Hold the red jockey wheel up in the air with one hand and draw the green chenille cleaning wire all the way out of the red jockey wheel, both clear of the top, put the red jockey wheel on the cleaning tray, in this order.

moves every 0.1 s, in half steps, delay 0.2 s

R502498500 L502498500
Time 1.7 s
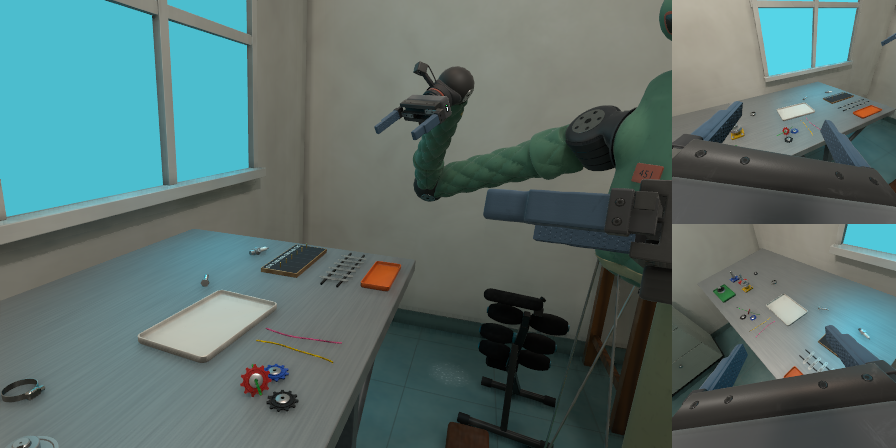C515 R533509491429552453443495582110e589556615 L534519331427508568566531568110e668598305

hold
Re504500498 Le500496506
Re512494503 Le503490510
R504498500e520488506 L504498500e507484515
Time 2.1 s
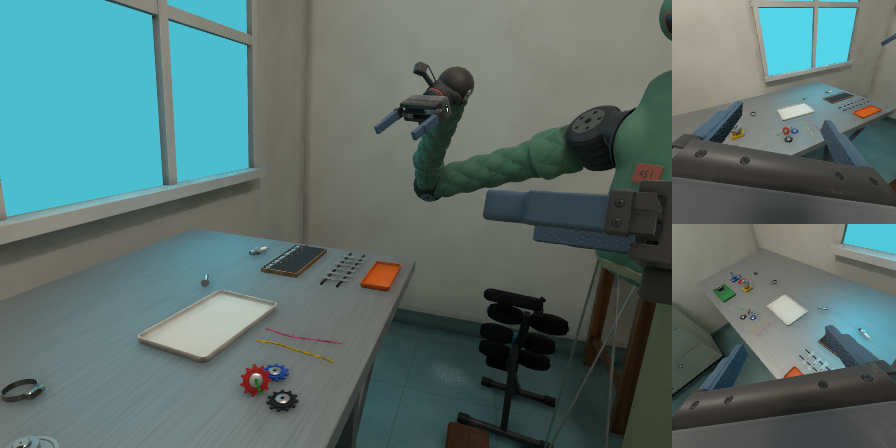C515 R533509491429552453442495582110e589556616 L534519331427508568566531568110e668598305

Re522488506 Le509484515
Re520486506 Le507482515
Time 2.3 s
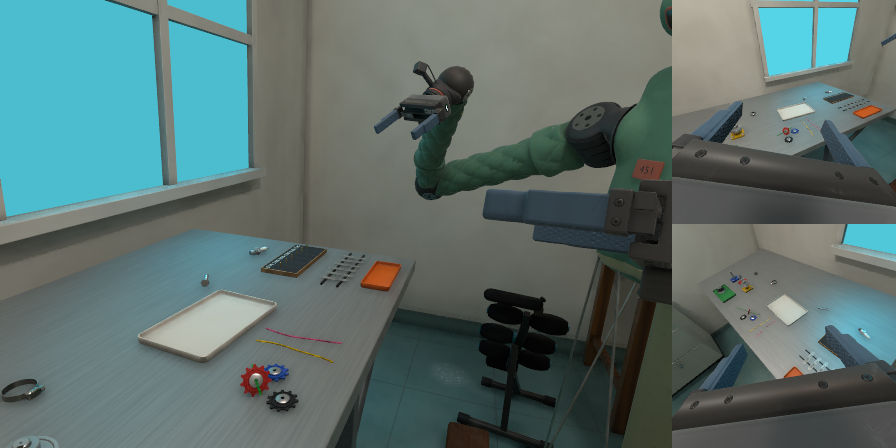C515 R533509491429552453442495582110e591554617 L534519331427508568566531568110e669596306

R502498502e516486503 L502498500e505484512
R500496502e512490501 Le501486510
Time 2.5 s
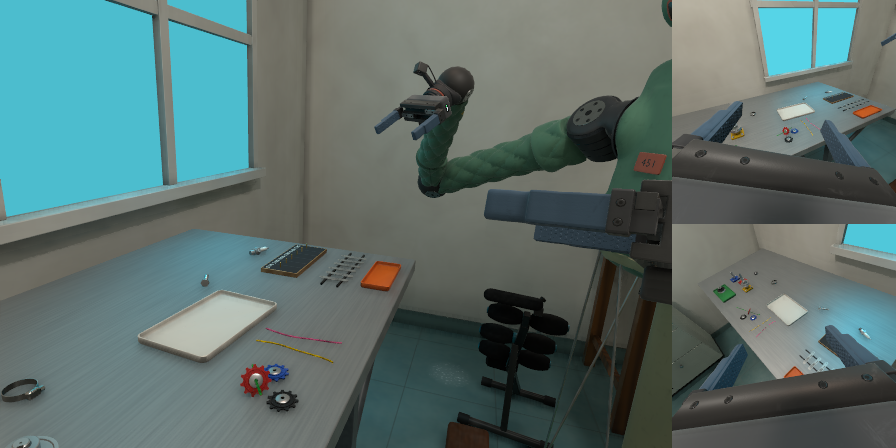C515 R533509491429552453442495582110e594552618 L535519331427508568566531568110e671594308

Re504496498 L502496500
hold
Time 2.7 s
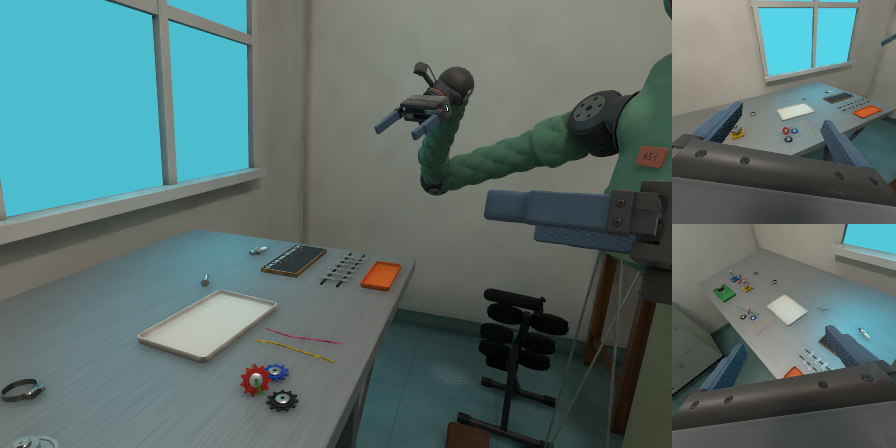C515 R533509491429552453442495582110e595550619 L534519331427508568566531568110e672593309

hold
hold
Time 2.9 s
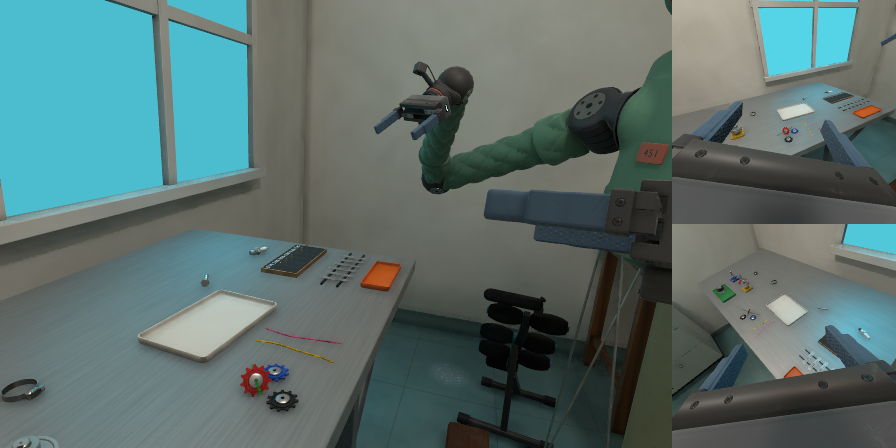C515 R533509491429552453442495582110e596550619 L534519331427508568566531568110e672593309

hold
R493504491502494500494 L489510511494502496496
R479512482506486500487 L472524522489504489493
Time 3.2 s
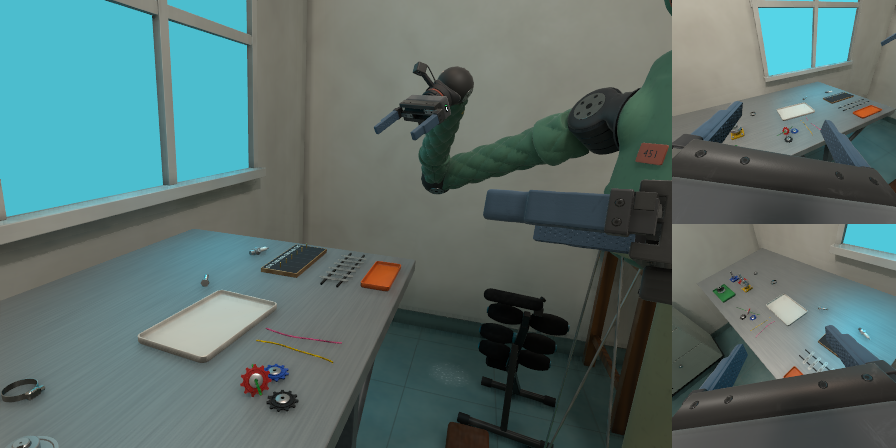C515 R533509491429552453443495582110e596550619 L534519331427508568566531568110e672593309

R466524473510478501500 L453538533483506483500
R456530469512474501494 L445546540482506479491
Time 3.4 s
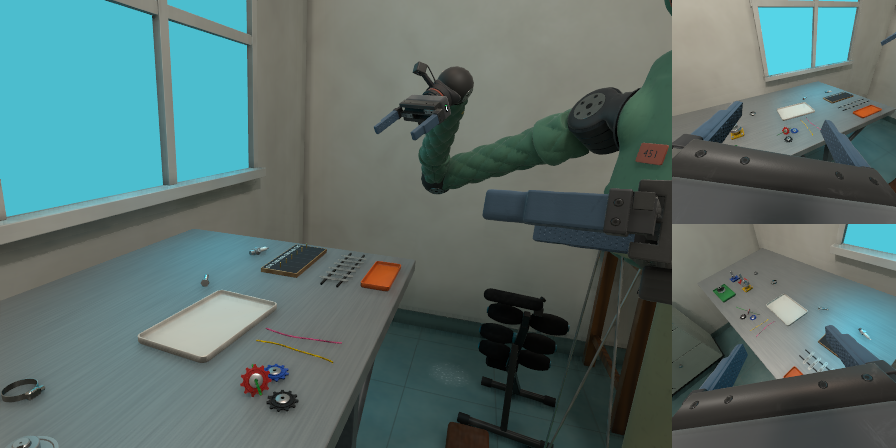C515 R531510489431553451439493579097e595550618 L532521333428513568569532566109e670591307

R451536462514470501500 L438556547478508476500
R447538460516468501493 L434560551476510474496
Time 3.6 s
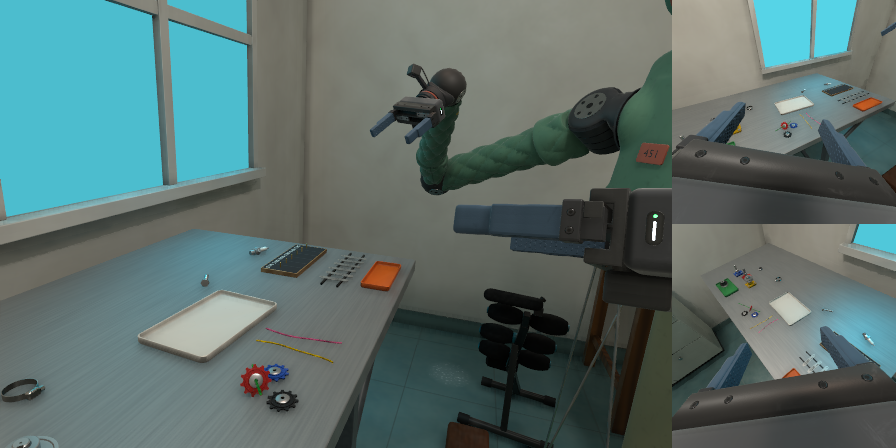C515 R527513487434555448434491575091e593551616 L527525336430520569571531563100e666587305

R447538460516468499500 L432560551474510472500
R447538460514468499494 L434558549474508472496
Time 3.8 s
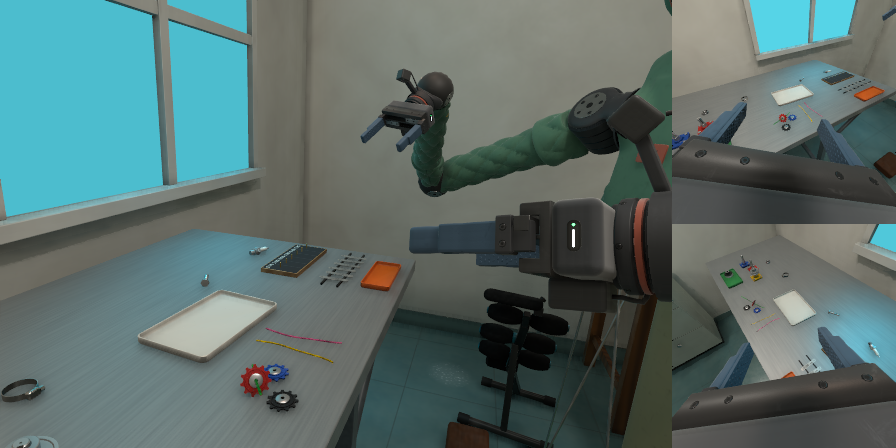C515 R522517483440558444426487566084e590552613 L520531341435532569576529558096e659583304

R449538460514466501500 L434558549474508474500
R449538460516466501494 L434558549474508474497
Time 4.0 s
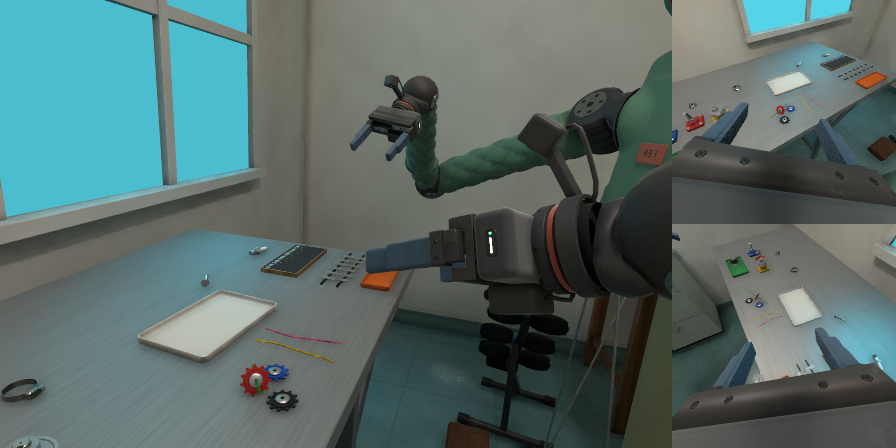C515 R516521479447561441419484556078e586553609 L513538346441544568581526553092e651578304

R447538462516466501500 L434556549472510472500
R447538462516468501493 L436556547474510472496
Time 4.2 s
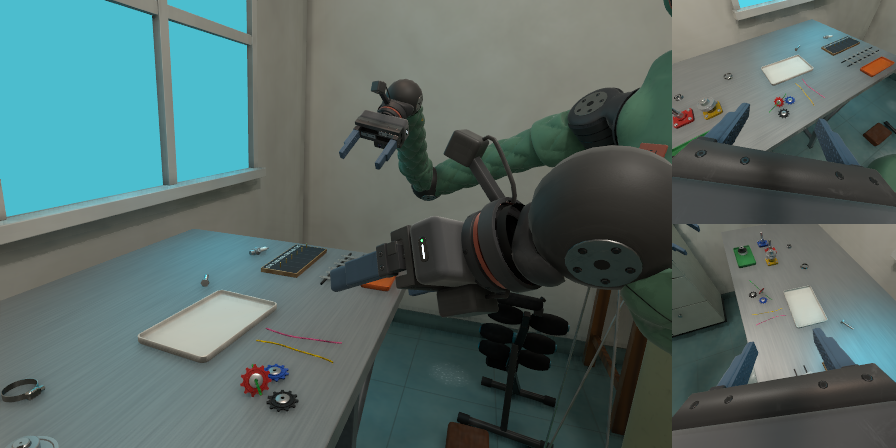C515 R510526474454564439413481545072e582554605 L506545352448555565585523548089e642574306

R449538462516468501500 L434556547474508474500
R449538460516466501494 L434558549474508474496
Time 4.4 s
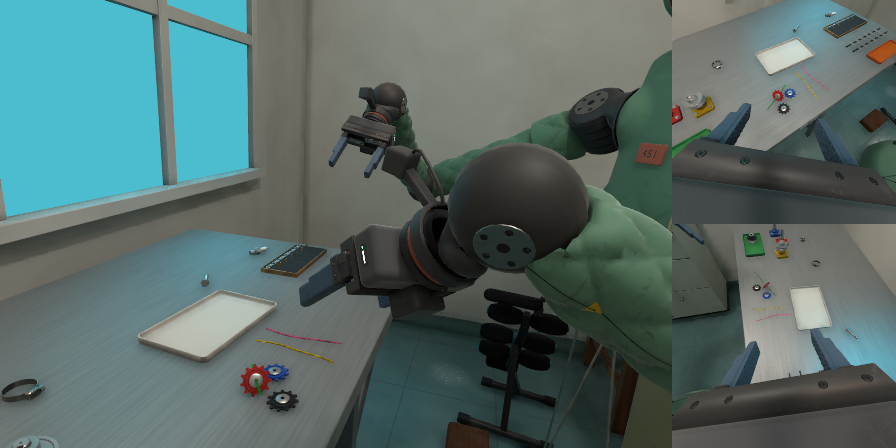C515 R503531470463569437407478530065e578554600 L497552358459568560589517542085e632570309

R449538460516466501500 L436556547474508474500
R447538462516468501493 L438556545474508474500
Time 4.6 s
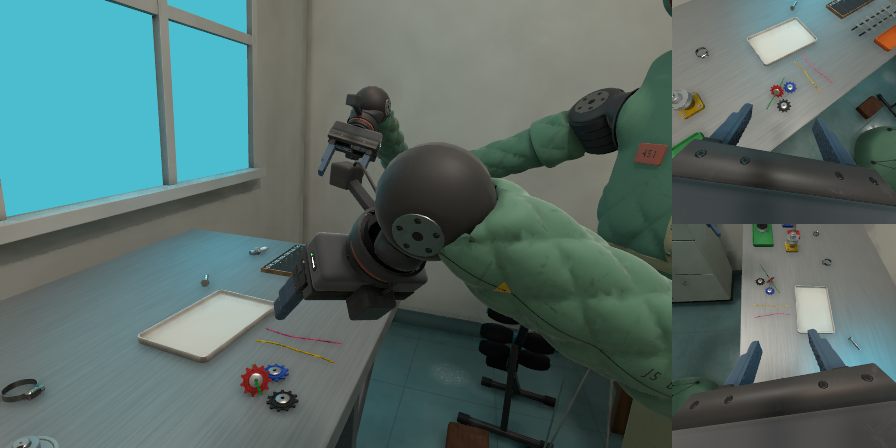C515 R498535466469571437405477521059e573555594 L491557361465575556591513539081e623565313

R449536464516470501500 L445558544478508478500
R449534464514470501494 L452562545481506483500
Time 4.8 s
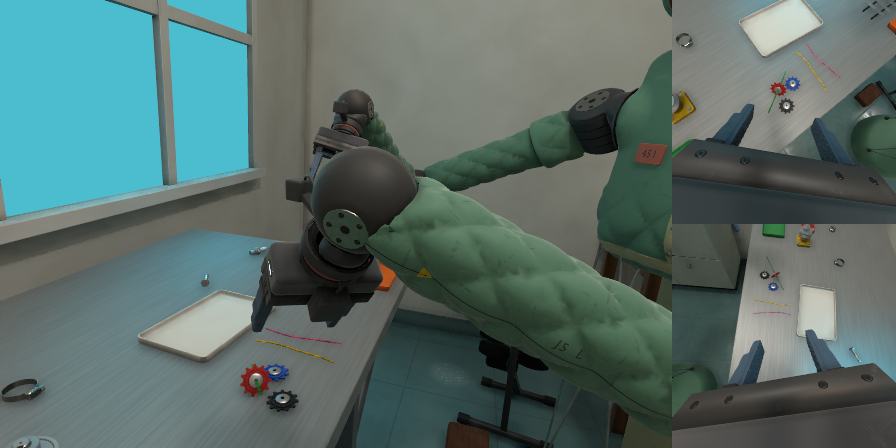C515 R493539462476575438403475507052e568554588 L484564366475583550593507535081e613561319

R458530469512474499500 L469564538489504489500
R466524473512478501494 L482560531494502496500
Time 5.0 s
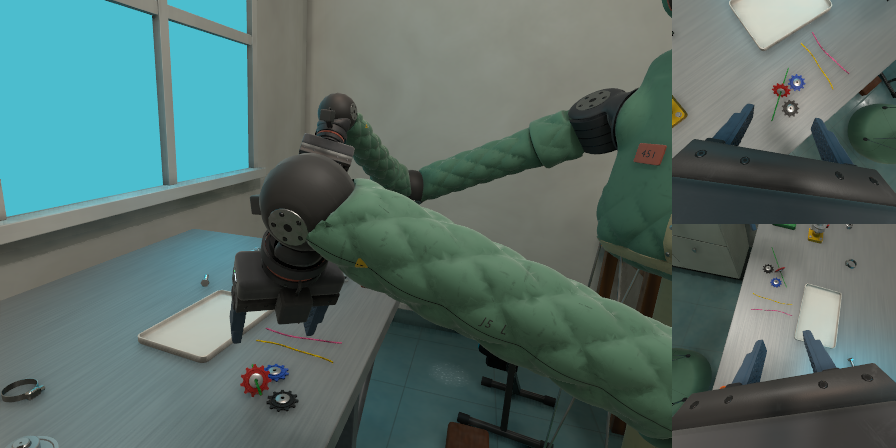C515 R485544458485579440403475492046e564553582 L477572372485589543595502531081e606558325

R476516478510482501500 L492546521
R483510485506488500500 L499528516
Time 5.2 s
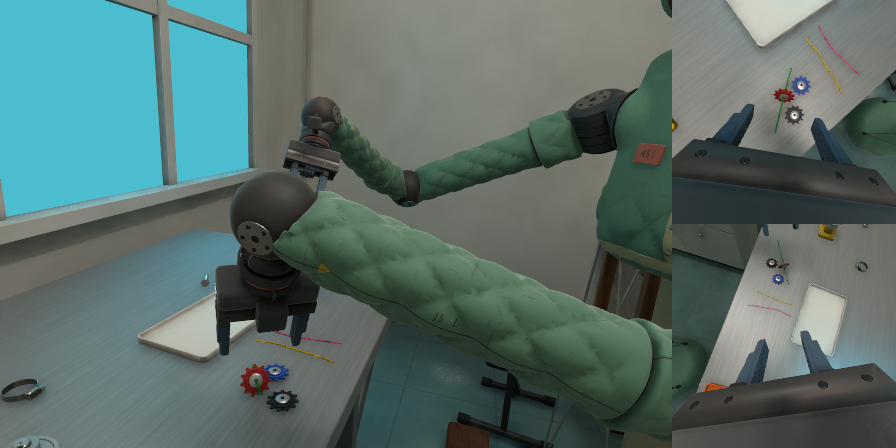C515 R482547456489581442404476485040e560552577 L475577375487590541595500530081e603559329

R492502493 L502512506
hold
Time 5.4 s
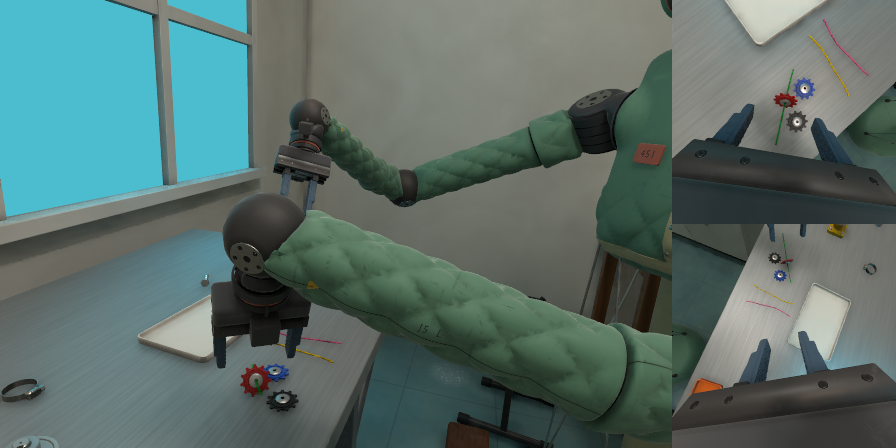C515 R480549454493583444405477478040e559552574 L474582377487590541595500530081e603560331

R502498500
hold
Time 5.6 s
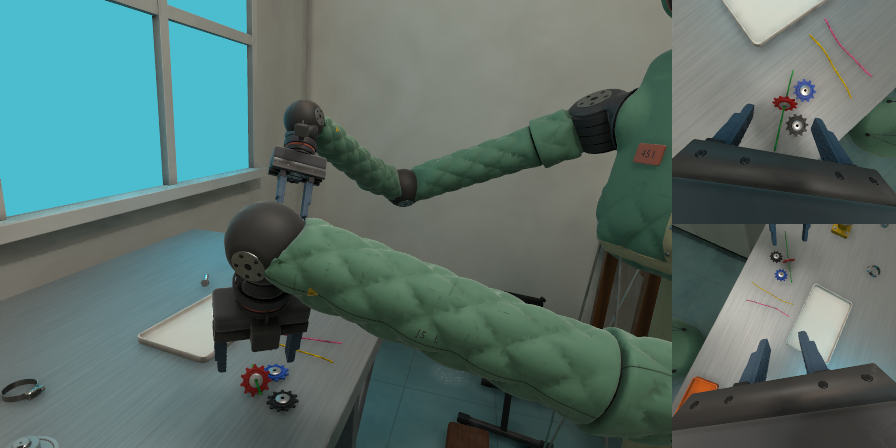C515 R479549453493583444405477477040e558552573 L474583378487590541595500530081e603561331

L502498498
hold
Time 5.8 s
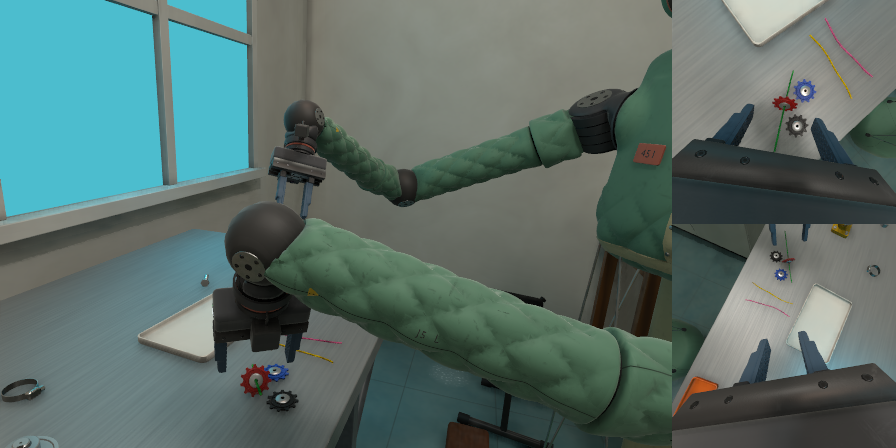C515 R479549453493583444405477477040e558552573 L474583378487590541595500530081e603561331

R504494498
R504494496 L504494498
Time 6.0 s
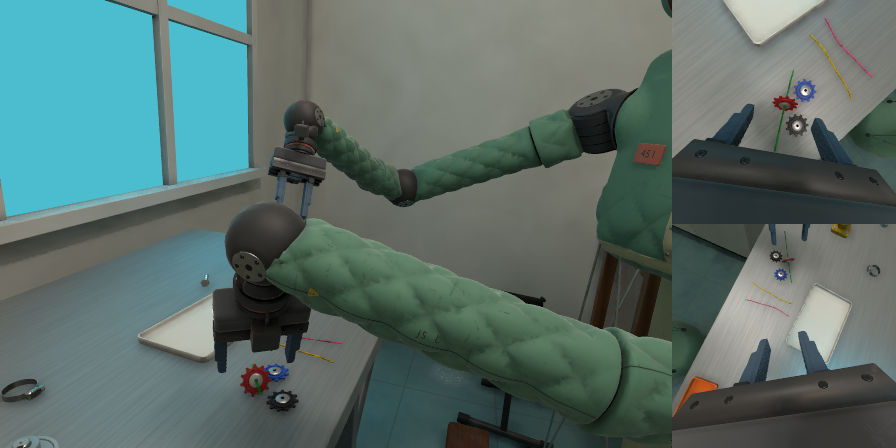C515 R479549453493583444405477477040e558552573 L474583378487590541595500530081e603561331

hold
hold
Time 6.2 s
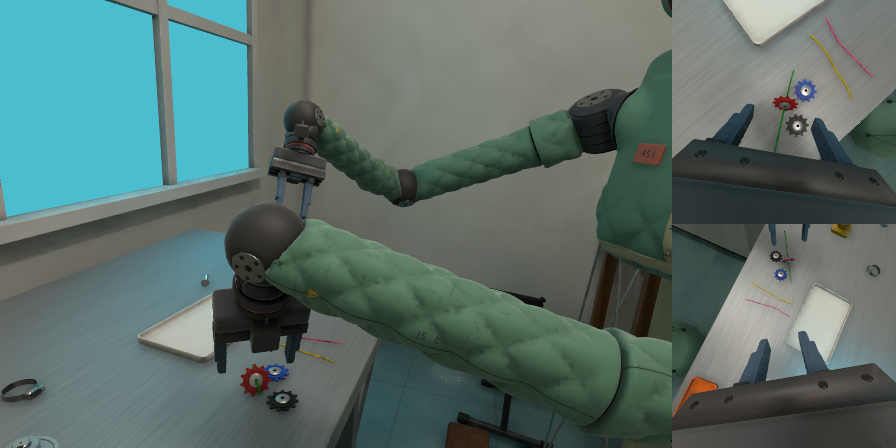C515 R479549453493583444405477478040e558552573 L474583378487590541595500530081e603561331

hold
L501516508498500500486
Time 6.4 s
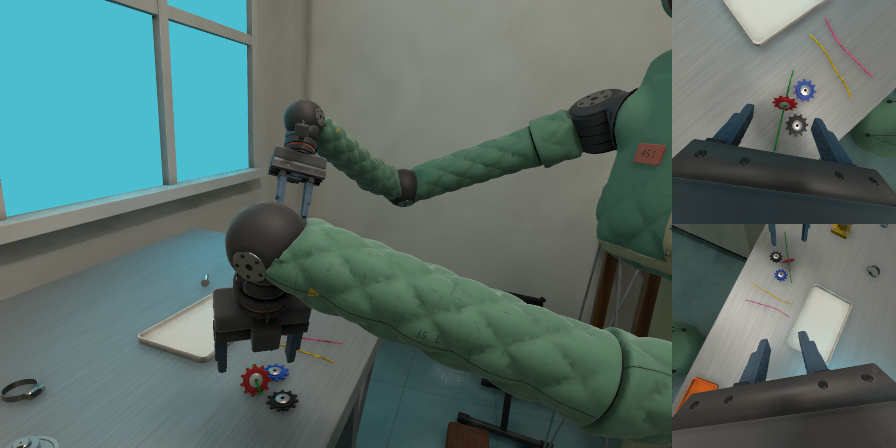C515 R479549453493583444405477478040e558552573 L474583378487590541595500530081e603561331

L499536518498502500481
L498548524500502498500
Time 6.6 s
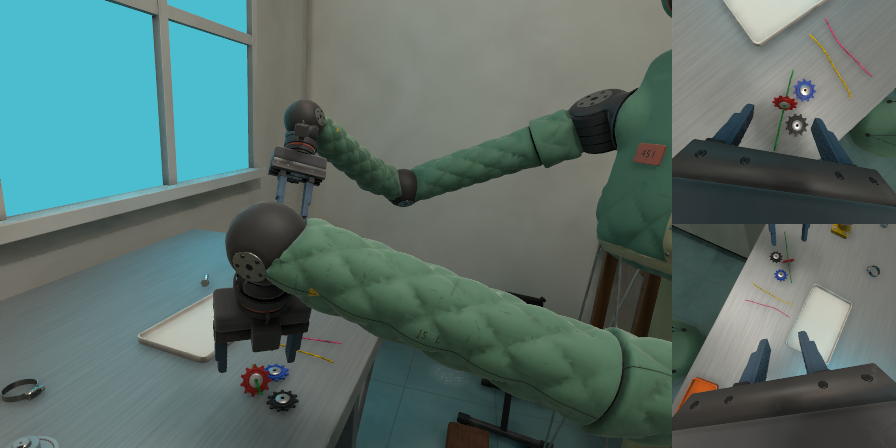C515 R479549453493583444405477478040e558552573 L474584378487591540595501530081e603561331

L498544522
L499532518
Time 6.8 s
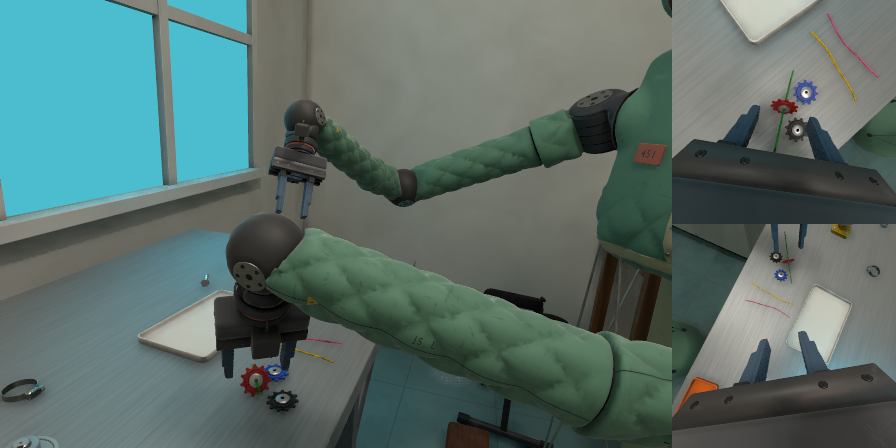C515 R479549453493583444405477478040e558552573 L474591381488591540596499529062e603563333

L499524512
L500512504
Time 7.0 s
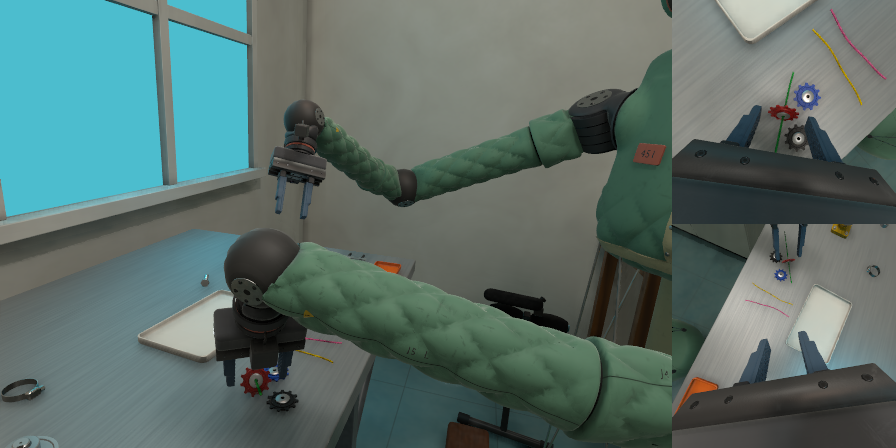C515 R479549453493583444405477478040e558552573 L473594383488591541596499529062e603564335

hold
hold
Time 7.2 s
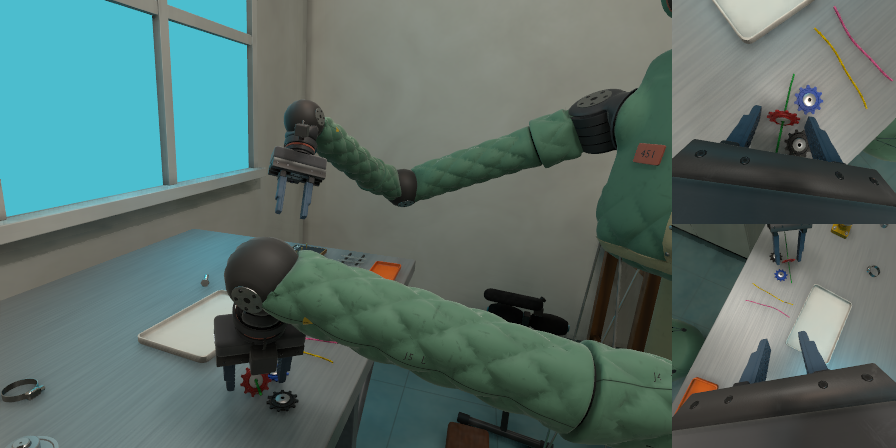C515 R479549453493583444405477478040e558552573 L473596383488591540596499529062e603565336

L504496498500500500478
hold
L502496500
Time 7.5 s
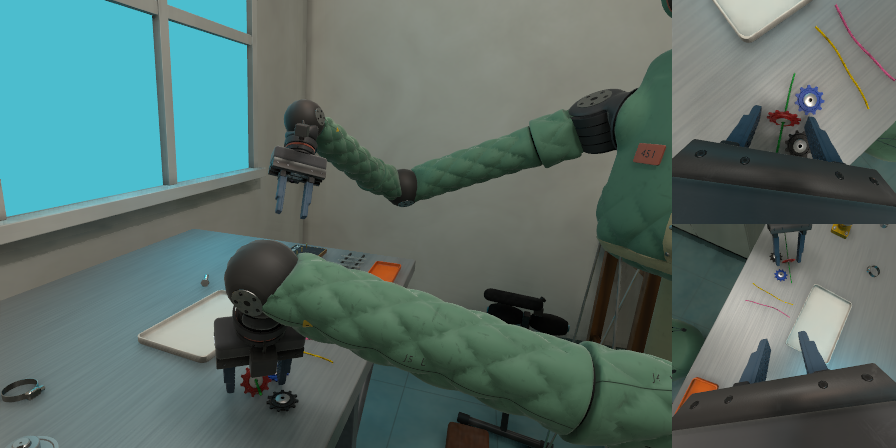C515 R479549453493583444405477478040e558552573 L473595383488591540596499529062e603565336

Le489490509
hold
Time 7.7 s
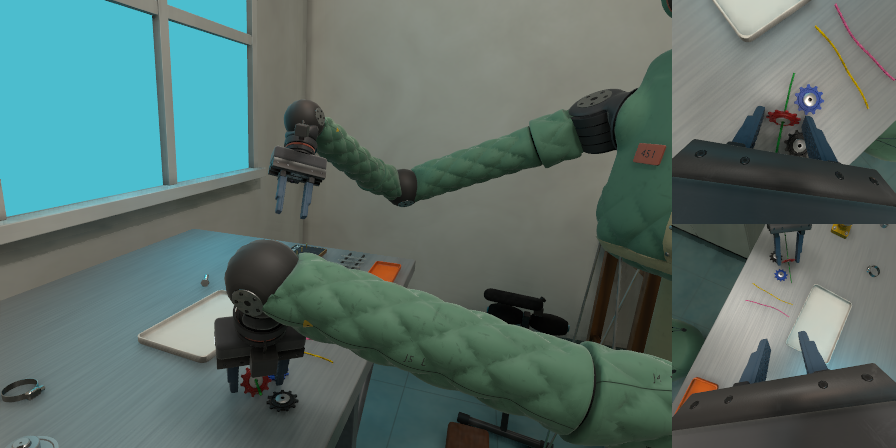C515 R479549453493583444405477478040e558552573 L473595384488591540596499529044e603565336

hold
L504498498500500502495
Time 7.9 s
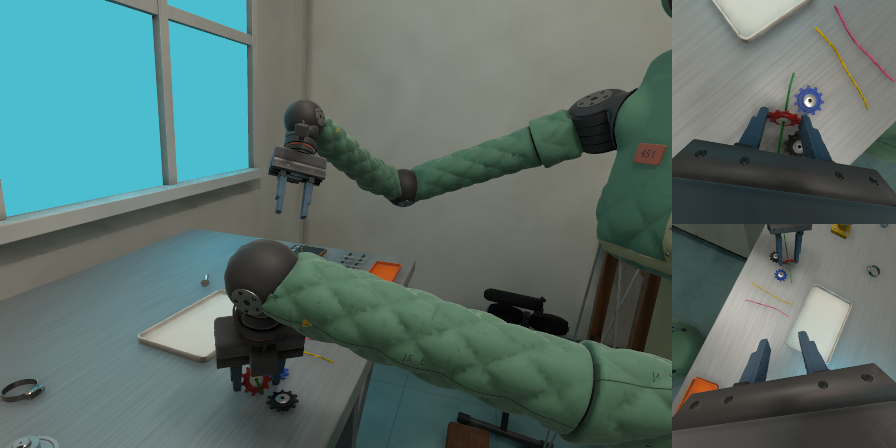C515 R479549453493583444405477478040e558552573 L473595384488591540596499529044e603564335

hold
L502496498500500500500
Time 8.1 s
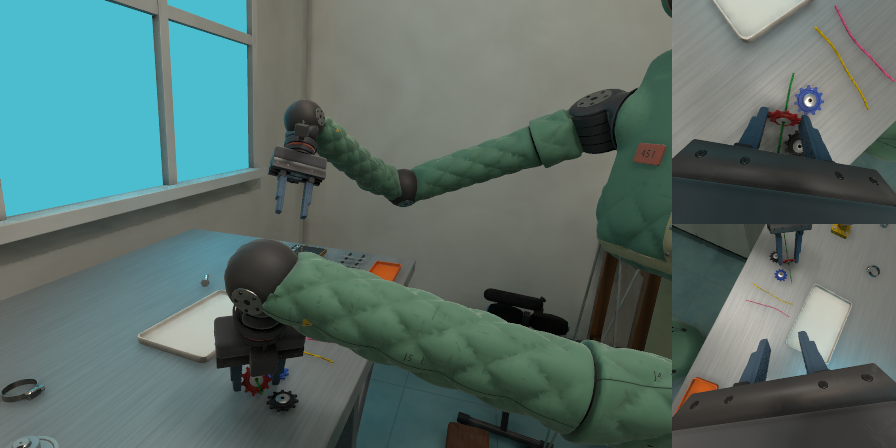C515 R479549453493583444405477478040e558552573 L473595384488591540596500529044e603564335

hold
hold
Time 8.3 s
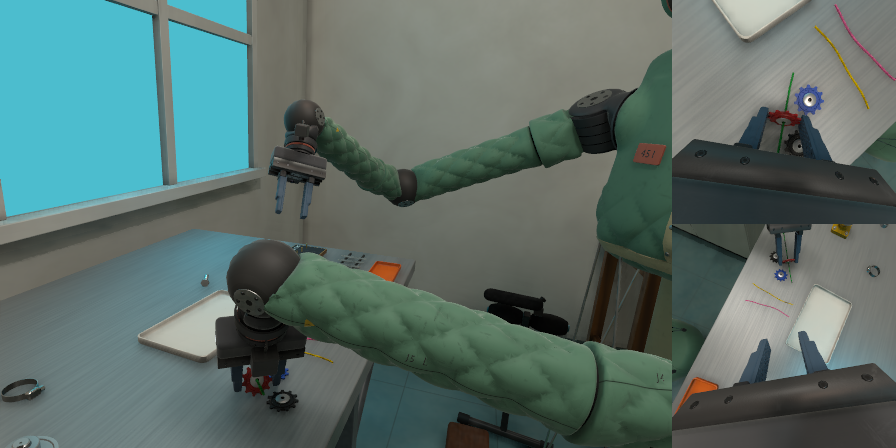C515 R479549453493583444405477478040e558552573 L473595383488591540596500529044e603565335

L502478500502500502500
R504496496 L504456500504500504500
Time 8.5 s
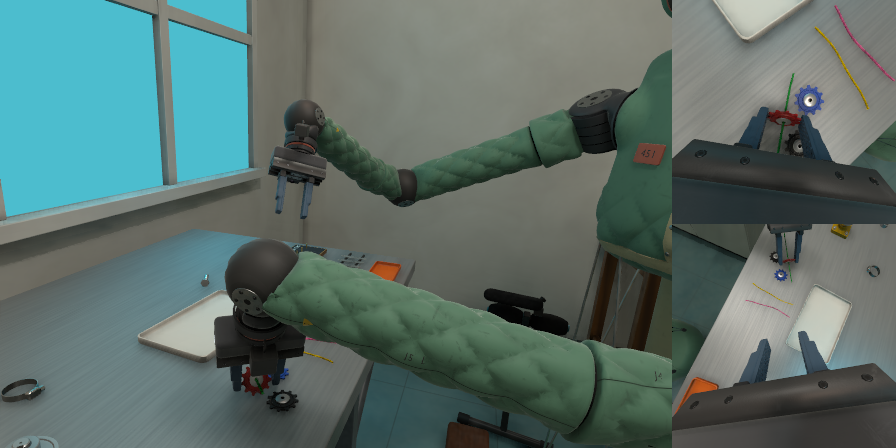C515 R479549453493583444405477478040e558552573 L473595383488591540596500529044e603564335

R509498481 L508434507508502507500
R513502459 L515426515511504509500
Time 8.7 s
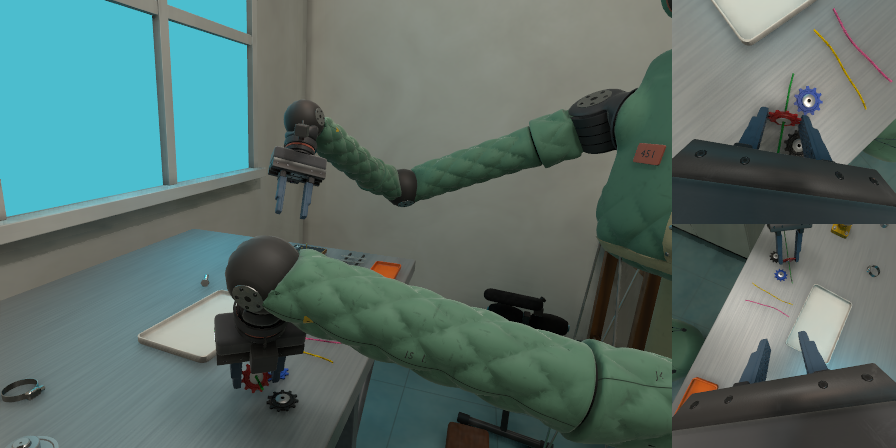C515 R479549453493583444405477478040e558552573 L473590384486590541596501529044e603564335

R519508433502498502500e482516442 L527424534517506515500
R524512416e479520430 L540434549522506522500
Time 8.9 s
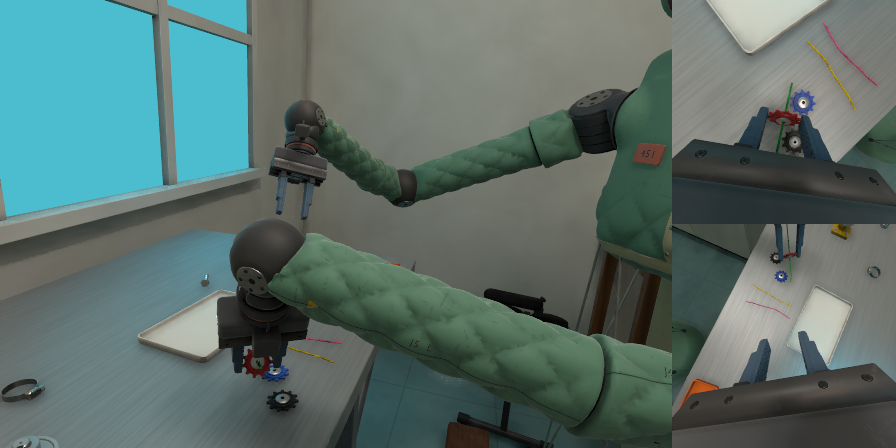C515 R480550449493583444405477478040e557552571 L474584385484588544596503528044e604564333

R525516406 L548438558526508524500
R523518407 L550442558526508524500
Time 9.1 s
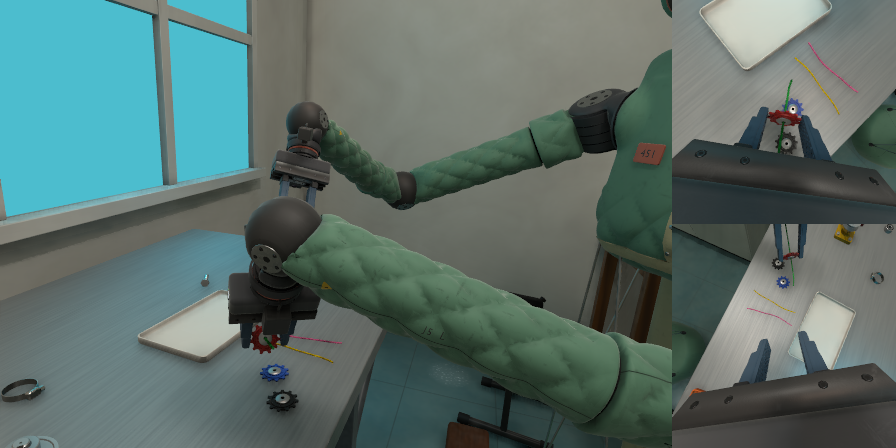C515 R483552439493583445406476477040e556554565 L479576391477582553596509526044e607567332

R518524417 L544448555525508520500e530538506
R513528435 L537458547521506518500
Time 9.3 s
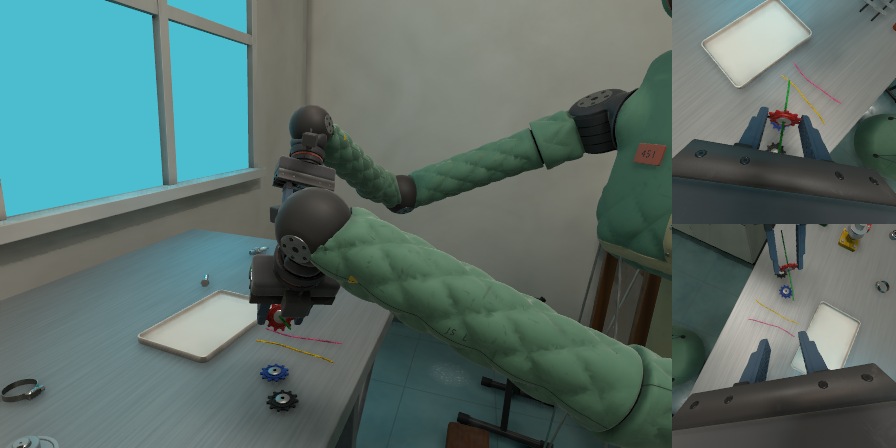C515 R484554431493583445406476476040e554555559 L483571396474577559596514525044e612572331

R507526454 L526468532515504513500
R504518470 L520480524511502509500
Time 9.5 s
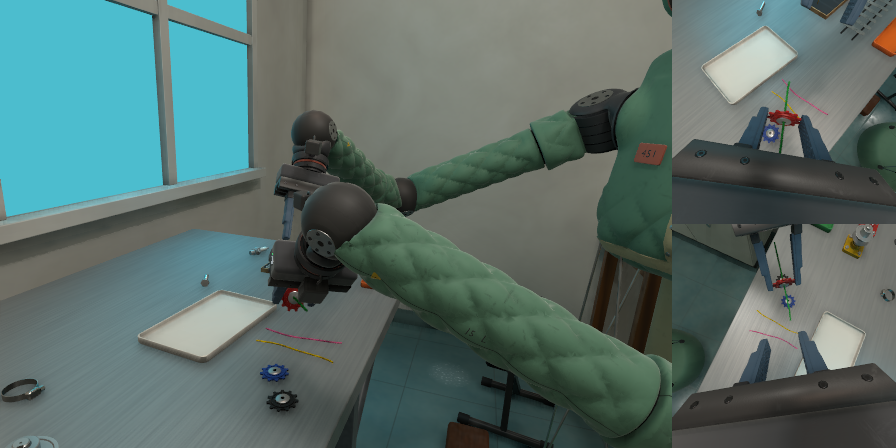C515 R486557424493583445406476476040e553557554 L486567401470570565595518524044e615575331

R503506486 L509486511
hold
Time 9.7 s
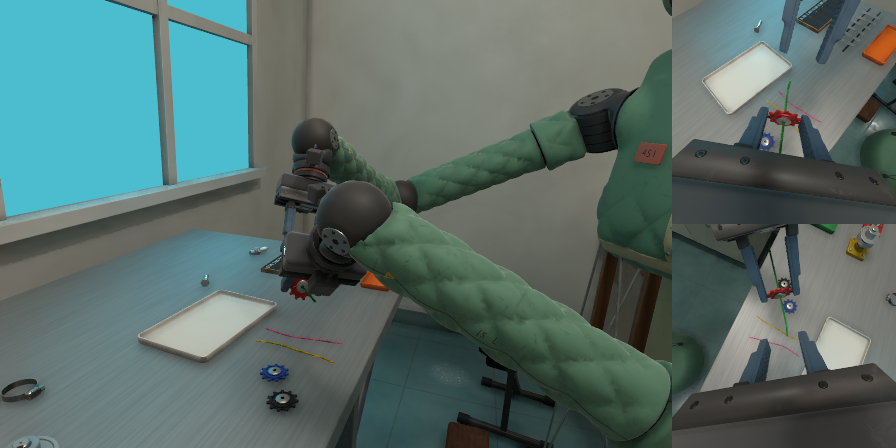C515 R486559421493583445406476476040e553558551 L488565403468567568595521524044e617578331

R502498500
L504498500
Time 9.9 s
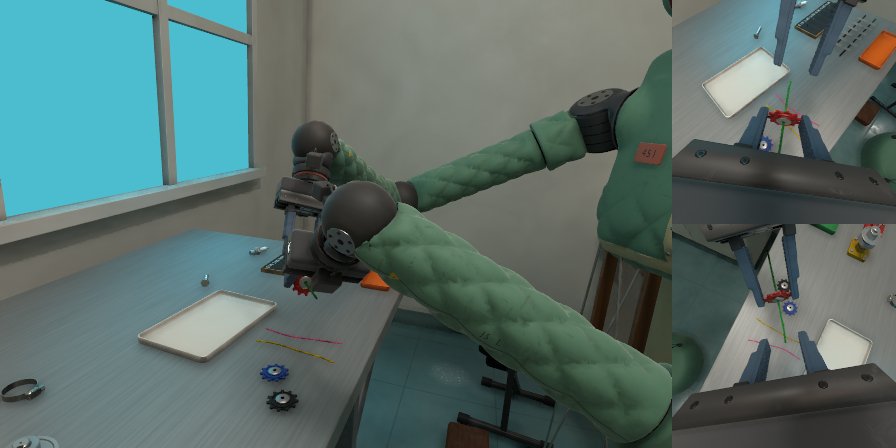C515 R486560420493583445406476476040e553558551 L488565404468566568595521524044e617578332

hold
R502496500
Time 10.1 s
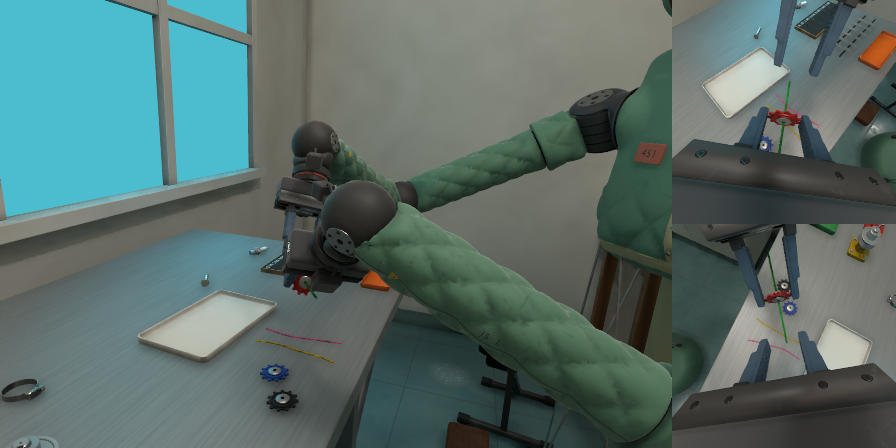C515 R486560420493583445406476477040e553558551 L489565404468566568595521524044e617578332

hold
R502496502 L502496502
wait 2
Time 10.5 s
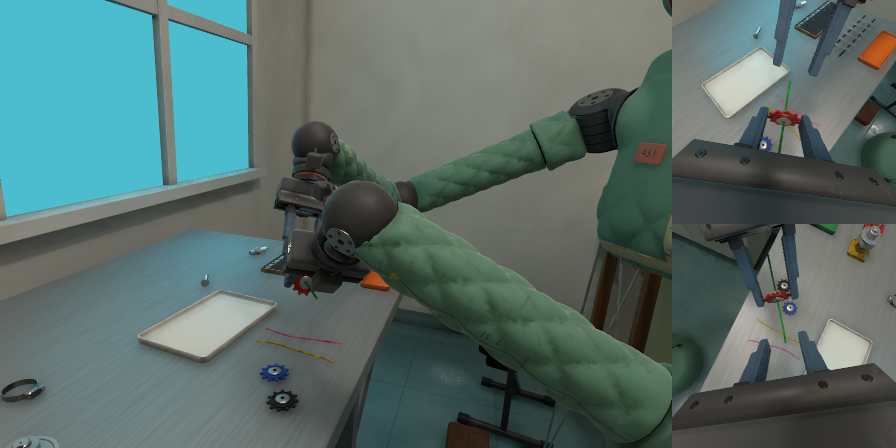C515 R486560420493583445406476477040e553558551 L489565404468566568595521524044e617578332

hold
R503506490500500500492
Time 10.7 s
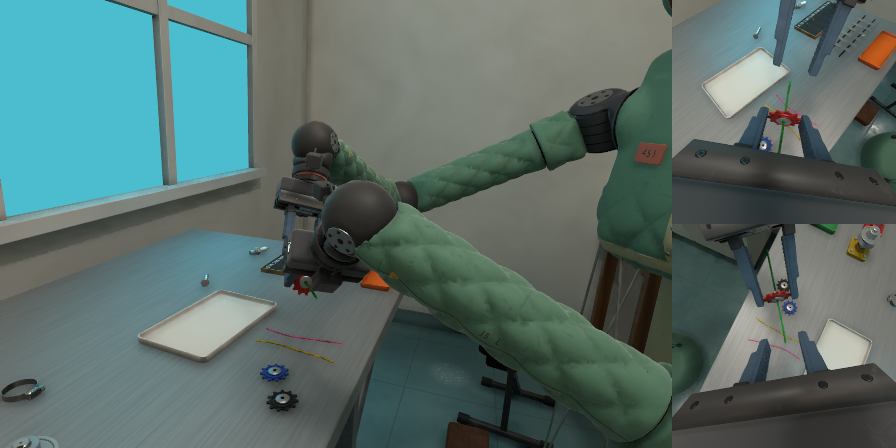C515 R486560421493583445406476477040e553558551 L489565404468566568595521524044e617578332

R501518482500502500490
R500526478
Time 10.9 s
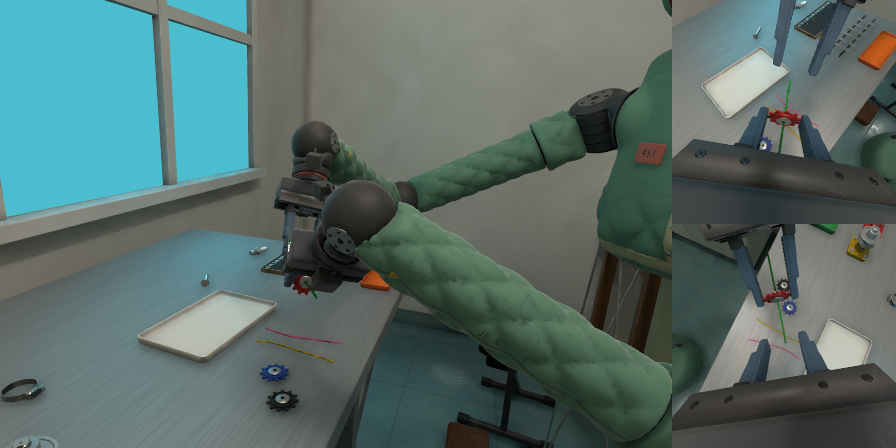C515 R486560420493583445406476477040e553558551 L489565404468566568595521524044e617578332

R500526480
R501522482
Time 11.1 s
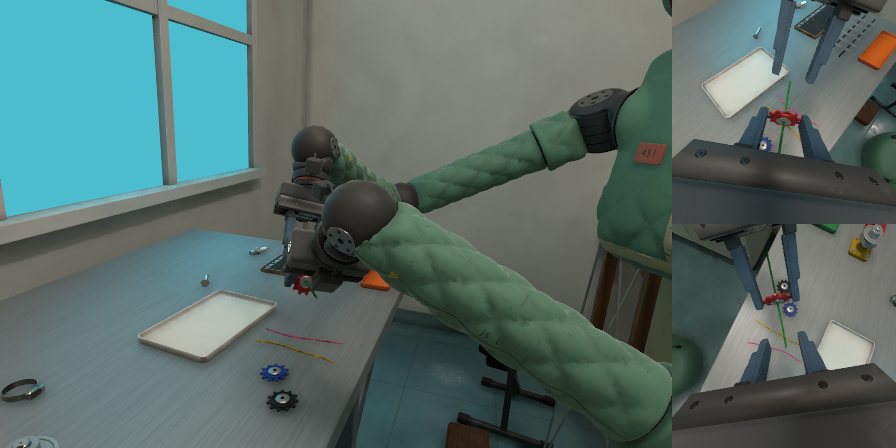C515 R485564417492583445406476477030e553559549 L489565404468566568595521524044e617578332

R501514488
R502506494
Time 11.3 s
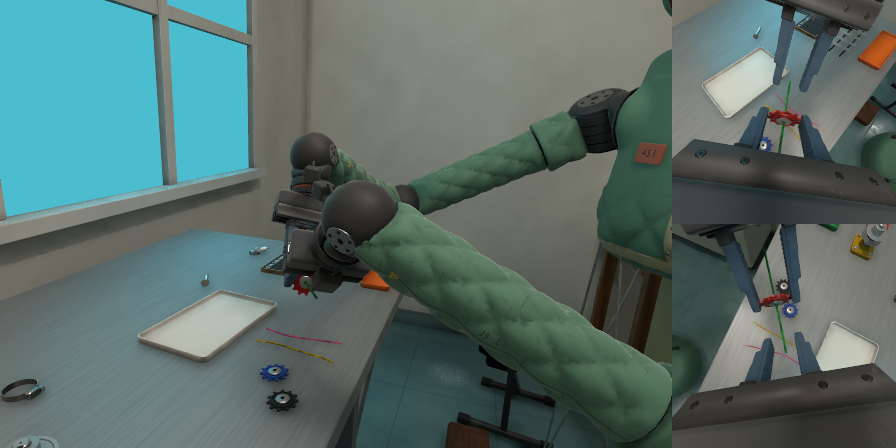C515 R485566416492583445406476477030e553560548 L489565404468566568595521524044e617578332

R502500498
hold
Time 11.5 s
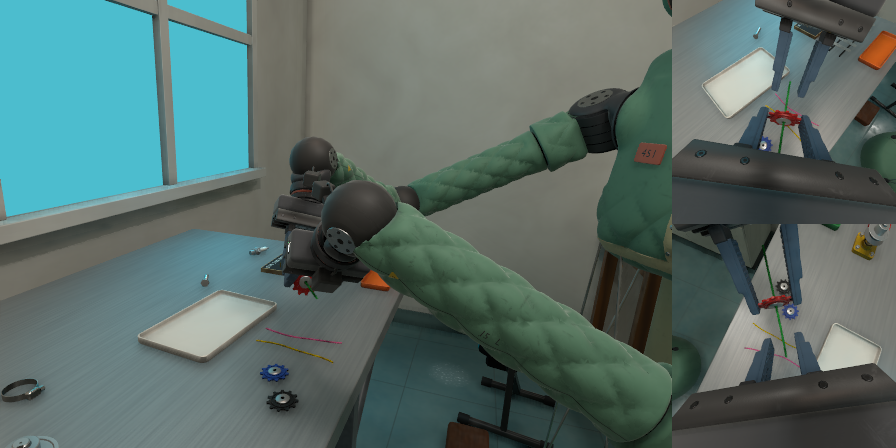C515 R485567415492583445406476477030e553561547 L489565404468566568595521524044e617578332

R502496500500500500470
hold
hold
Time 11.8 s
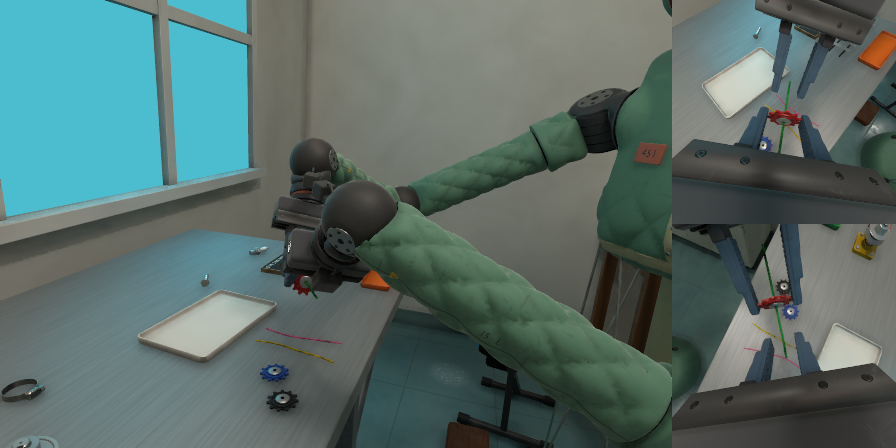C515 R485567415492583445406476477030e553561547 L489565404468566568595521524044e617578332

hold
hold
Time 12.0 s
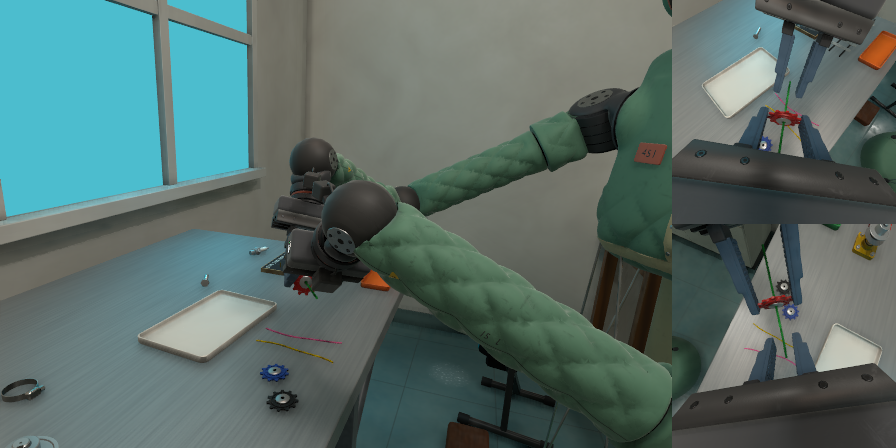C515 R485567415492583445406476477002e553561547 L489565404468566568595521524044e617578332

hold
R497498518
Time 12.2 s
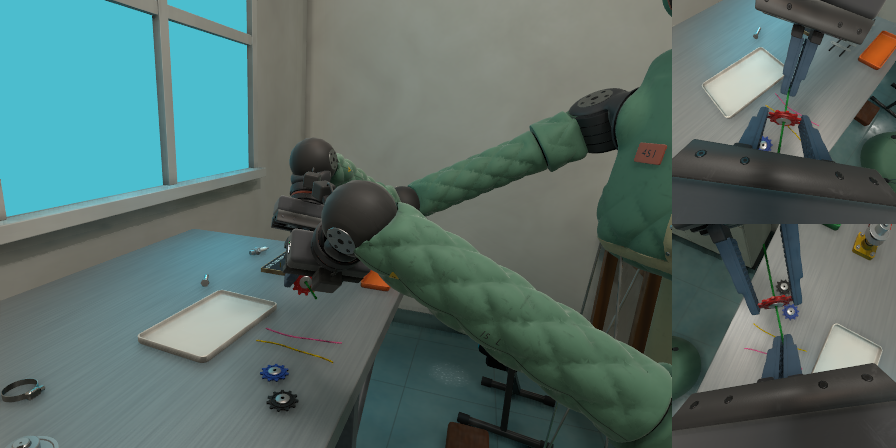C515 R485567415492583445406476477002e553561547 L489565404468566568595521524044e617578332

R491502537e507506513
R488504555e510506525
R485504561e510504529
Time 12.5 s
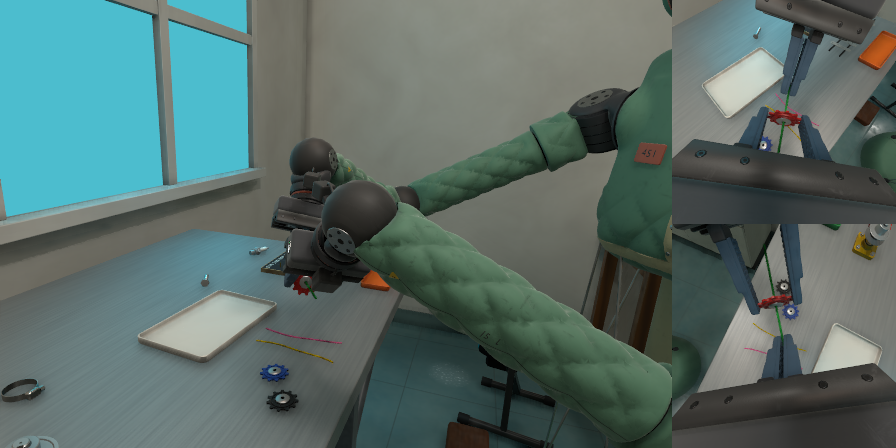C515 R485567417492583445406476478002e554561549 L489565404468566568595521524044e617578332

R483502565e510500533
R485506563e510500531
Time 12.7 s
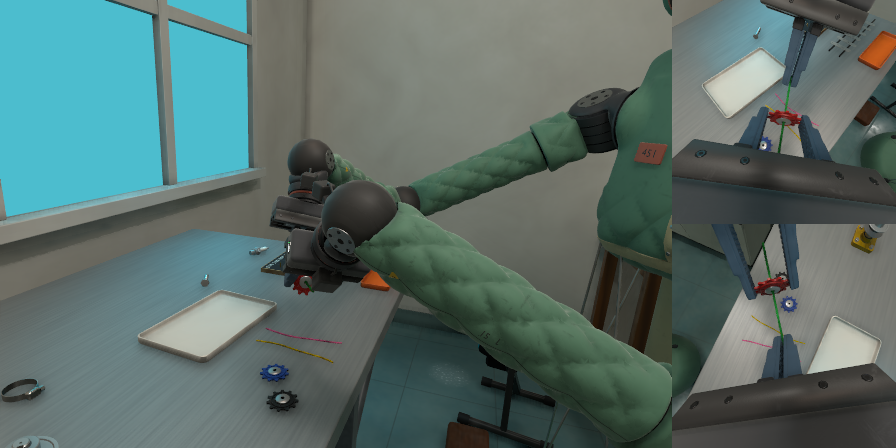C515 R483568423492583445406476477002e556561554 L489565404468566568595521524044e617578332

R485506561e512500529
R486504557e510500525
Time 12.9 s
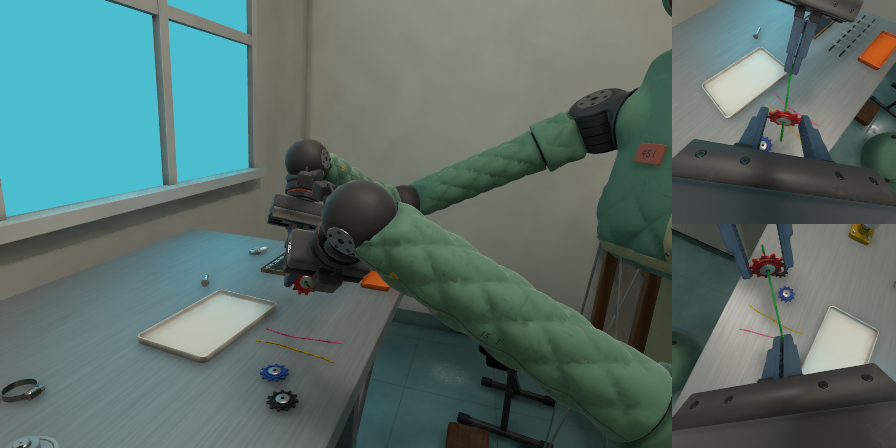C515 R481569429492583445406476477002e557561558 L489565404468566568595521524044e617578332

R489500545
R494500532
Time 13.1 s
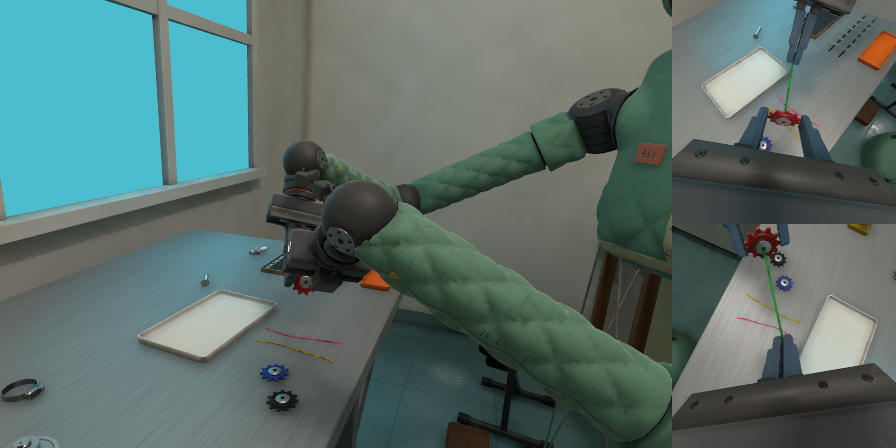C515 R479570437492583445406476477002e559561562 L489565404468566568595521524044e617578332

R499498516
R502498504
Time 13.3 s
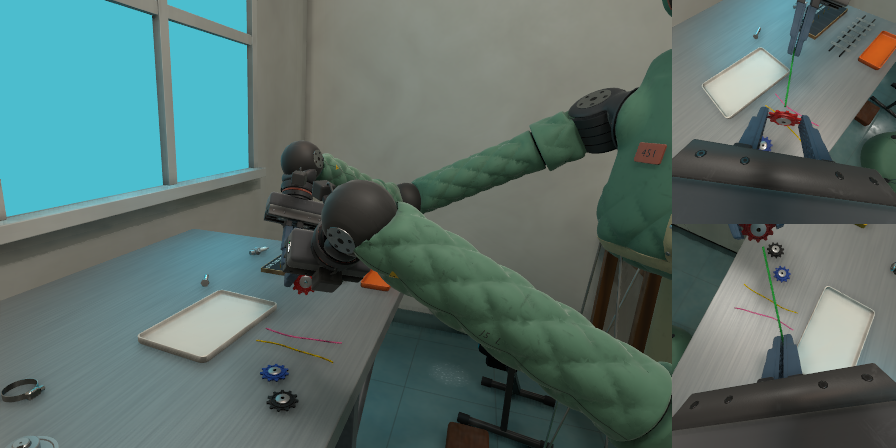C515 R478570440492583445406476477002e559561565 L489565404468566568595521524044e617578332

hold
hold
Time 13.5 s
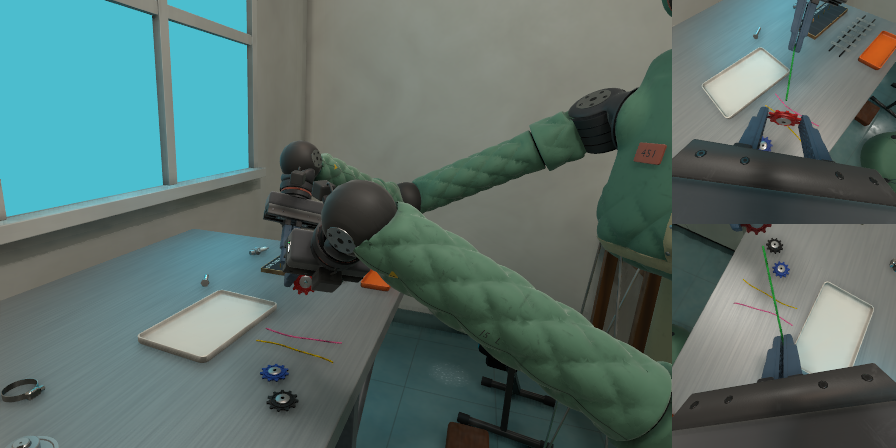C515 R478570442492583445406476477002e560561565 L489565404468566568595521524044e617578332

hold
hold
hold
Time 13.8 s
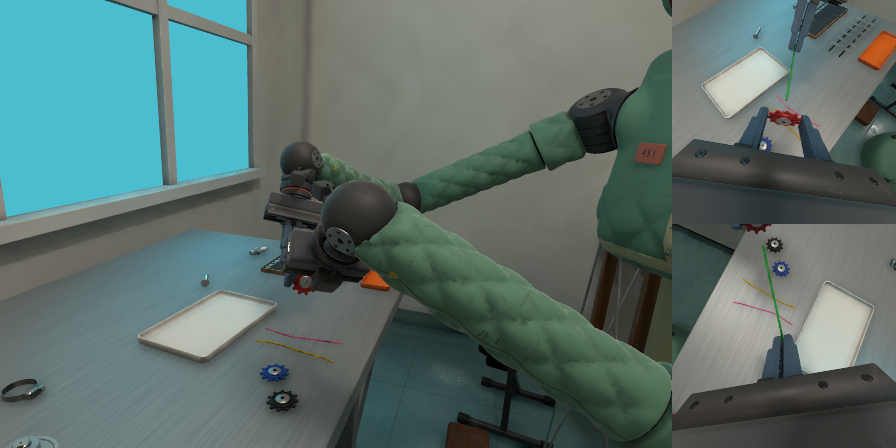C515 R478570442492583445406476477002e560561565 L489565404468566568595521524044e617578332

hold
R510500501502504500500 L494502506494504500500
R518504505502512498500 L483508515486508501500
R525508514502518494500 L472512524478512500500
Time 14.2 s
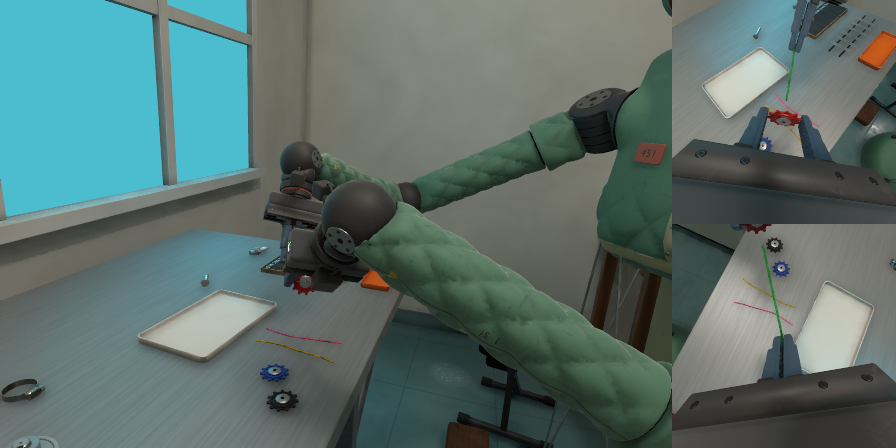C515 R478571442492583445405476478002e560561566 L488565405469567568595521523044e616578332

R531512520503522492500 L466516527472516502500
R534512525503528492500 L459520533468518502500
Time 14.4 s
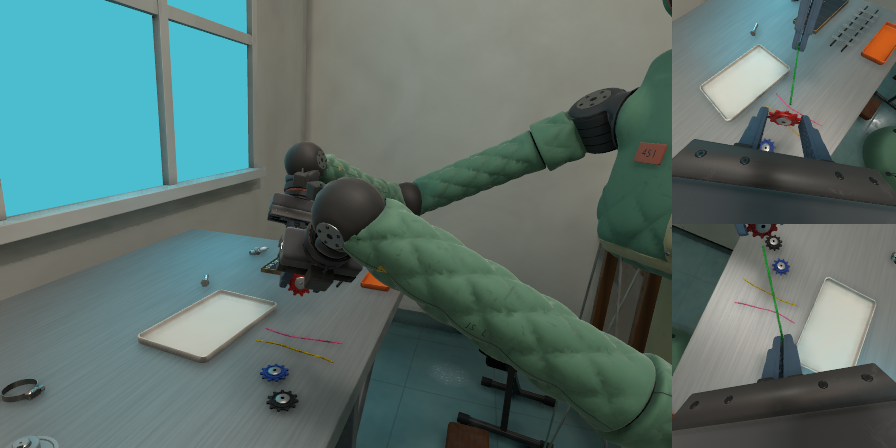C515 R481572443490584447403479486002e561562568 L484567408473573563596523515044e612575334

R538514523503530492500 L457522535466518501500
R540514525505530492500 L455520535466518501500
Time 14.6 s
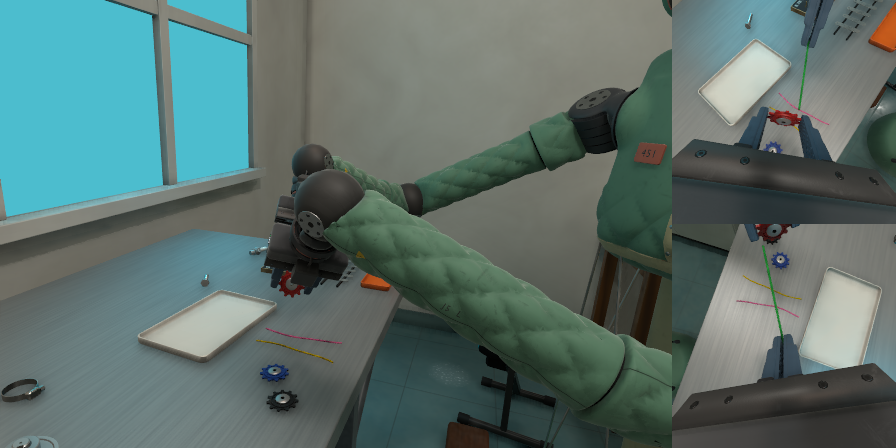C515 R485574446486585449402482496002e563563571 L479570411476580556597524506044e606569337

R542514525505530490500 L453520533466518501500
R542516525505532490500 L455520533466518501500
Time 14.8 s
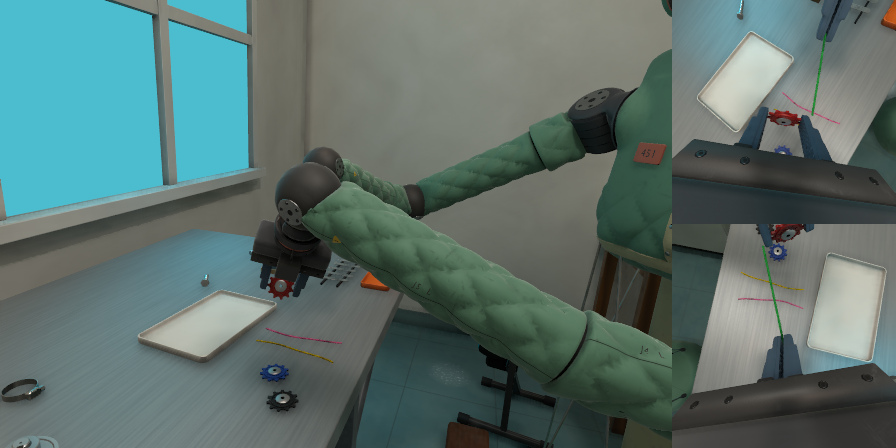C515 R488575448484586451401484504002e566564574 L476572414479585549597525499044e599564341

R542516525503532490500 L453520533464518501500
R542514525503532492500 L453518533466518503500
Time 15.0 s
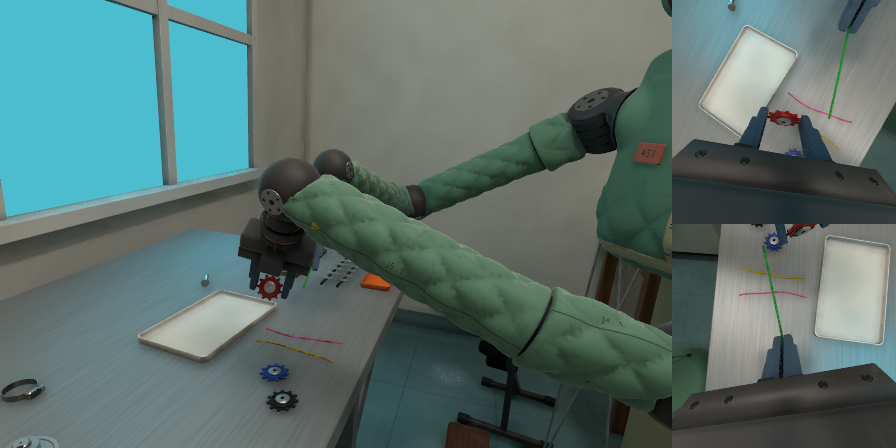C515 R493578452481587455402488518002e568565577 L469575419482591537596524487044e593558346

R542514523505530492500 L453518535466520503500
R542516525505530490500 L455518533466520501500
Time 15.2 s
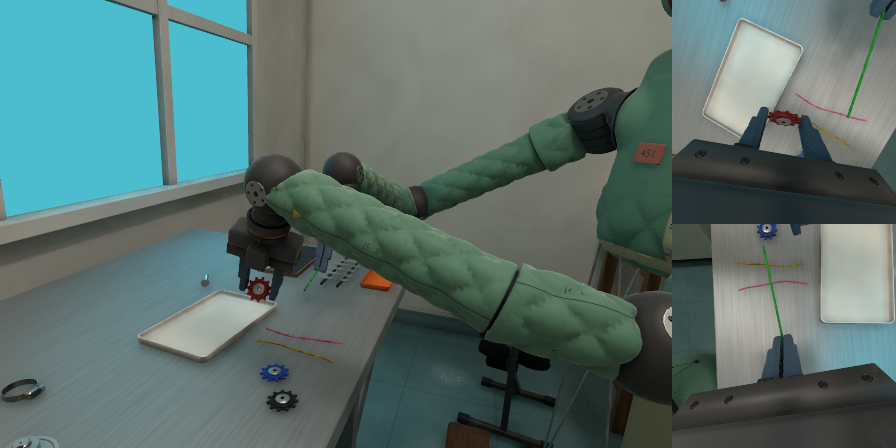C515 R496579454479588457404490526002e571566580 L465577421484594530595523480044e587553352

R542516525505532490500e519520507 L453518535466518501500
R540516525505532490500 L453518535466518501500
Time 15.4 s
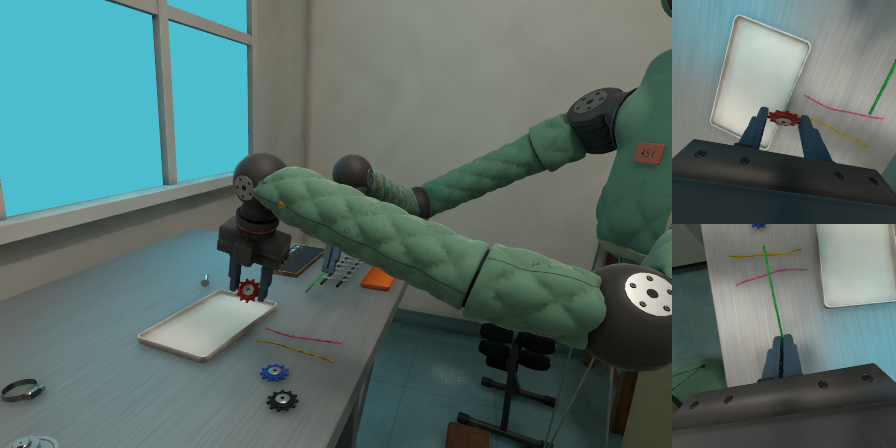C515 R500581456478589461407492536002e573567582 L460579425485597519593520470044e582547360

R540518523505530492500 L453518535466518503500
R537522521503530492500 L456518531466520503500
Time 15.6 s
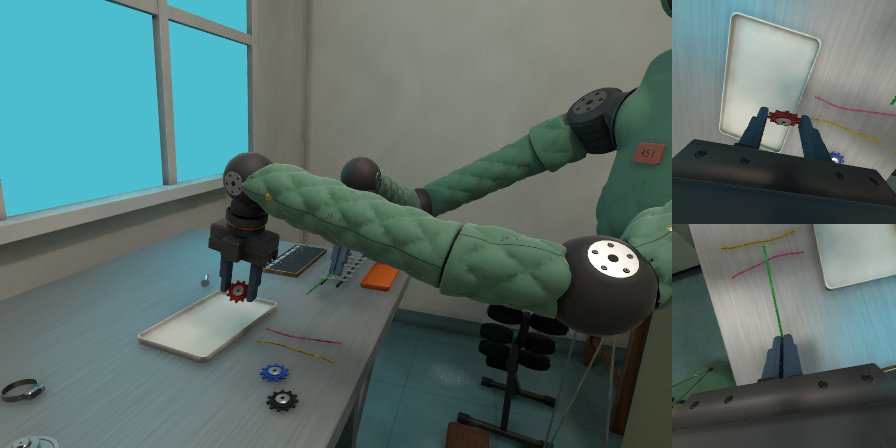C515 R504583459476591465411495546002e575569584 L455582428486599508591516462044e577541368

R531526518503528492500 L464522523468518504500
R521534512505526492500 L475530514470516502500
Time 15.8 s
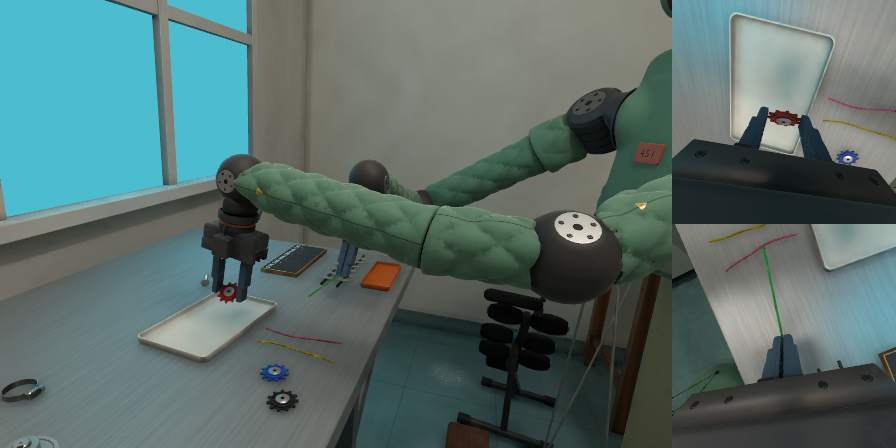C515 R508585462475592468417497556002e578570586 L450584432486599497588511454044e573536378

R512542505505522492500 L485538507472516502500
R506542500502516494500 L496540500478514502500
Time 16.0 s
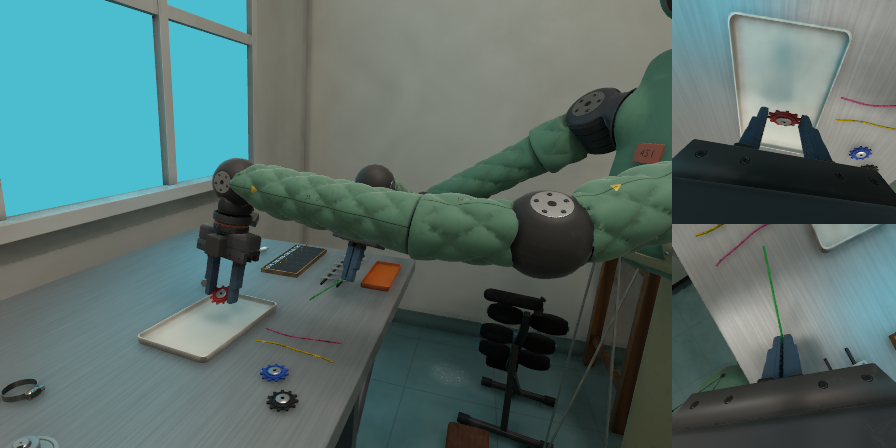C515 R510589463475593472422498563002e579572586 L447587434485598487585506448044e571533386

R504534500502512496500 L502538496484510501500
R504522500 L504528494492504501500
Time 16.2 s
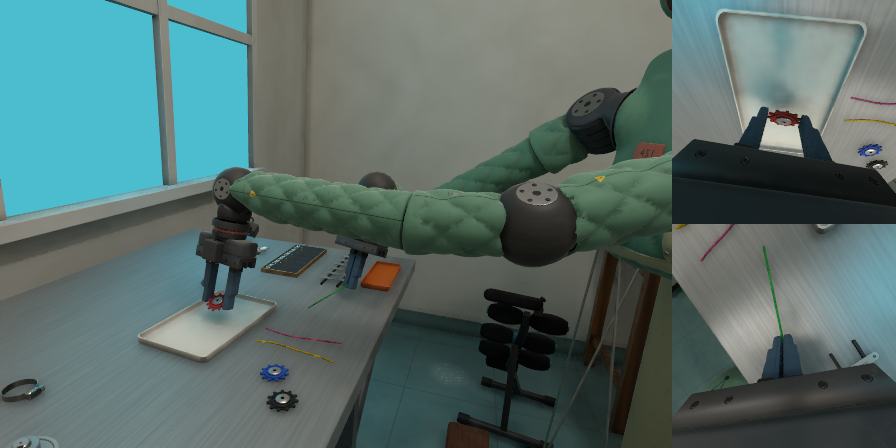C515 R510594463476593474426500568002e580574585 L446592434484597480582502443044e571533391

R502514498 L506520500e495494542
Le495490540
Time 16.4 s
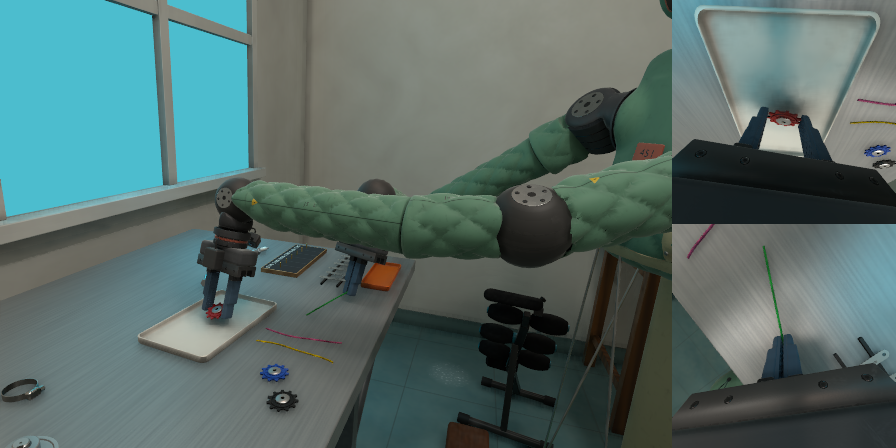C515 R510597464476594475428500570002e581575585 L446596433483596476581500442044e571534392

R502500498 L504498500500500500500
hold
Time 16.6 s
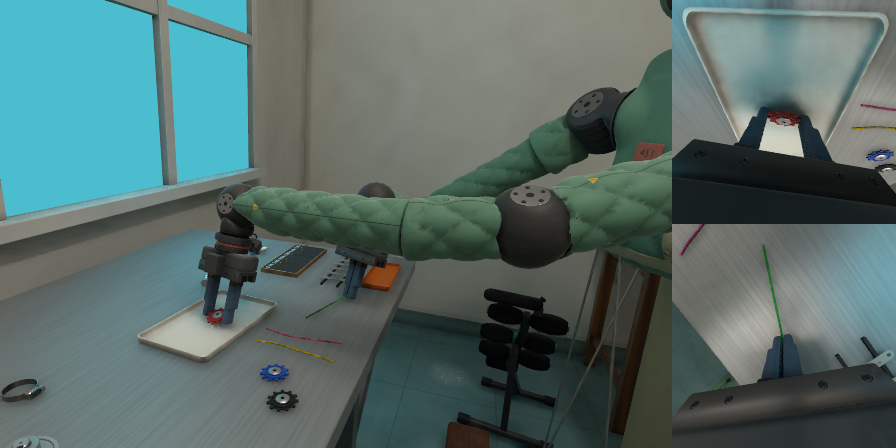C515 R510598464476594475428500570002e581575585 L446597434483596476581500442044e571534392

hold
R502496498500500502524 L504496498500500500518
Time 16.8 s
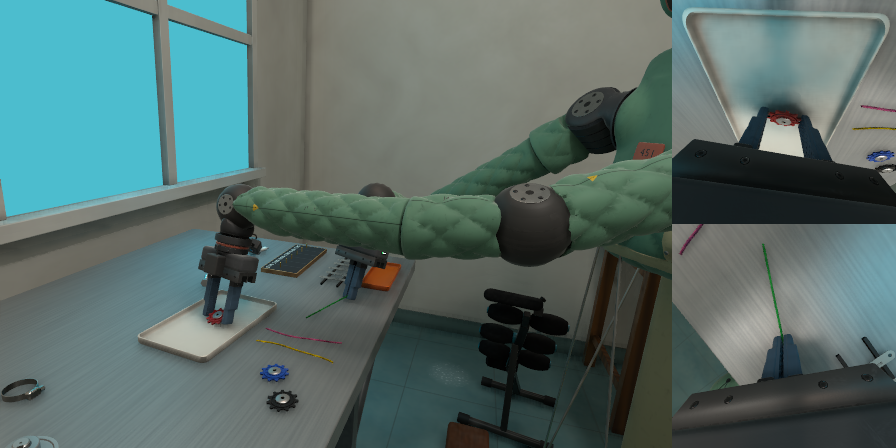C515 R510598464476594475428500570002e582575585 L446597434483596476581500442044e571533393

hold
R502496500500500500500
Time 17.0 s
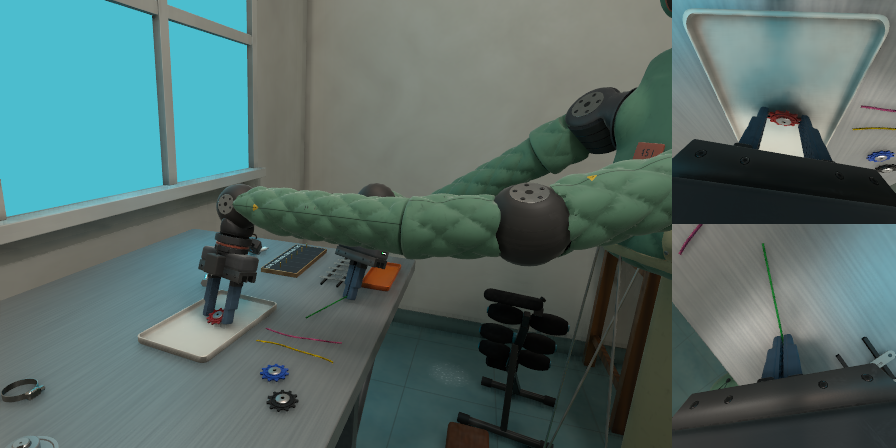C515 R510598464475594475428499570007e582575585 L446597434483596476581500442045e571533393

hold
R502494500 L504494500
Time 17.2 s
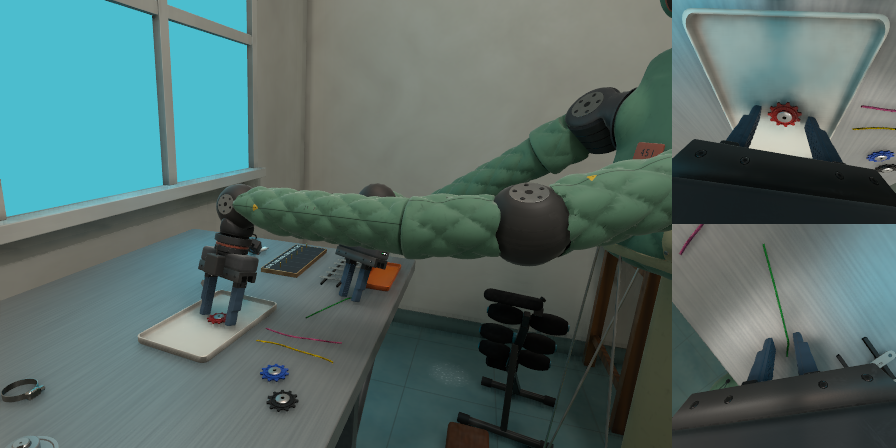C515 R510598464475594475428500570026e582575585 L446597434483596476581500442062e571533393

R506480502 L506480502
R512462507 L510460507
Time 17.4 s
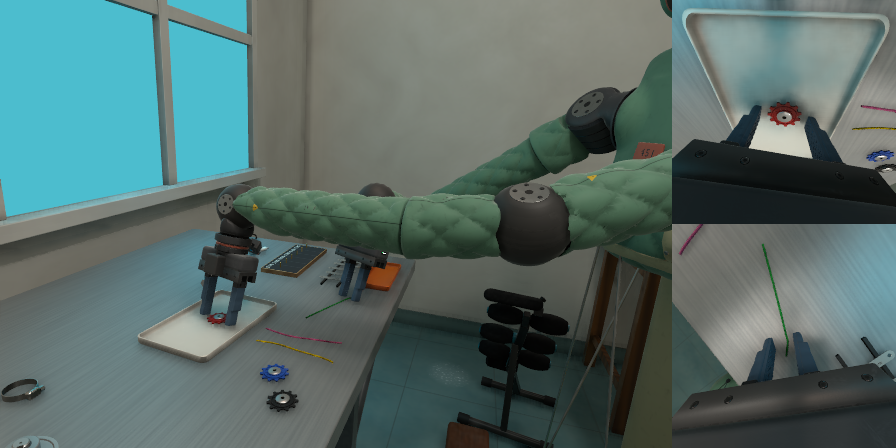C515 R510598464475594475428500570026e582575585 L446597434483596476581500442062e571533393

R515438509 L511436509
R515422511 L513420511
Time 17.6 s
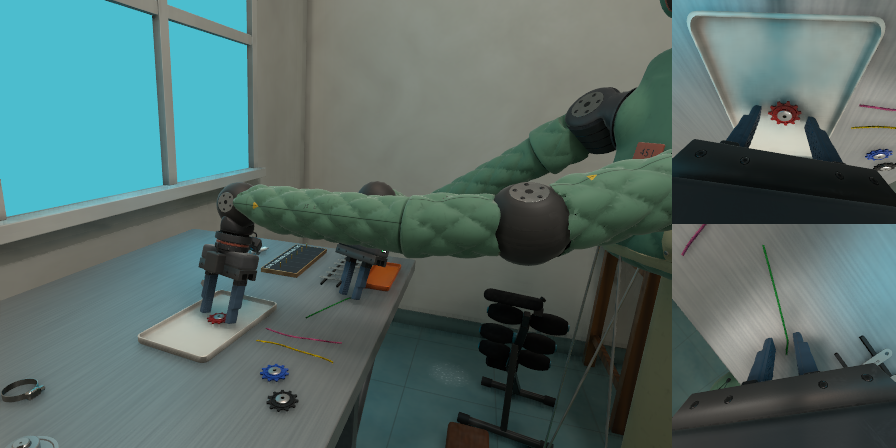C515 R511595464475594475428500570026e581574586 L446594434483596476581500442062e570533391

R513412511 L511408509
R513406509 L511406509
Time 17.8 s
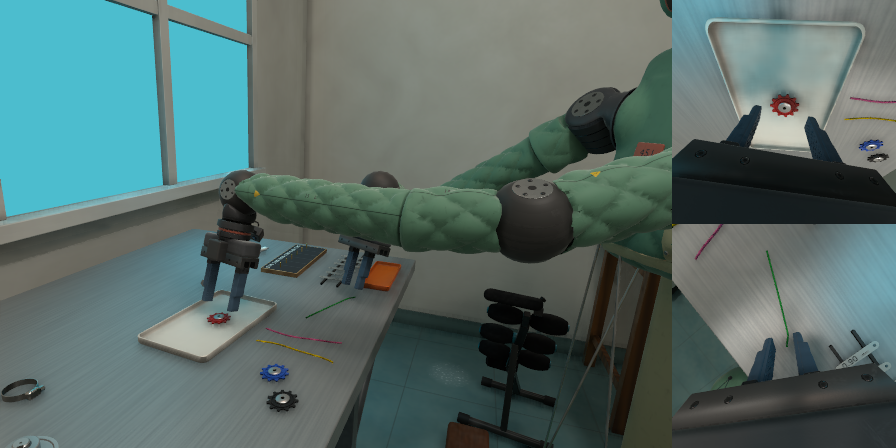C515 R512587466475594475428499570026e580571587 L447586436483596476581500442062e570530390

R512416507 L510416507
R508430505e481486493 L508428507
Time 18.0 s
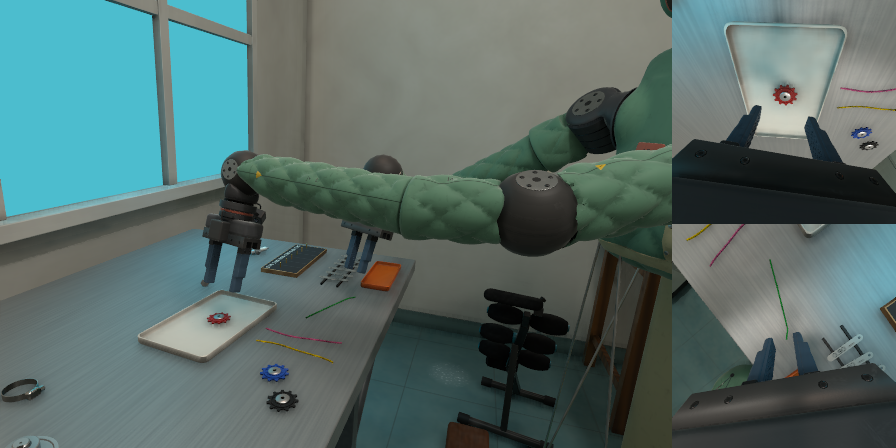C515 R514578467475594475428499570026e578568588 L448577437483596476581500442062e569527388

R506452502 L506450502e492470523
R506466500 L506464502
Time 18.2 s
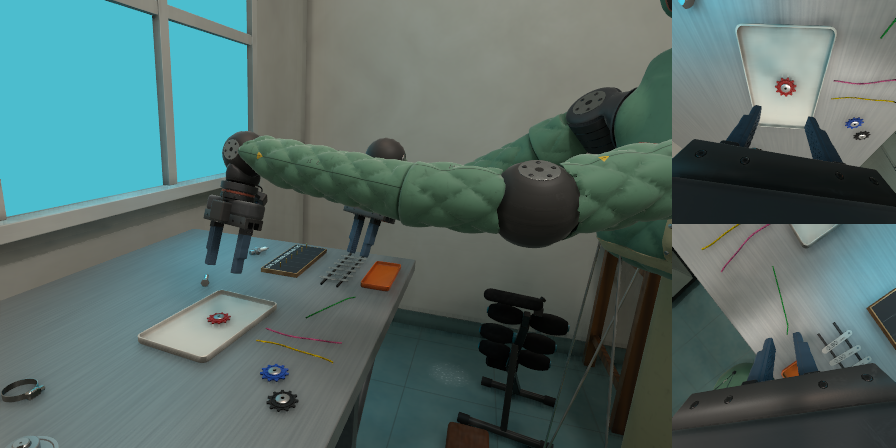C515 R514571468475594475428499570026e576566587 L449570437483596476581500442062e569524387

R504480500
R504492500 L504492500
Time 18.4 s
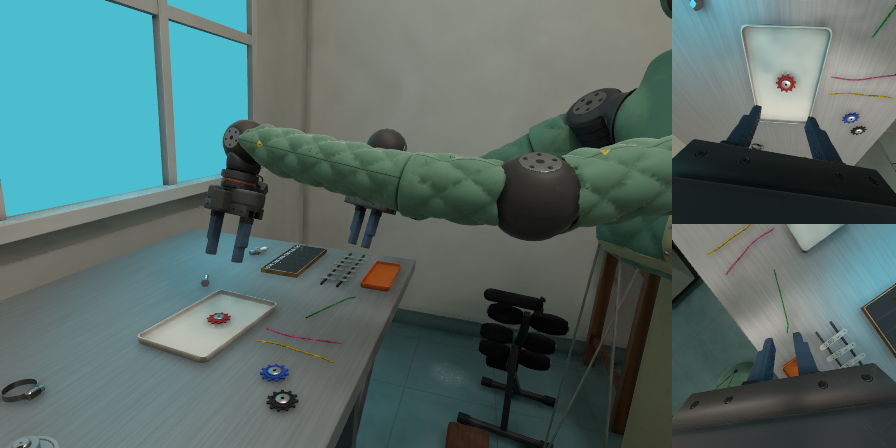C515 R514567468475594475428500570026e574565587 L449566438483596476581500442062e568521387

hold
hold
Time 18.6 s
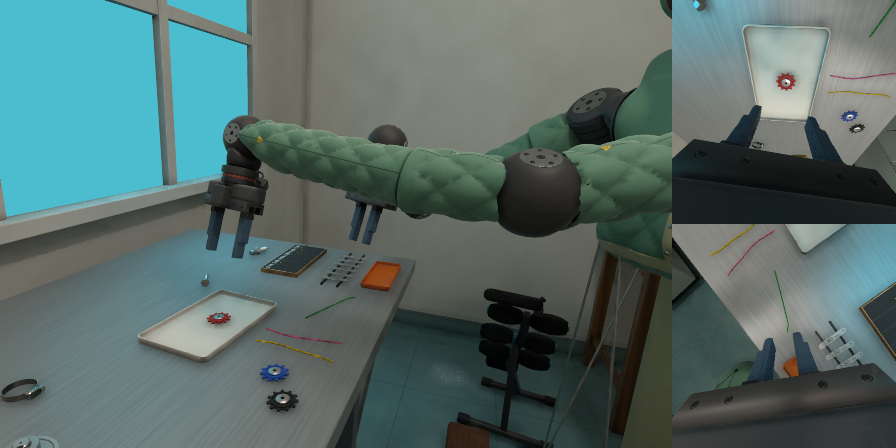C515 R515566468475594475428500570026e574564587 L449565438483596476581500442062e568521387

hold
hold
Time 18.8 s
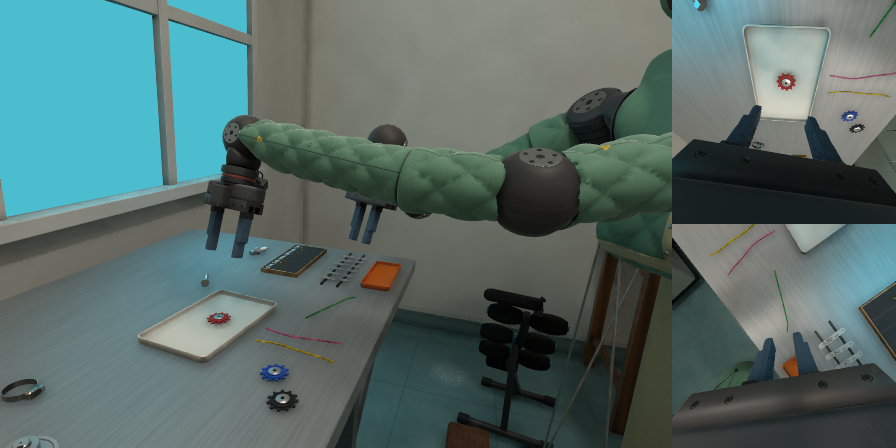C515 R515566468475594475428500570026e574564587 L449565438483596476581500442062e568521387

hold
hold
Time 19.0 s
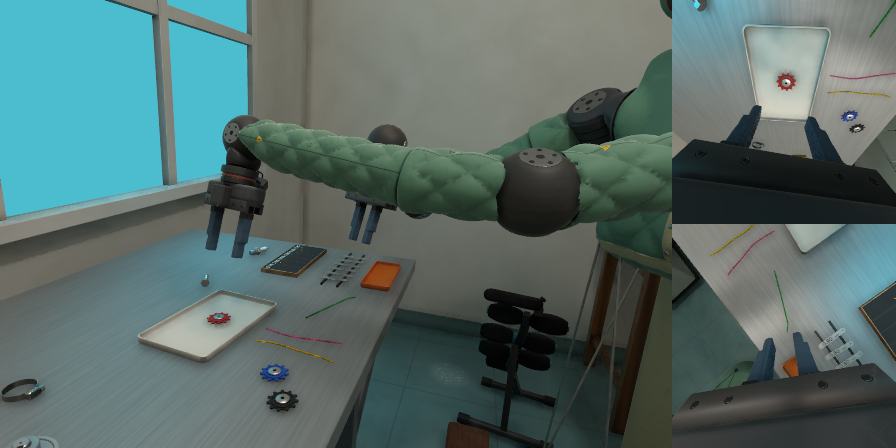C515 R515566468475594475428500570026e574564587 L449565438483596476581500442062e568521387

hold
hold
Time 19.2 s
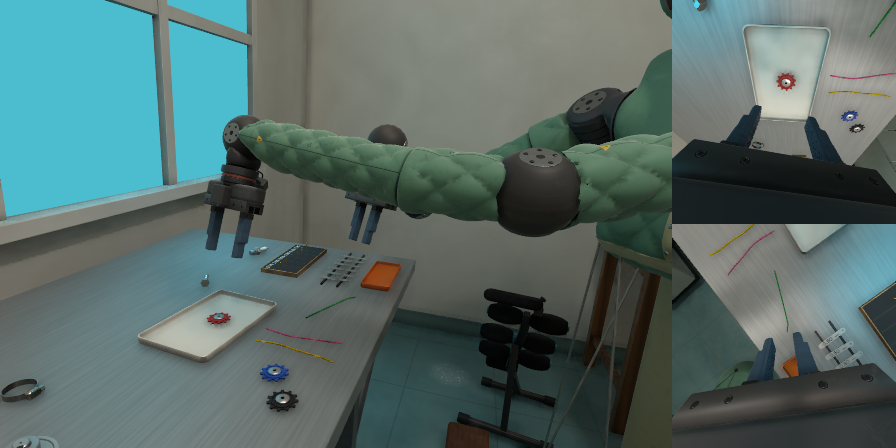C515 R515566468475594475428500570026e574564587 L449565438483596476581500442062e568521387

hold
L504496498
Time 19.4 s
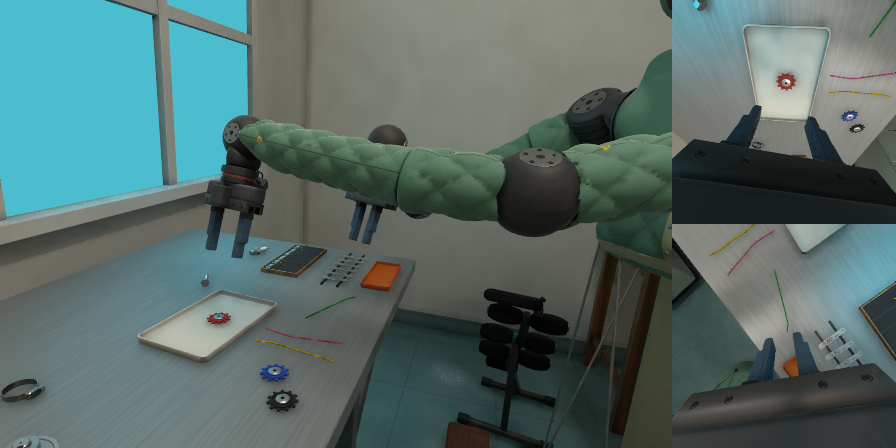C515 R515566468475594475428500570026e574564587 L449565438483596476581500442062e568521387

done
